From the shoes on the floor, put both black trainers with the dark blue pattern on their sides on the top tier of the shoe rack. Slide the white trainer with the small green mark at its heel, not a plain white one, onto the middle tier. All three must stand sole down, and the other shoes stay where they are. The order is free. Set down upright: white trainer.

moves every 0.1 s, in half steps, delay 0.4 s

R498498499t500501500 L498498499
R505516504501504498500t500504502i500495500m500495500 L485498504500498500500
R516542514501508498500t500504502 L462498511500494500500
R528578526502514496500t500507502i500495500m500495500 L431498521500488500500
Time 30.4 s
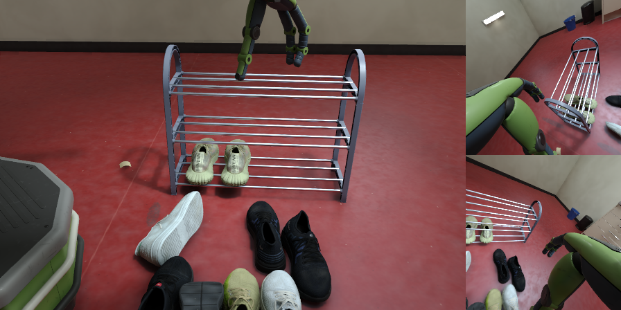C529 R515544418500600500572500570118t515472641i523610644m506610644e431431364 L426528540500600500428500430118t515527641i523390644m506390644e322430505

R540606538503520495500t500505501i500495500m500495500 L408500528500484500500
R546628543503524495500t500504501i500497500m500498500 L397500531500482500500
R550640545503528493500t500508502i500493501m500496500 L395500531500482500500
R551644546502528492500t500501500i500499500m500499500 L409498526500482500500
R551646546502528490500t500505501i500496500m500497500 L424498520500486500500
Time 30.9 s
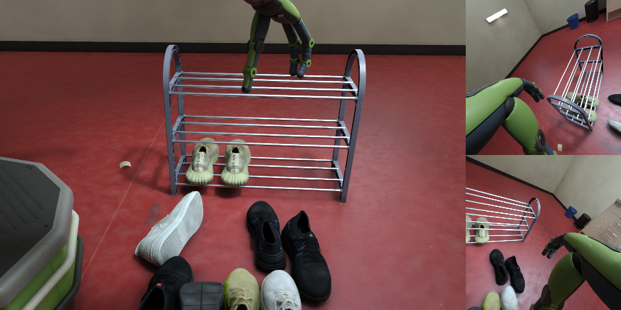C529 R518552421501600501575499566111t515479643i523605644m506605644e435433367 L419528542500600500431500427118t515527641i523390644m506390644e318429505

R549646547502528490500t500496498i500502499m500499500 L449498514500490500500
R549648547504528491500m500499500 L472500509
R549648547504528491500m500501500
R548648544503528493500t500498500i500501500
R547648542503528493500e570646557 L498498499
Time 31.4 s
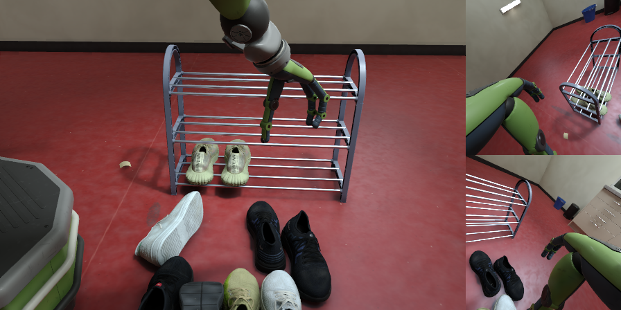C529 R529581431505600501586495550100t515484644i523599644m506601644e459450374 L400528547500600500440500420118t515527641i523390644m506390644e304426501

R547650542502528492500e561654559
R545650541502528490500e549658560
R545652541502528490500e535660567
R541646539504526491500e523660564
R540638538503524493500e512658565
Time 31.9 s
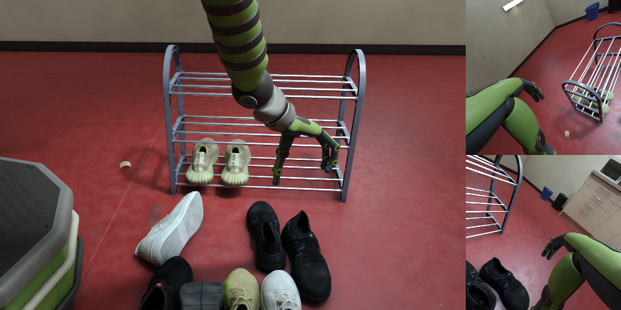C529 R539613440510599502594490532106t515480643i523601644m506602644e477477386 L398528548500600500442500419118t515527641i523390644m506390644e302426500

R533618533503522493500e501640555
R529596529501518494500
R520564518501512494500
R511532510
hold
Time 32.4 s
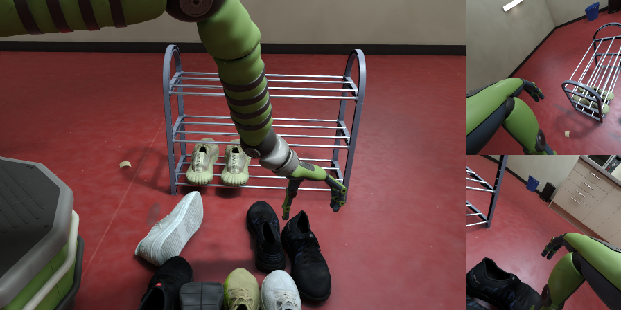C529 R548644448515599501598485513106t515480643i523601644m506602644e484509399 L398528548500600500442500419118t515527641i523390644m506390644e302426500

hold
hold
hold
hold
R500496500
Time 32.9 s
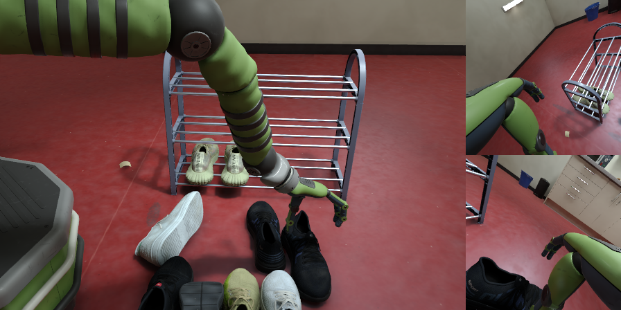C529 R551655451518598501598482506106t515480643i523601644m506602644e483525405 L398528548500600500441500419118t515527641i523390644m506390644e301427500

R500494500 L498498499
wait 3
R500500500 L498498499
R502522501
R503548499
R502572496
R502580496
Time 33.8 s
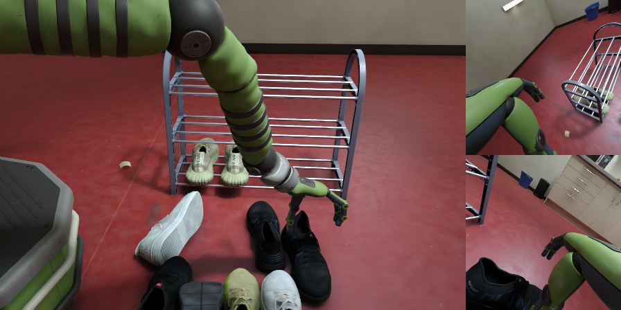C529 R551654451518598501598482506106t515480643i523601644m506602644e483525405 L398528548500600500442500419118t515527641i523390644m506390644e301427500

R502578496
R501572498
R501566498
R500562500
R500558500
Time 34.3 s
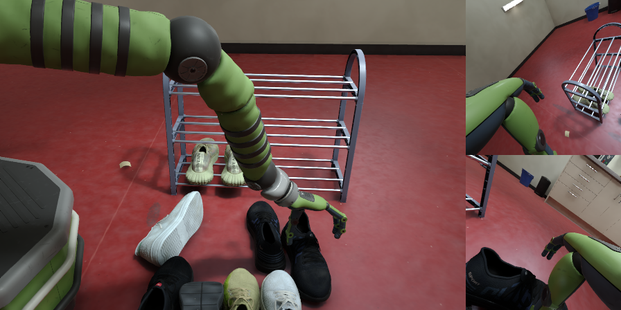C529 R552666451518598501598482506106t515480643i523601644m506602644e482535407 L398528548500600500442500419118t515527641i523390644m506390644e301426500

R500550500
R500534500
hold
hold
hold
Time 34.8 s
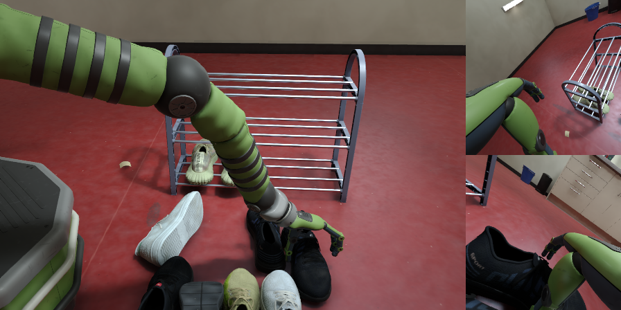C529 R552680451518598501598482506106t515480643i523601644m506602644e477550409 L398528548500600500442500419118t515527641i523390644m506390644e301426500

hold
hold
Rt500503500i500496500m500497500
Rt500505500i500494500m500495500
Rm500495500
Rt500499500i500494500m500495500
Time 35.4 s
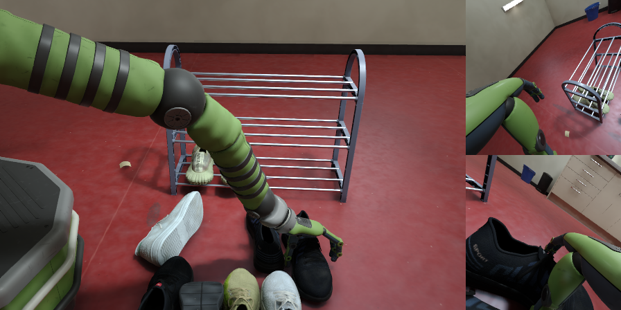C529 R552683451518598501598482506106t515480643i523601644m506602644e475556410 L398528548500600500442500419118t515527641i523390644m506390644e301426500

Ri500494500m500495500
Ri500494500m500495500
Ri500495500m500495500
Ri500495500m500495500
Ri500495500m500495500
Ri500495500m500495500
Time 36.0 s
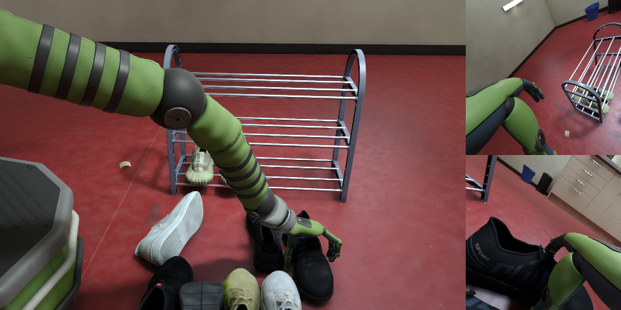C529 R552683451518598501598482506097t515482643i523593643m506595644e475556410 L398528548500600500442500419118t515527641i523390644m506390644e301426500

Ri500495500m500495500
Ri500495500m500495500
Ri500495500m500499500
Rt500509504i500497500m500499500
Rt500523506i499492499m500496499
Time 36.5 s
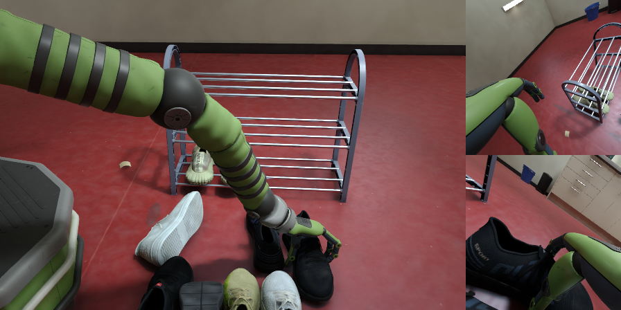C529 R552683451518598501598482506090t515480643i523585643m506587644e475556410 L398528548500600500442500419118t515527641i523390644m506390644e301426500

Rt500532507i499486498m500492498
R502492501t500531505i499483497m500490498
R504468500t501528504i499482496
R509438500501500498500i498481496m500488497e524442487
R515406500t502523504e533412480
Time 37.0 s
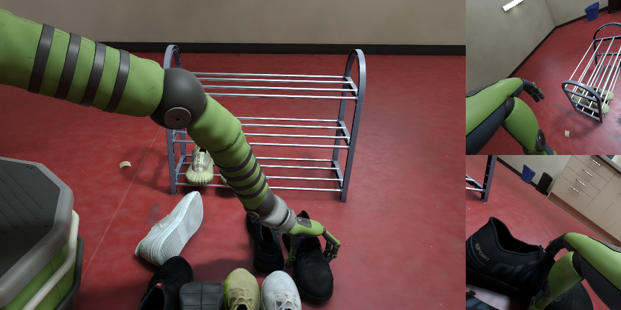C529 R552683451518598501598482506083t515485645i523582644m506585644e475556410 L398528548500600500442500419118t515527641i523390644m506390644e301426500

R515390500
R515384500
R515386500
R513400501
R509422500500502500500
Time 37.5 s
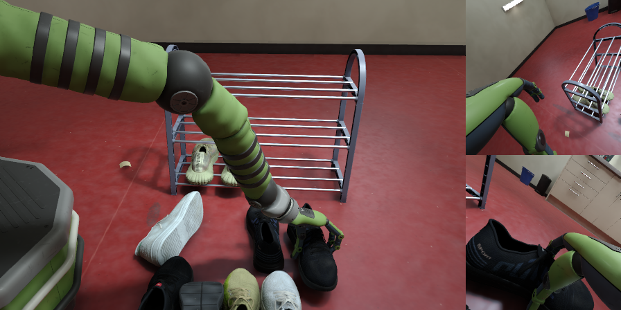C529 R554674451519598501598481506076t514491645i523581644m506584643e478548408 L398528548500600500442500419118t515527641i523390644m506390644e301426500

R505452498
R503474499
hold
hold
R500496500
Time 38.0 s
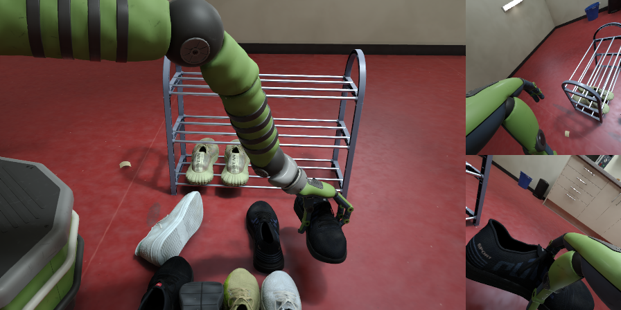C529 R556654451519598501598481506075t515491645i523581644m506583643e483528406 L398528548500600500442500419118t515527641i523390644m506390644e302426500

Rt501521504m500490499
R493478506
R481448518503502499500
R466408530e501416498
R454378542504504497500
R446360550504504497500
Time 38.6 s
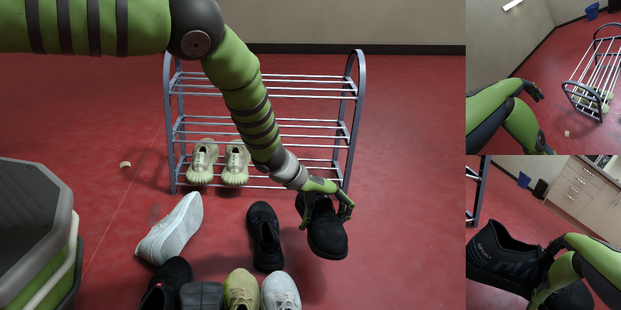C529 R557652451519598501598481505075t515491645i523581644m506583644e483525406 L398528548500600500442500419118t515527641i523390644m506390644e302426500

R442348554503506499500
R439344555503506499500
R439342555503506499500e465374508
R437344555503504499500t501520504
R438346557503504499500
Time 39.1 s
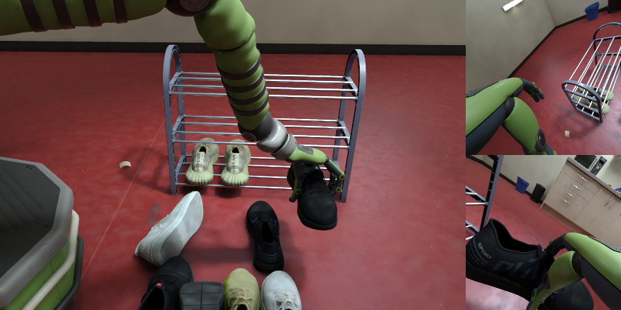C529 R549632458520598502598479503076t515491645i523581644m506583644e482509406 L398528548500600500442500419118t515527641i523390644m506390644e301426500

R434354566503504499500
R430364580503506499500
R425384600503506499500e456442537
R421406618503504499500
R420436633503504499500
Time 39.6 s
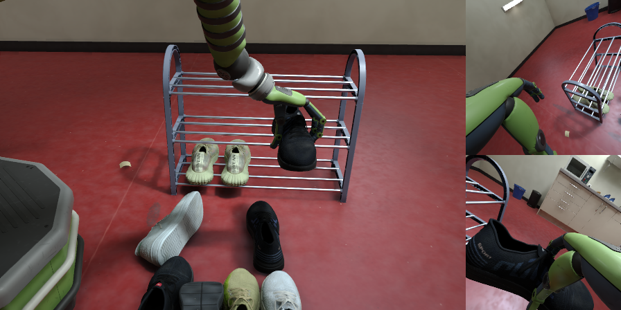C529 R536601470522598504598478499076t515491644i523580644m506583644e475482408 L398528548500600500442500419118t515527641i523390644m506390644e302426500

R419462645 L498498499
R418480652
R420492653
R422496653501502498500
R422498653e454566609
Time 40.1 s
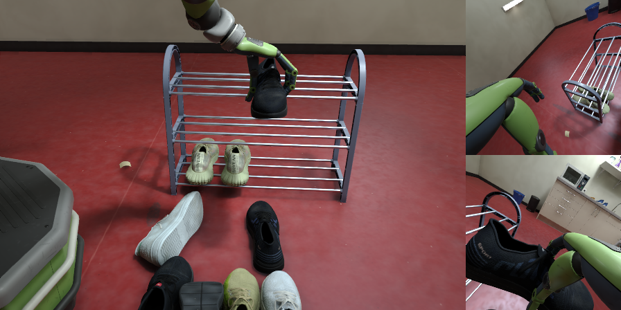C529 R521580492523597505597478495076t515491644i523580644m506583644e466470416 L398528548500600500442500419118t515527641i523390644m506390644e302426500

R422498653504502497500
R423500652
R424500650
R426502644
R438510619
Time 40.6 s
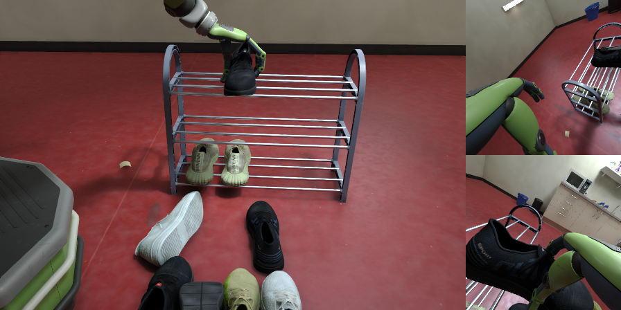C529 R504579524523597505597477494076t515491644i523580644m506583644e457479439 L397528548500600500442500419118t515527641i523390644m506390644e301426500

R456526585
R475540548503502499500
R489546524t501519504i499483497
R497536507
R500520500
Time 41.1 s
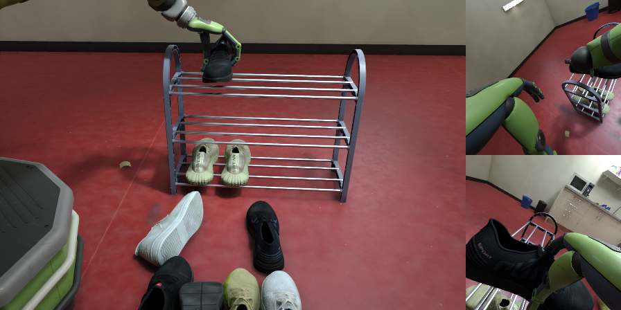C529 R489581553523597505597477493076t515491644i523580644m506583644e442497460 L397528548500600500442500419118t515527641i523390644m506390644e301426500

hold
hold
hold
hold
hold
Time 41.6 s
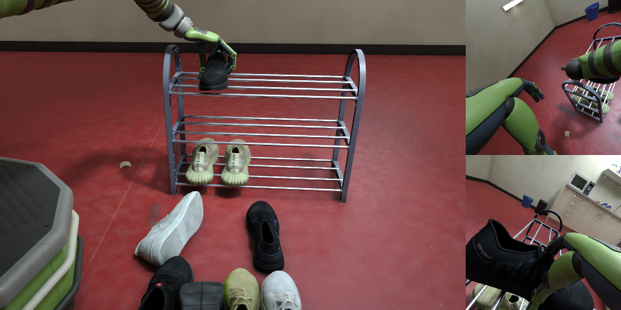C529 R487589558524597506597477492076t515490644i523580644m506583644e436507466 L397528548500600500442500419118t515527641i523390644m506390644e301426500

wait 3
R499500497t501513503i499488498m500494499
Rt500504501i500497500m500498500
R501498498t500499502i500501500m500501500
R501494498t500500501i500501500m500501500
Rt500496500i500502500m500502500
R499494497t500500499i500502500m500502500
Rt500495499i500508499m500508499
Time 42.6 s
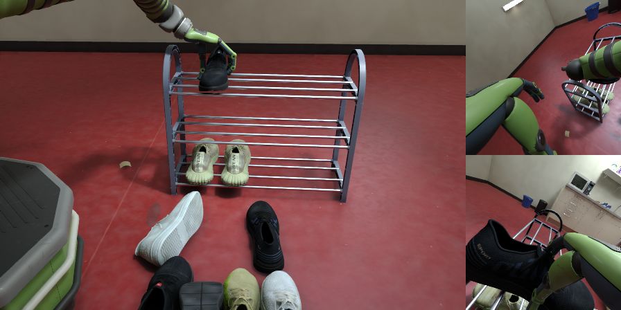C529 R487589558524597506597477492078t515489644i523581644m506584644e436507466 L397528548500600500442500419118t515527641i523390644m506390644e301426500

Rt500488497i500521499m500516499
Rt500485496i500522499m500517499
Rt500489497i500513500
Rt500497499
Rt500502501
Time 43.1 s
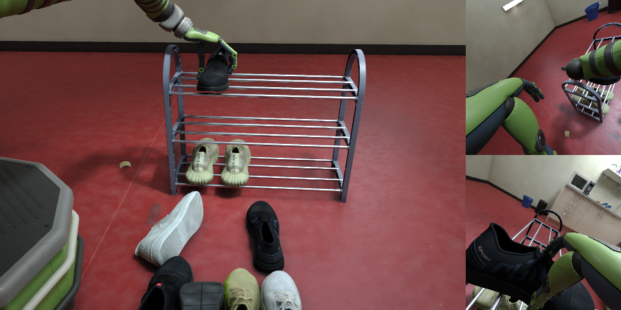C529 R487589558524597506597477492089t515485644i523588644m506590644e437507466 L397528548500600500442500419118t515527641i523390644m506390644e301426500

R500480500t500503501i500499500
R500446500t500504501
R500408500
R501378498
R511378476500498500500
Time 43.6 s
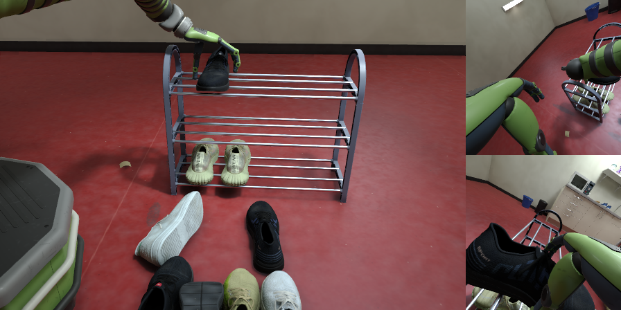C529 R487589558524597506597477492115t515474642i523605644m506605643e437507466 L397528548500600500442500419118t515527641i523390644m506390644e301426500

R526394439
R547428394502496501500
R561462361504496502500
R567486342505496503500
R568500335505496503500
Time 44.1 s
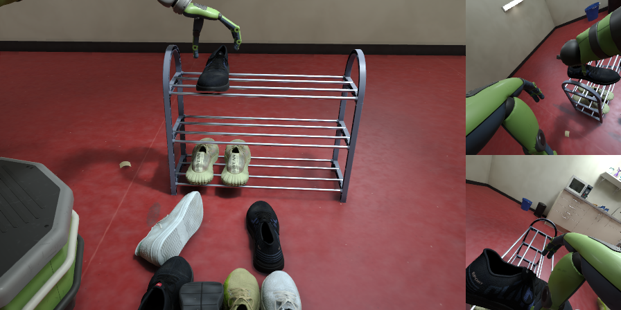C529 R488569556524597506597476492111t515478642i523604644m506605643e438496463 L397528548500600500442500419118t515527641i523390644m506390644e301426500

R566512334505496503500
R565526336505496503500
R563554346505496503500e550472393
R555586362505496503500e550500415
R545618389505494504500e553532443
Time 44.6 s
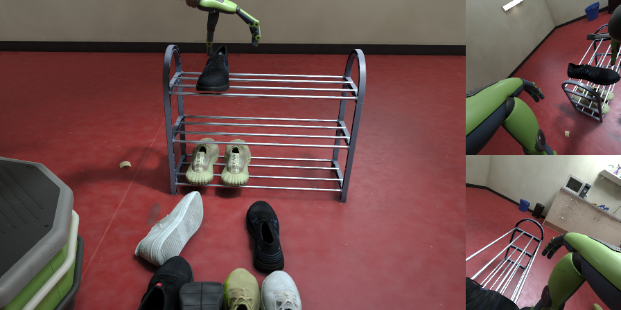C529 R501563528523597510597477495111t515478642i523604644m506605643e453473440 L397528548500600500442500419118t515527641i523390644m506390644e301426500

R534642412505494503500e551560471
R528658431505496503500e552582489
R523664442505496503500e552600498
R520666448505496503500e551610499
R519666449506496501500e549618494
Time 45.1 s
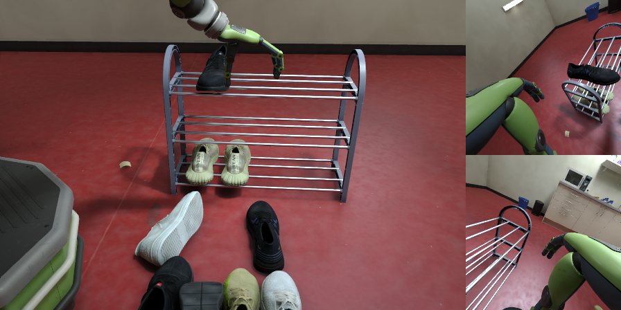C529 R513578499521597515598479497111t515478642i523604644m506605643e463468419 L397528548500600500442500419118t515527641i523390644m506390644e302426500

R519668449506496501500e545628494
R519668449506496501500e539636492
R519664449506496501500e533638487
R518658451506496501500e525638483
R518642457504496500500e518624480
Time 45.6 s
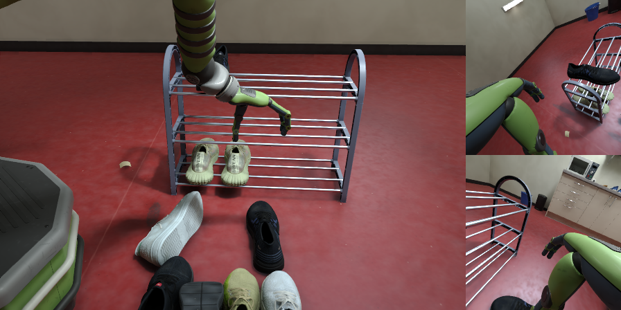C529 R518613488519596519598480499111t515478642i523604644m506605643e474487417 L397528548500600500442500419118t515527641i523390644m506390644e301426500

R515620463504496500500
R510584474
R505544485
hold
hold
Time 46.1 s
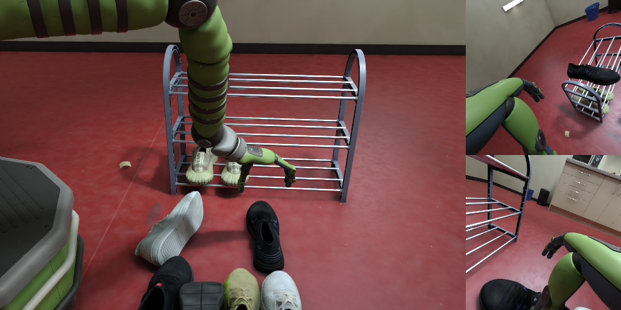C529 R522646478518596523598481501111t515478642i523604644m506605643e480515414 L397528548500600500442500419118t515527641i523390644m506390644e301426500

hold
R500498500
hold
hold
R499498502
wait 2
R498524504503502499500
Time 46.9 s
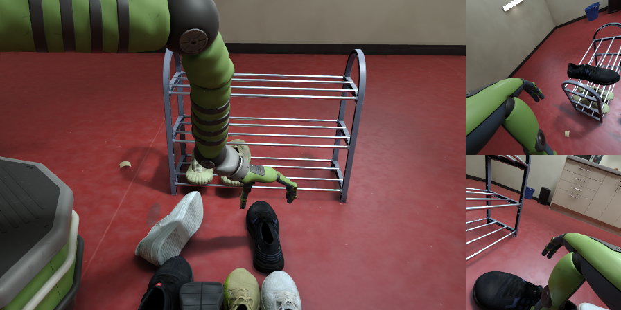C529 R523654476518595524598481502111t515478642i523604644m506605643e481525412 L397528548500600500442500419118t515527641i523390644m506390644e301426500

R497552505
R497576507503504499500
R499582506503504499500
R499578506
R500574504501502498500
R499568502501502498500
R500564500
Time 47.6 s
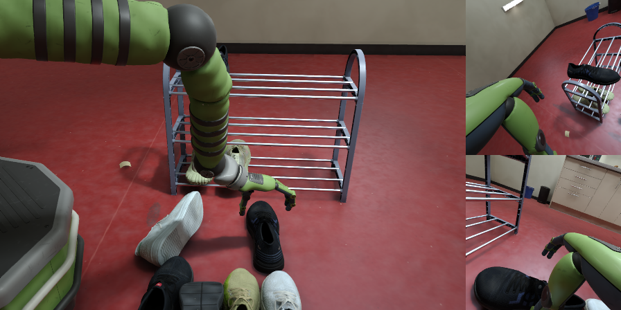C529 R523663477518595525598481500111t515478642i523604644m506605643e480531414 L397528548500600500442500419118t515527641i523390644m506390644e301426500

R500560500
R502552501
R500536500
hold
R500504500
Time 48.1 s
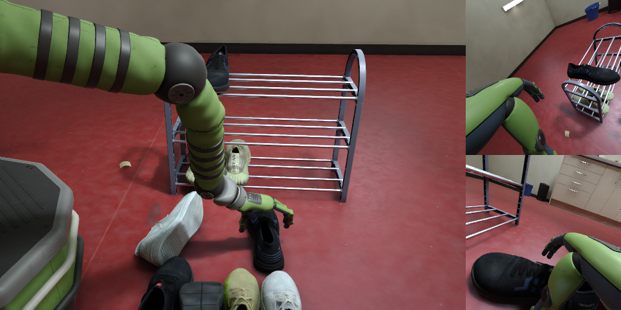C529 R523678478519595526598481499111t515478642i523604644m506605643e475547417 L397528548500600500442500419118t515527641i523390644m506390644e301426500

hold
hold
hold
Rt500506500i500495500m500494500
hold
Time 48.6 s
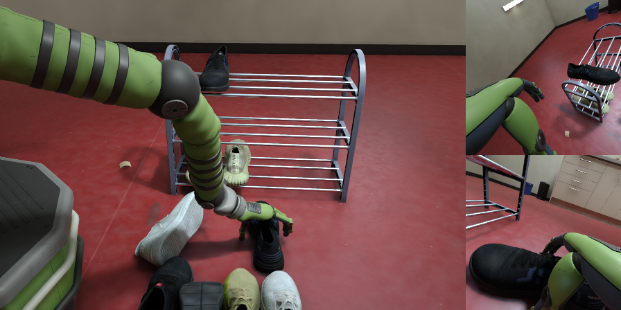C529 R523684478519595526598480499111t515478642i523604644m506605643e472555418 L397528548500600500442500419118t515527641i523390644m506390644e301426500

Rt500506500i500495500
Rt500503503i500495500m500495501
Rt500507500i500495500m500495500
Ri500495500m500495500
Ri500495500m500495500
Ri500495500m500495500
Ri500495500m500495500
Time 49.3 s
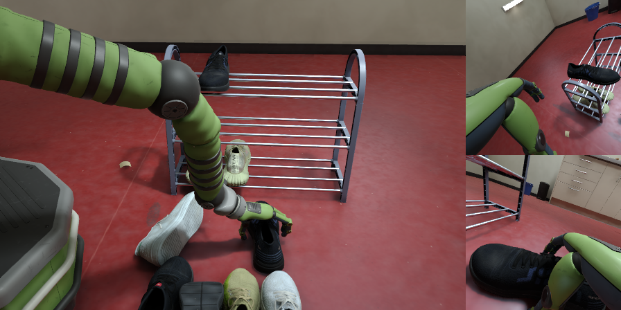C529 R523684478519595526598480499099t515484643i523598644m506598643e472555418 L397528548500600500442500419118t515527641i523390644m506390644e301426500

Rt500501498i500495500m500501500
Rt500505498i500499500m500501500
Rt500505503i500497500m500498500
Rt500514505i499489499m500493499
Rt501523507i499481499m500489499
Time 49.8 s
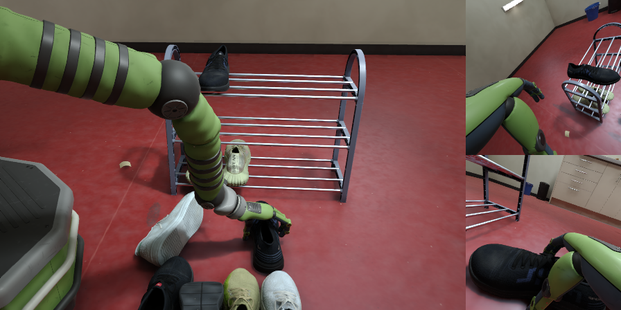C529 R523684478519595526598480499088t515487645i523591644m506591644e472555418 L397528548500600500442500419118t515527641i523390644m506390644e301426500

R500482500t501525505i499481498m500489499
R500456500i499481498e518462491
R500424500m500490499e528432487
R500400500t501520503i498482498e534408483
R500386500
R500382500
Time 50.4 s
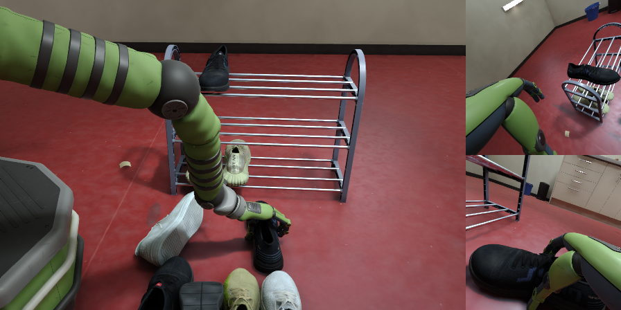C529 R523684478520595526598480499077t515495646i523588644m506588643e472554418 L397528548500600500442500419118t515527641i523390644m506390644e301426500

R501390498
R501408498
R500434500
R500460500
hold
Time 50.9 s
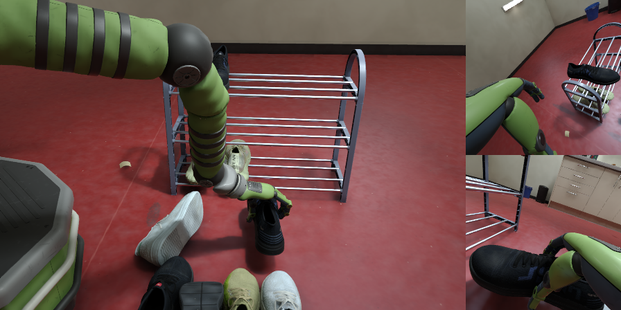C529 R523665478520595526598480498073t514497646i523585644m506585644e479537415 L397528548500600500442500419118t515527641i523390644m506390644e301426500

hold
hold
hold
R499462502
R498426504500498500500
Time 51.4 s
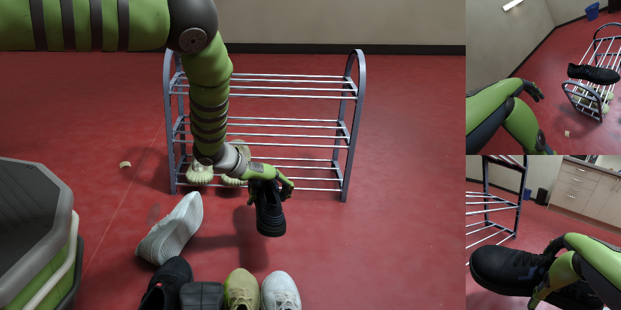C529 R523653477519595526598480499073t514497646i522585644m506585644e481524414 L397528548500600500442500419118t515527641i523390644m506390644e301426500

R499378506e504398482
R500352504498496499500
R499334506497496501500
R499326506
R498324508499496502500e469352472
R499324511499496502500e461358471
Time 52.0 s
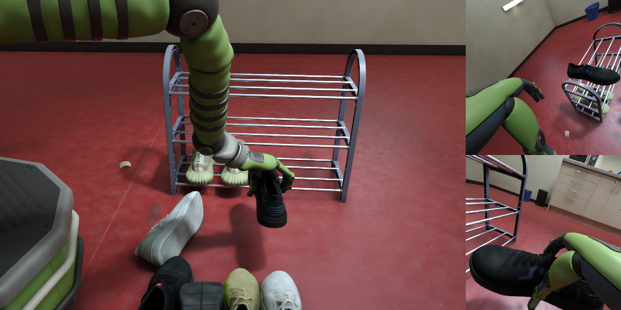C529 R523643478519595526598480499073t514497646i522585644m506585644e481516413 L397528548500600500442500419118t515527641i523390644m506390644e301426500

R501328527499496502500t502518502i499484498m499494499e454372481
R502336547496496503500e448388498
R505360584
R507390618
R509430647499498502500
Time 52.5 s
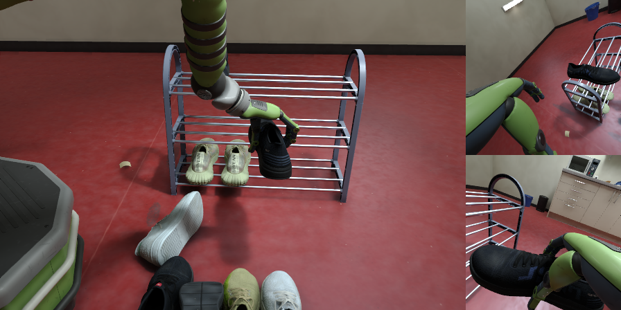C529 R523609479518595525598481502073t514497646i522585644m506585644e477485407 L397528548500600500442500419118t515527641i523390644m506390644e302426500

R510460663500498500500
R511484671500498500500
R513494671
R513498667t501517503e481604612
R511500662501498498500
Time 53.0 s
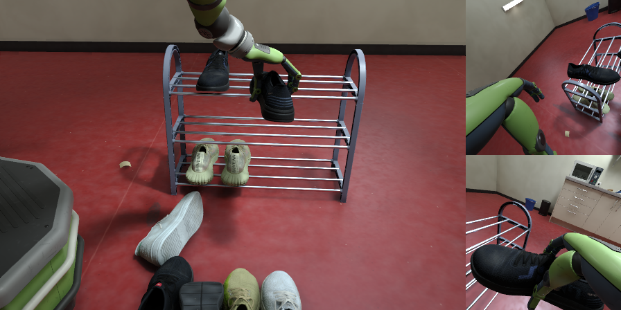C529 R524582497516596524598482504073t515497646i522586644m505586644e467471413 L397528548500600500442500419118t515527641i523390644m506390644e302426500

R509500641
R510500621
R508500605
R508510587
R505528569
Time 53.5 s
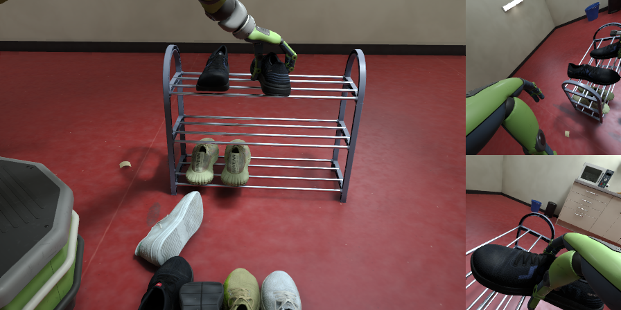C529 R527581533515596524598483505073t515497646i522586644m505586644e463488436 L397528548500600500442500419118t515527641i523390644m506390644e301426500

R505542542501500498500
R503548521
R504538506t500516502i500483497
hold
hold
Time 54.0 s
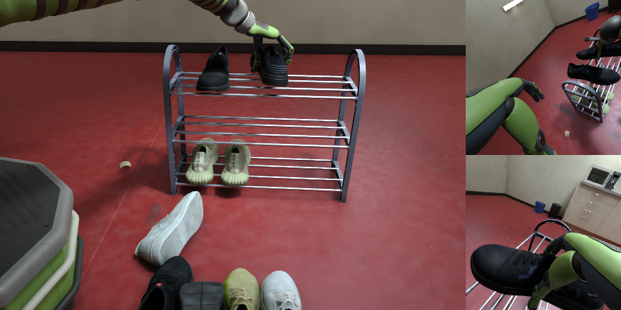C529 R528583555515596524598483506073t515497646i522586644m505586644e453512455 L397528548500600500442500419118t515527641i523390644m506390644e301426500

hold
Rt501517503i499485498m500495499
R497502496t500508502i499493499m500497500
R497504496t500499500i500501500m499500500
R499500497m500501500
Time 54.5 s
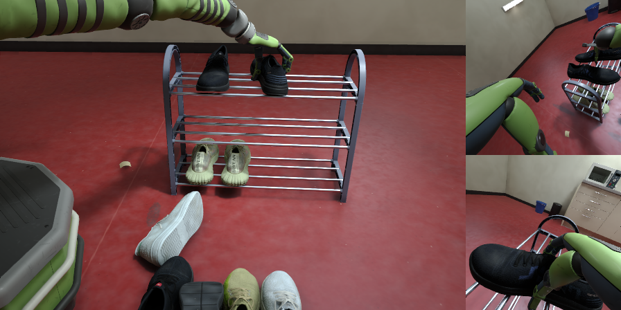C529 R529590558516596524598482506074t514496645i523585644m505586644e447524460 L397528548500600500442500419118t515527641i523390644m506390644e301426500

R499498497t500499503i500501500m500502500
R499496497t501500500i500502500m500502500
Rt501502500i500503500m500503500
Rt501488497i500512500m500512500
Rt501483497i500515500m500516500
Rt501482496i500513500m500514500
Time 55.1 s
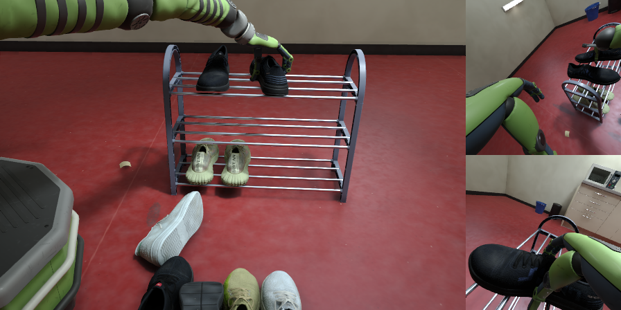C529 R529590558516596524598482506079t513493645i523587644m506587644e447524460 L397528548500600500442500419118t515527641i523390644m506390644e301426500

Rt501490497m500507500
Rt500499500m500501500
Rt500503501
R497496496
hold
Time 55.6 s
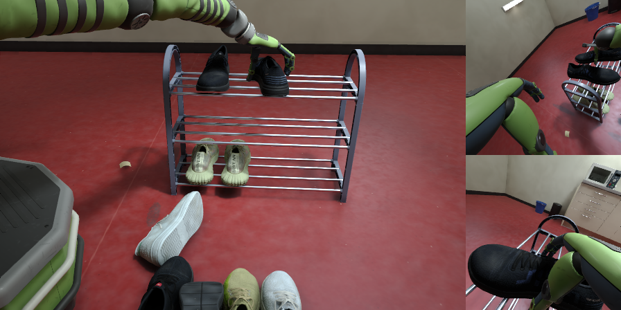C529 R529590558516596524598482506110t515478643i523603644m506603644e447524460 L397528548500600500442500419118t515527641i523390644m506390644e301426500

R498496495
hold
hold
hold
R498466499t500497499i500503500m500503500
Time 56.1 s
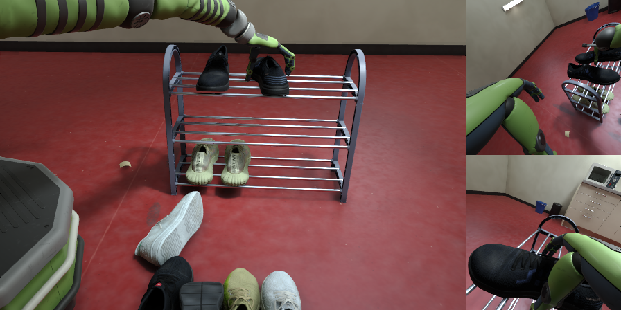C529 R528590558516596524598482506111t515478643i523605644m506605644e448523459 L397528548500600500442500419118t515527641i523390644m506390644e301426500

R500430500499500502500t500494498i500506500m500506500
R501392498t500495498
R499378497499498502500
R489396486498492499500
R479422475496484498500
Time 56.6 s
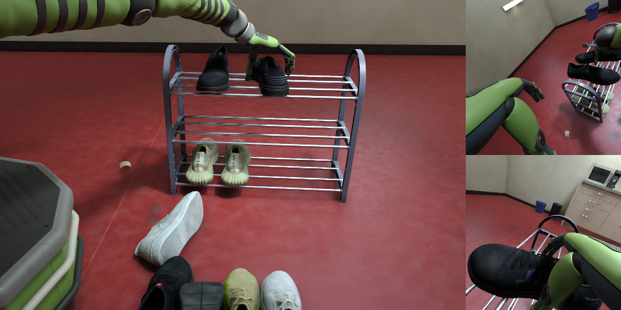C529 R528589558516596524598482506112t515477643i523605644m506605644e449522459 L397528548500600500442500419118t515527641i523390644m506390644e301426500

R469448461495480497500
R466460455494476495500
R453472445490468493500
R441484433488460492500
R429494421485452491500
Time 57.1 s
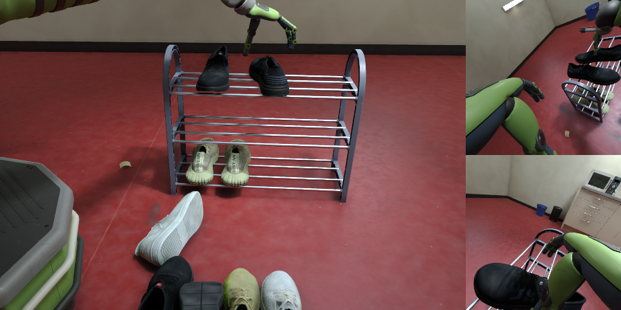C529 R527569556515596523598482510118t515473641i523610644m506610644e453504453 L397528548500600500442500419118t515527641i523390644m506390644e301426500

R414500405483444490500
R402502393479436488500
R396504383479432488500
R393506379477430487500
R395510380478430485500
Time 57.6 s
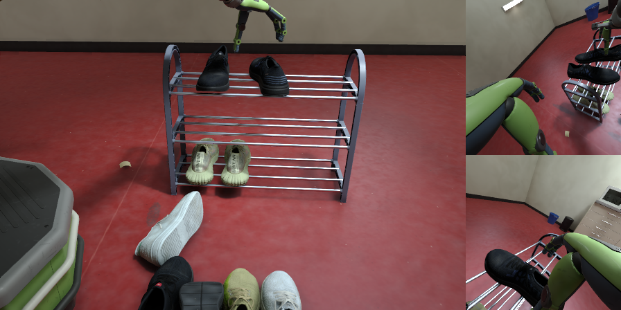C529 R518563545515597520592478534118t515472641i523610644m506610644e460482437 L397528548500600500442500419118t515527641i523390644m506390644e301426500

R397518386478428485500
R401534394478428485500e504466420
R411552403475428486500e513488433
R419572414475430486500
R426592422477430487500
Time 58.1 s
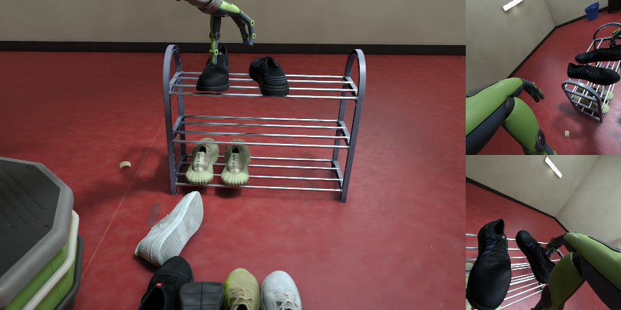C529 R497564521518597514563478574118t515472641i523610644m506610644e460461415 L397528548500600500442500419118t515527641i523390644m506390644e302426500

R435610430478430485500
R440626435478428485500
R444634441478428485500
R445638443478430485500
R447638442478430485500
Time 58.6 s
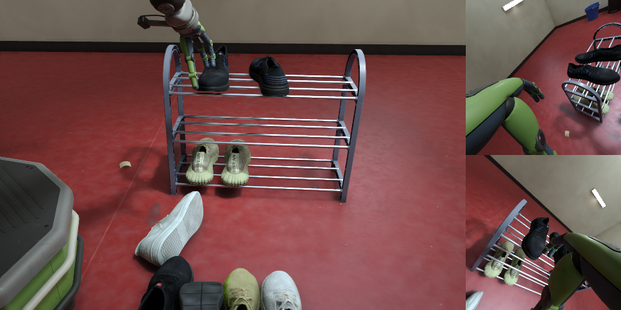C529 R480575501523597508516488598118t515472641i523610644m506610644e463459401 L397528548500600500442500419118t515527641i523390644m506390644e302426500

R446638442478430485500
R447638442478430485500
R446638442478430485500
R447636442480430486500
R449634443480432486500
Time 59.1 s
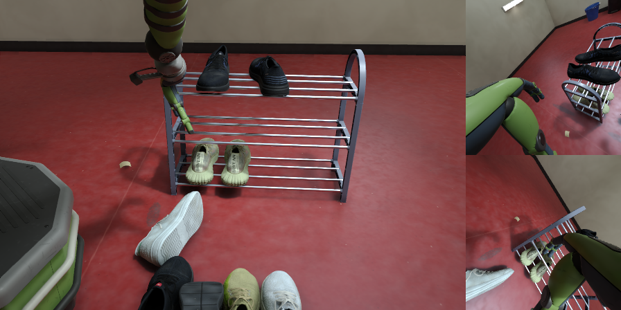C529 R468603488530595507465504594118t515472641i523610644m506610644e472473403 L397528548500600500442500419118t515527641i523390644m506390644e302426500

R452624447480436486500
R456610453482444487500
R465588462485454489500
R474568470488464492500
R484540482494478495500
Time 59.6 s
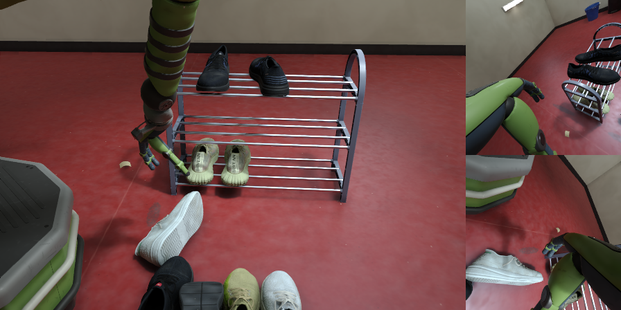C529 R458632476536593510426522563118t515472641i523610644m506610644e476490415 L397528548500600500442500419118t515527641i523390644m506390644e302426500

hold
R497504496
hold
hold
hold
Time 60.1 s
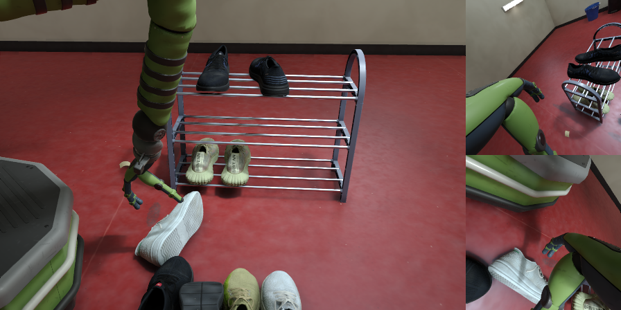C529 R451650468539591513412533533118t515472641i523610644m506610644e472502428 L397528548500600500442500419118t515527641i523390644m506390644e302426500

hold
R501498503
hold
R501500503
hold
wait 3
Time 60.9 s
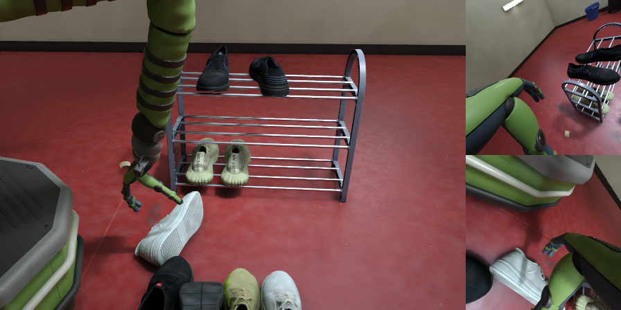C529 R451651468540591513412534532118t515472641i523610644m506610644e472502429 L397528548500600500442500419118t515527641i523390644m506390644e302426500

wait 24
R500524500
R498548499e510552498
R496572498e508576502
R496580498500502500500 Le502502501
R496584498
R496580498
R496576498
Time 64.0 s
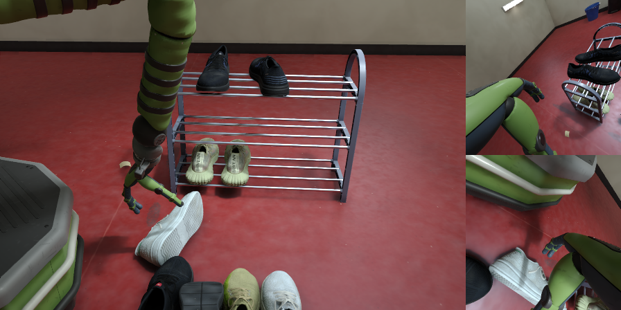C529 R451654468540591513412534532118t515472641i523610644m506610644e473506429 L397528548500600500442500419118t515527641i523390644m506390644e302426500

R496566498
R498542499
hold
hold
R500500500
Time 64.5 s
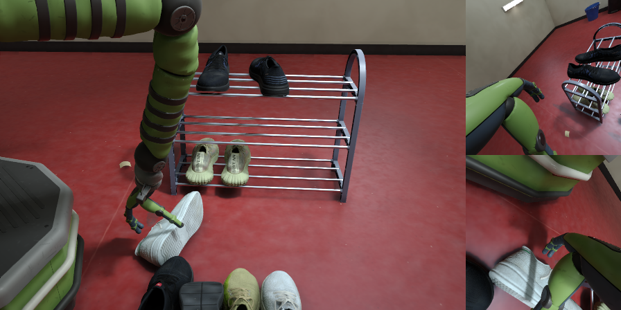C529 R450671468540591513412534533118t515472641i523610644m506610644e473522430 L397528548500600500442500419118t515527641i523390644m506390644e301426500

R500500500500502500500
hold
hold
hold
hold
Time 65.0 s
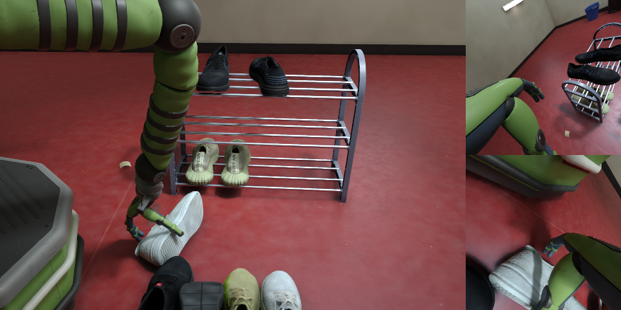C529 R450677468540591513412534533118t515472641i523610644m506610644e473528430 L397528548500600500442500419118t515527641i523390644m506390644e301426500

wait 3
R519496491
R540496485
R558494481
R559490481502500501500
R559478492502500505500
R557466505505500509500
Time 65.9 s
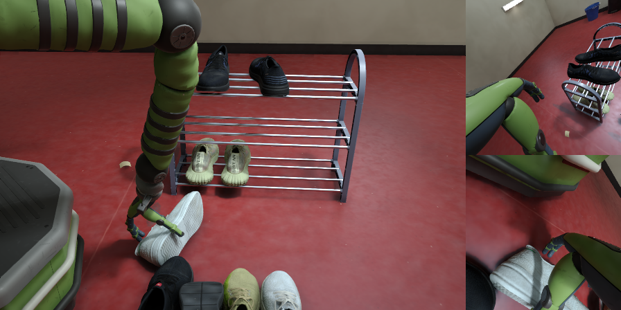C529 R451677467540591512412534533118t515472641i523610644m506610644e473528430 L397528548500600500442500419118t515527641i523390644m506390644e301426500

R559460514505500513500i500498500
R560460517506500516500i500497500
R567464518508500517500i499497500
R568468516508500515500e518510438
R573476514507500514500i499497501m500501500
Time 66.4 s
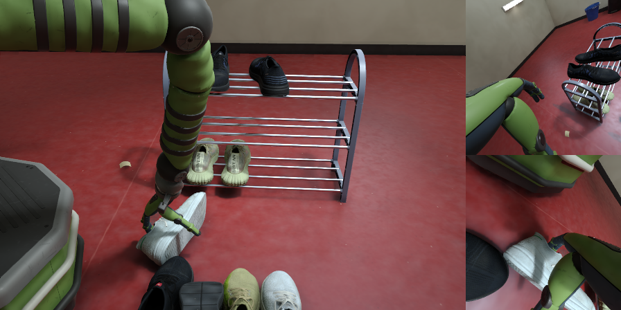C529 R463673466536592514411530534118t515472641i524613644m506611644e478526420 L397528548500600500442500419118t515527641i523390644m506390644e301426500

R573482514507502514500
R576490511507502514500
R579498510507502514500i498494502
R581508507507502512500m498503499
R577516501506504511500i498492503
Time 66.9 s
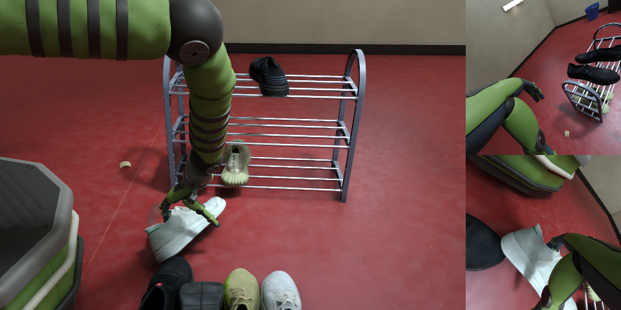C529 R475667469525595518408518534118t515472641i524613643m507609644e483527406 L397528548500600500442500419118t515527641i523390644m506390644e301426500

R571518494506504511500m498503500
R564522490504504511500i499492502
R544520492
hold
Ri500493501m501503500
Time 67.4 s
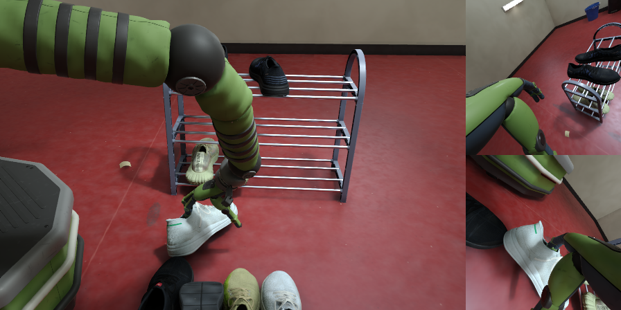C529 R490666470513596523406504534118t515472641i523613643m506610643e483536398 L397528548500600500442500419118t515527641i523390644m506390644e302426500

Ri500494501
Rm502503500
Ri500496501
Rm502504500
hold
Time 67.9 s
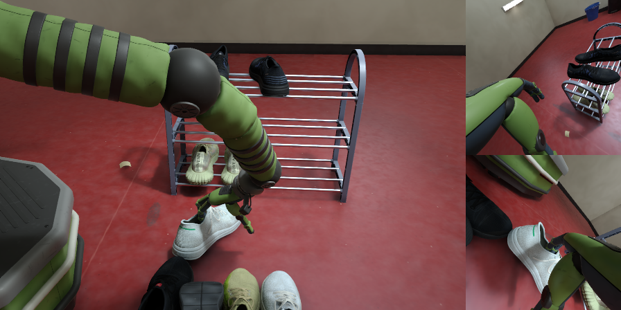C529 R497669469508597525407499536118t515472641i522609644m505609644e482545397 L397528548500600500442500419118t515527641i523390644m506390644e302426500

Ri500497501
Rm502504499
hold
hold
hold
Ri499497501
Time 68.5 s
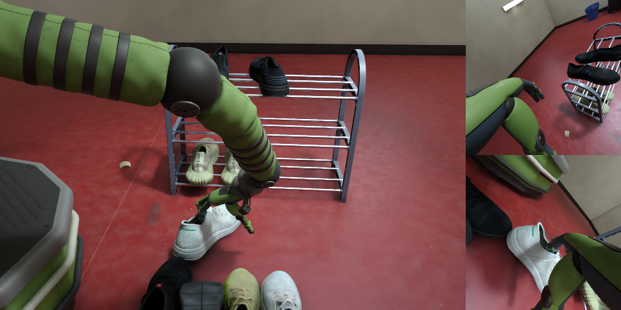C529 R497669469509597525407499536118t515472641i523609644m506610644e482544397 L397528548500600500442500419118t515527641i523390644m506390644e302426500

hold
hold
R500500500
Ri500499500
Rm499503500
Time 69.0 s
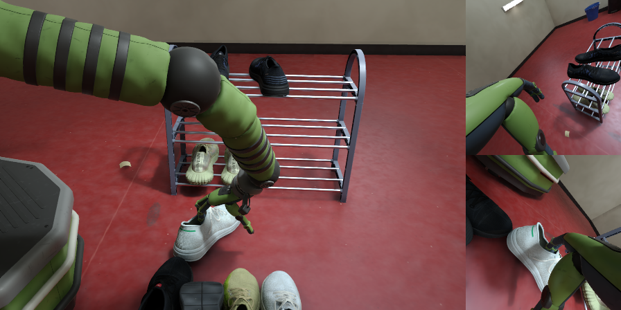C529 R497669469509597524407500536118t515472641i523609644m507610644e482544398 L397528548500600500442500419118t515527641i523390644m506390644e301426500

hold
Ri500499500m498503500
Ri500499500
hold
Ri500499500m498502499
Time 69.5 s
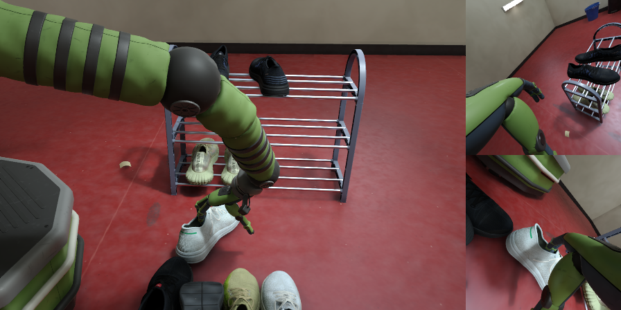C529 R497670469510597524407500536118t515472641i523609644m508611644e482544398 L397528548500600500442500419118t515527641i523390644m506390644e301426500

hold
hold
hold
Rm499502500
hold
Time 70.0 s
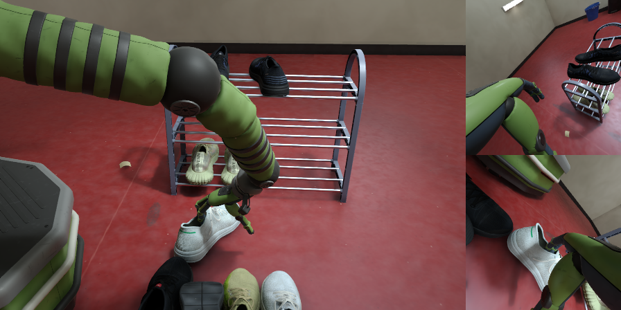C529 R497670469510597524407500536118t515472641i523610644m506611644e482544398 L397528548500600500442500419118t515527641i523390644m506390644e301426500

hold
hold
hold
R487480499i500499501
R477462498m500502500
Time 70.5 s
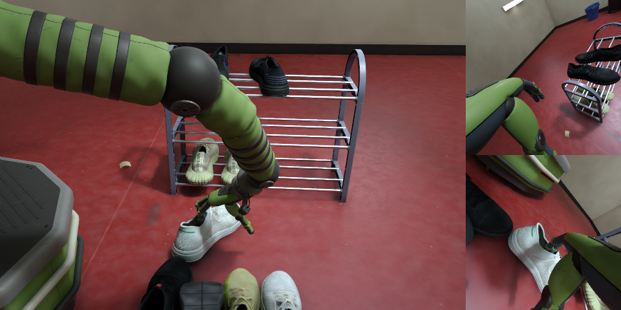C529 R497670469510597524407500536118t515472641i523610644m506611644e482544398 L397528548500600500442500419118t515527641i523390644m506390644e301426500

R469446496
R467440496i500499500
R467430496503500499500i500500499
R463424494505502498500i500501499m500499500
R451442486514508493500m500498500
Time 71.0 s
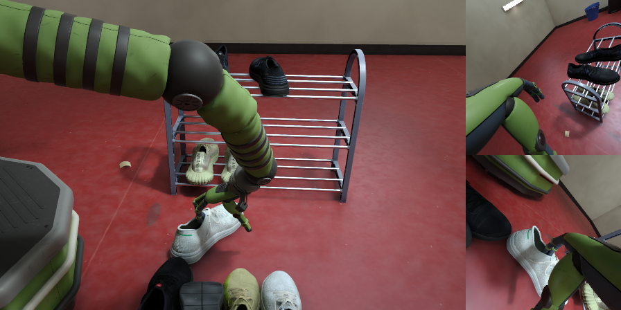C529 R495666469510597524407501536118t515472641i523610644m506611644e482542397 L397528548500600500442500419118t515527641i523390644m506390644e301426500

R438472478526516488500
R431504472532518484500
R435520474534520483500
R448524480529516485500
R463520485523512489500
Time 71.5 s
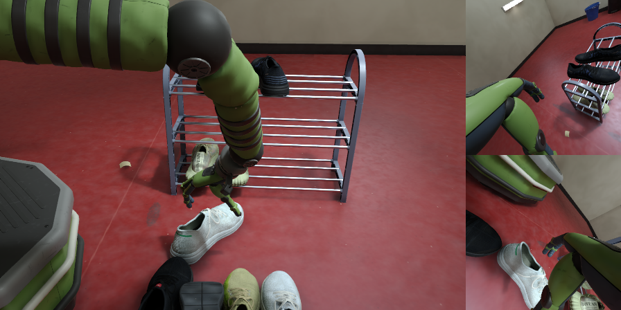C529 R487653467513595528408501538118t515472641i523610644m506611644e486527390 L397528548500600500442500419118t515527641i523390644m506390644e302426500

R477512492514508493500
hold
hold
hold
hold
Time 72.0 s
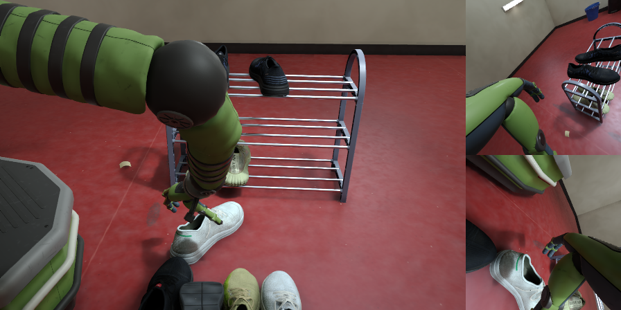C529 R476656464527586544413502549118t515472641i523610644m506611644e484535367 L397528548500600500442500419118t515527641i523390644m506390644e301426500

R500498500
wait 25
R503522517500506500500
R506546534502512501500e487564514
R509570546504516502500e479592521
R511576543504516502500e476594524
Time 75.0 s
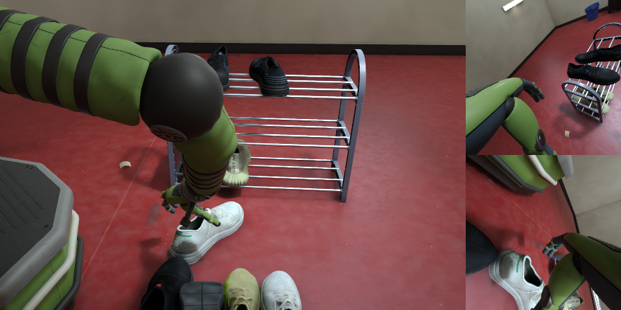C529 R476657463528585546414501550118t515472641i523610644m506611644e483538364 L397528548500600500442500419118t515527641i523390644m506390644e302426500

R509578533
R507574523502506501500
R507568514
R505560509
R502540505
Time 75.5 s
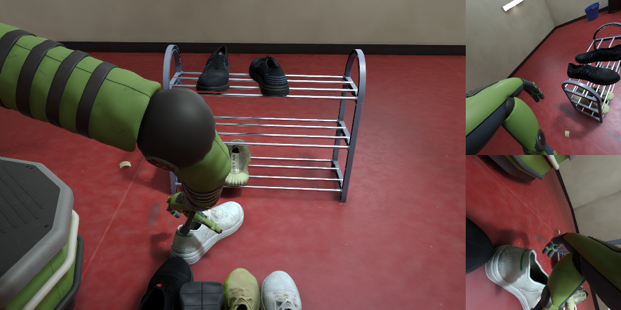C529 R477668470530584544418499557118t515472641i523610644m506611644e481550367 L397528548500600500442500419118t515527641i523390644m506390644e302426500

R501520503
hold
R500500500
hold
hold
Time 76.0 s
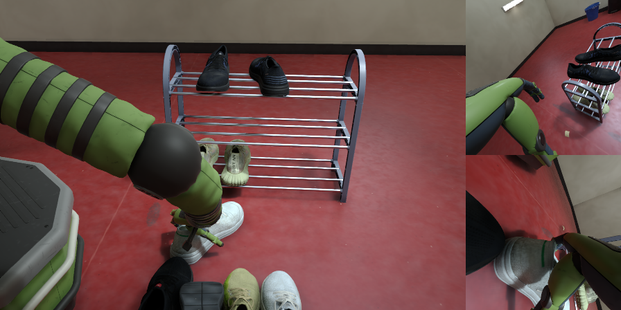C529 R478681473531584544419499559118t515472641i523610644m506610644e475564371 L397528548500600500442500419118t515527641i523390644m506390644e302426500

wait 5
Rt500505502i500498500m500498500
Rt500511502i500494500m500495500
Rt500510502
Ri500494500m500495500
Rt500504502i500494500m500495500
Rt500504501i500494500m500495500
Rt500503502i500494500m500495500
Rt500500498i500494500m500495500
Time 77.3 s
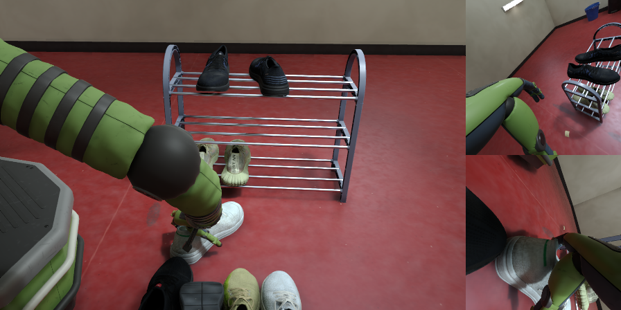C529 R478681473531584544419499559109t515482643i523605644m506606644e475565371 L397528548500600500442500419118t515527641i523390644m506390644e302426500

Rt500499498i500494500m500495500
Ri500494500m500495500
Rt500501502i500494500m501495500
Rt500505500i500499500m501495500
Rm500495500
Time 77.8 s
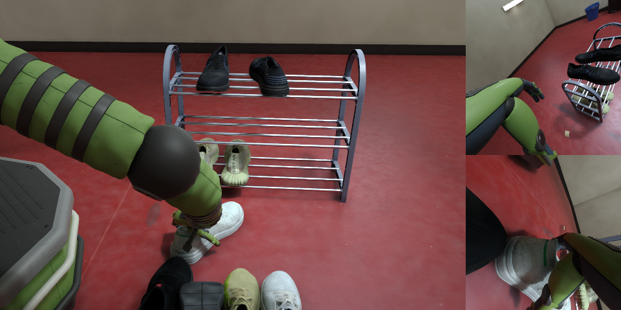C529 R478681473531584544419499559097t515486645i523596643m506599644e475565371 L397528548500600500442500419118t515527641i523390644m506390644e302426500

Rt500506498m500495500
Rt500501499m500495500
Rt500502502i500496501m500499500
Rt500511504i500489500m500496499
Rt500523506i499484499m500493499
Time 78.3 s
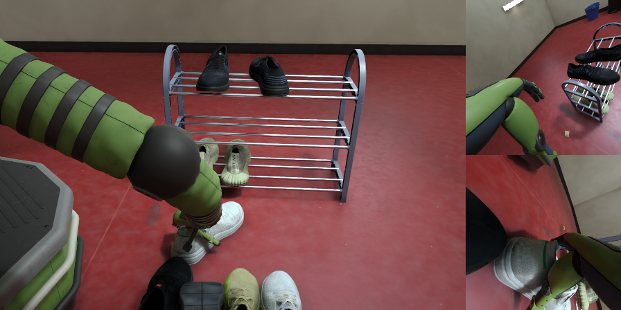C529 R478681473531584544419499559090t515486644i523592643m506592644e475565371 L397528548500600500442500419118t515527641i523390644m506390644e302426500

R500496500t500525505i499483498m500491498
R500478500504500497500i499482498m500490499
R498450499507496494500t500517502i499481498m500490499
R499420497513494491500i499481498m500490498e507470448
R500398496517492488500t500515501m500491498
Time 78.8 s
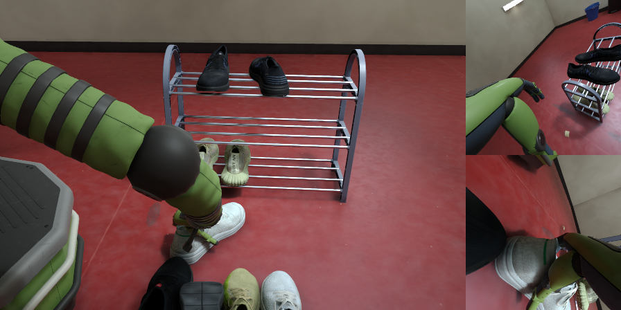C529 R478681473530584545419498559079t515494646i523590644m506589643e475565371 L397528548500600500442500419118t515527641i523390644m506390644e302426500

R500390496519490487500
R502386496521490488500e498466428
R500400496518490491500e495474436
R499416497515492492500e493480448
R499444497510496493500e496486467
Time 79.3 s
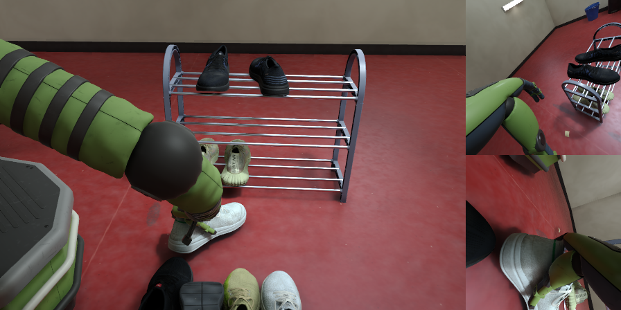C529 R478671473532580550417498556068t515501647i523585644m506584643e476560364 L397528548500600500442500419118t515527641i523390644m506390644e302426500

R498470499506498496500e497494483
Re497500492
hold
R500496500
hold
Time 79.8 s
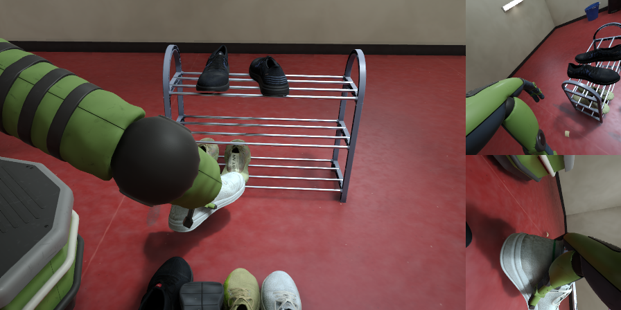C529 R478651473534572561414498551068t515501647i523585644m506584643e476553352 L397528548500600500442500419118t515527641i523390644m506390644e302426500

R497486501503496499500t501515502m500494500
R493460506504486497500
R489426510504472497500
R483390518506458496500
R482372529506452496500
R485372551506454496500e532426546
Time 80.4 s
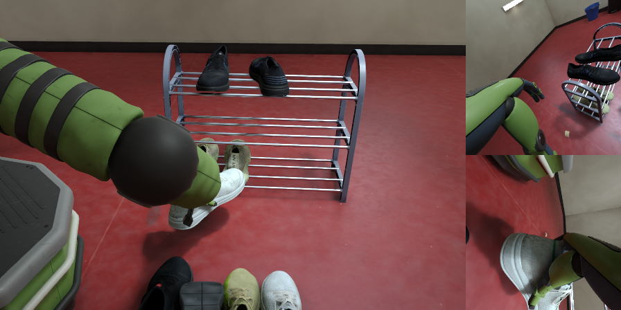C529 R478650473534571562414498550068t515501647i523585644m506584643e476553352 L398528548500600500442500419118t515527641i523390644m506390644e302426500

R499396572504464497500
R513436594503478499500
R526470609
R531492618
R536498621t500514502
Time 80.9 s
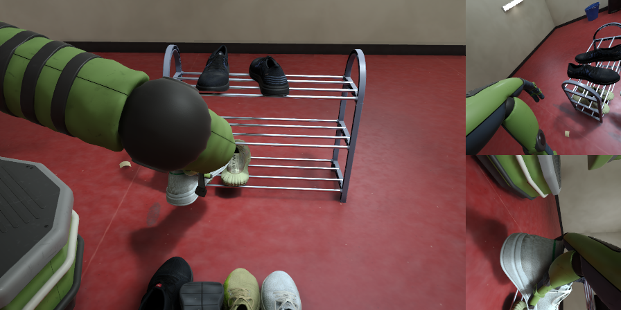C529 R475630478518568571403498526068t515501647i523585644m507583644e480541354 L397528548500600500442500419118t515527641i523390644m506390644e302426500

R536498621
R537500619
R535500618
R535500618
R535498618
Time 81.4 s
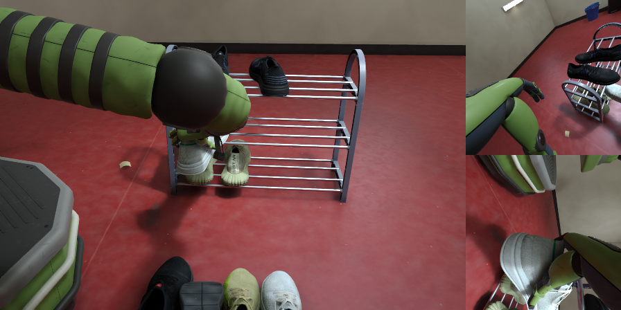C529 R479622500511567573401498516068t515501647i523585644m507583644e484540375 L398528548500600500442500419118t515527641i523390644m506390644e302426500

R535500618
R536500616
R531504603498502499500
R522512572493502501500
R513516539488502503500t500513501m499495499
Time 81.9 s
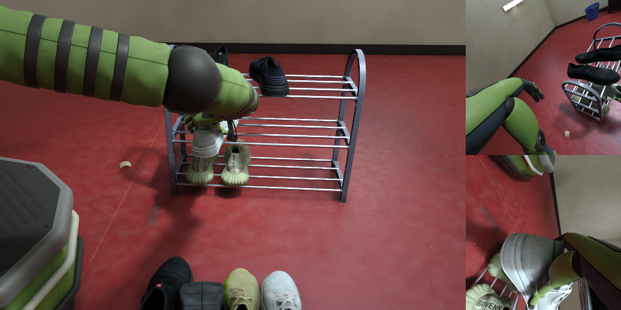C529 R486623525511568573401498516068t515501647i523584644m507583644e481545401 L397528548500600500442500419118t515527641i523390644m506390644e301426500

R507512514
hold
hold
hold
R500498500t500512502i499488499m500496500
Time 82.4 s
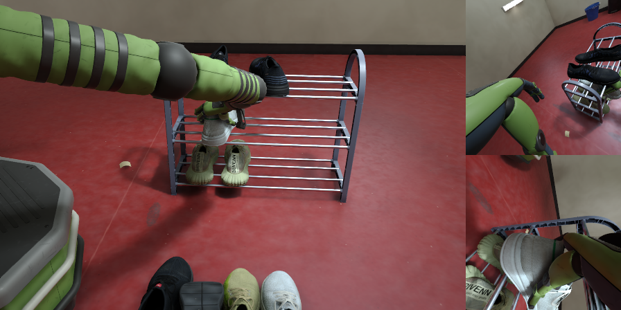C529 R492625544510570570401497516068t515500647i523584644m506583644e470549427 L397528548500600500442500419118t515527641i523390644m506390644e301426500

R500500500500500500500t500505501i499495500m500499500
R500498500t500499500i500501500m500501500
R498494499
R498492499t500499500i500501500m500502500
Rt500499500i500501500m500502500
Rt500496499i500504500m500505500
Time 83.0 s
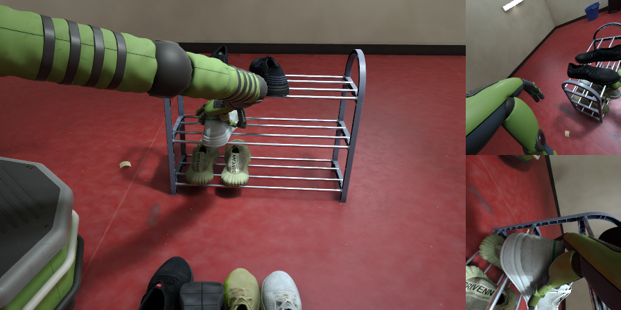C529 R492627545510572569401497517070t515499646i523585644m506584644e468549430 L397528548500600500442500419118t515527641i523390644m506390644e301426500

Rt500491500i500510499m500511499
Rt500489498i500516499m500516500
Rt500485498m500515500
Rt500487497m500509500
R497496488t499495498i500499500m500500499
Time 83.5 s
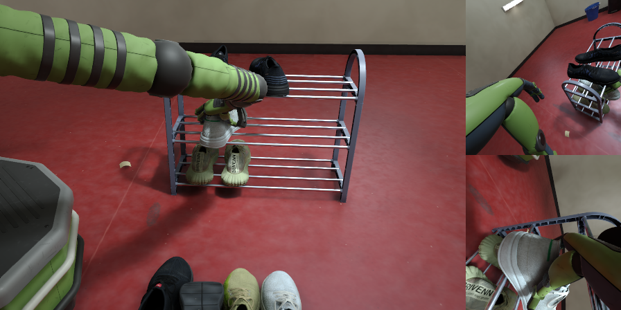C529 R492626545510572569401497517077t515495645i523589644m506587644e468549430 L397528548500600500442500419118t515527641i523390644m506390644e301426500

R489492462t500495498i500503500m500503499
R479488431t500494498i500506501m500507500
R468484403t500494498i500507500
R463480386t500496499
R461478376
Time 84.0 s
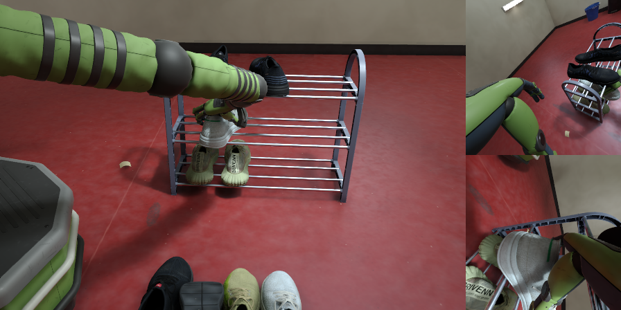C529 R492626544510572569401497517110t515478643i523604643m506604644e468549430 L397528548500600500442500419118t515527641i523390644m506390644e301426500

R460472373
R462460374497498501500
R468444379
R477428394
R484424411
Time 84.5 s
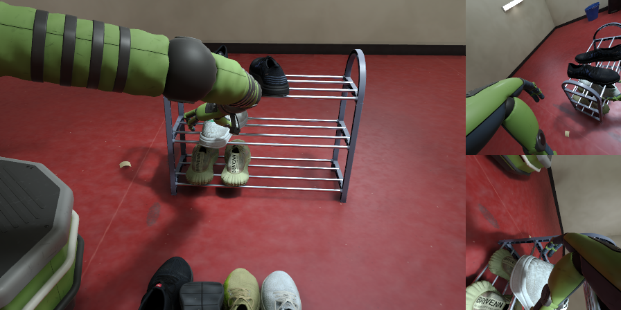C529 R487623526511572569402498518118t515473641i523610644m506610644e481542404 L397528548500600500442500419118t515527641i523390644m506390644e301426500

R491430434
R494448455
R496470476
hold
hold
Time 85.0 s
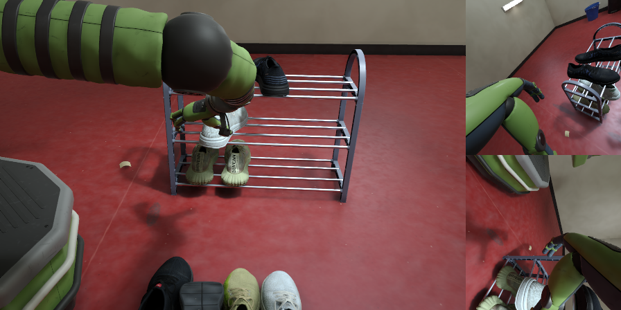C529 R481612502510573568402498517118t515472641i523611644m506611644e486528379 L397528548500600500442500419118t515527641i523390644m506390644e301426500

hold
hold
hold
hold
R500498500
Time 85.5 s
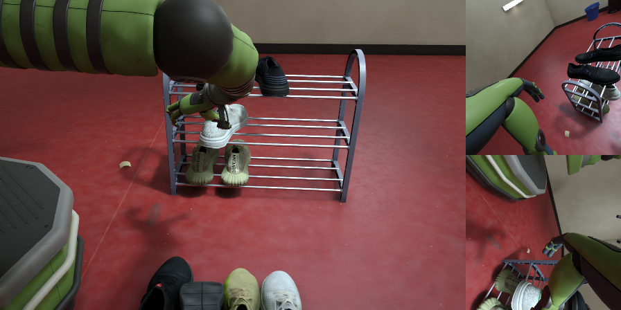C529 R480606496510573568401498517118t515472641i523611644m506611644e486523373 L397528548500600500442500419118t515527641i523390644m506390644e302426500

hold
hold
hold
hold
hold
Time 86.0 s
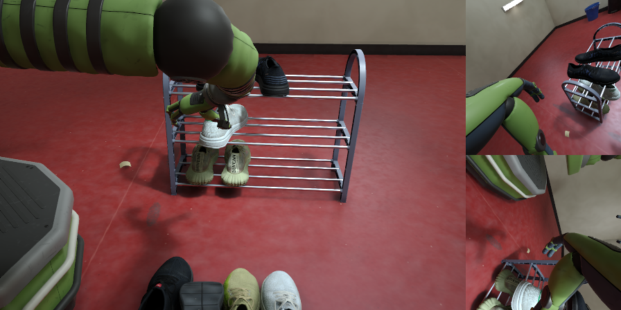C529 R480606496510573568401497517118t515472641i523611644m506611644e486523373 L397528548500600500442500419118t515527641i523390644m506390644e302426500

hold
hold
hold
hold
hold
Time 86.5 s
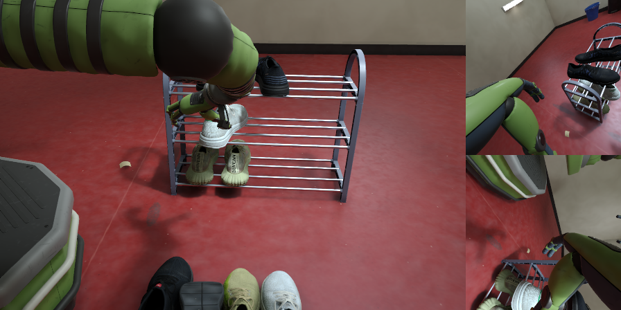C529 R480606496510573568401497517118t515472641i523611644m506611644e486523373 L397528548500600500442500419118t515527641i523390644m506390644e302426500

done
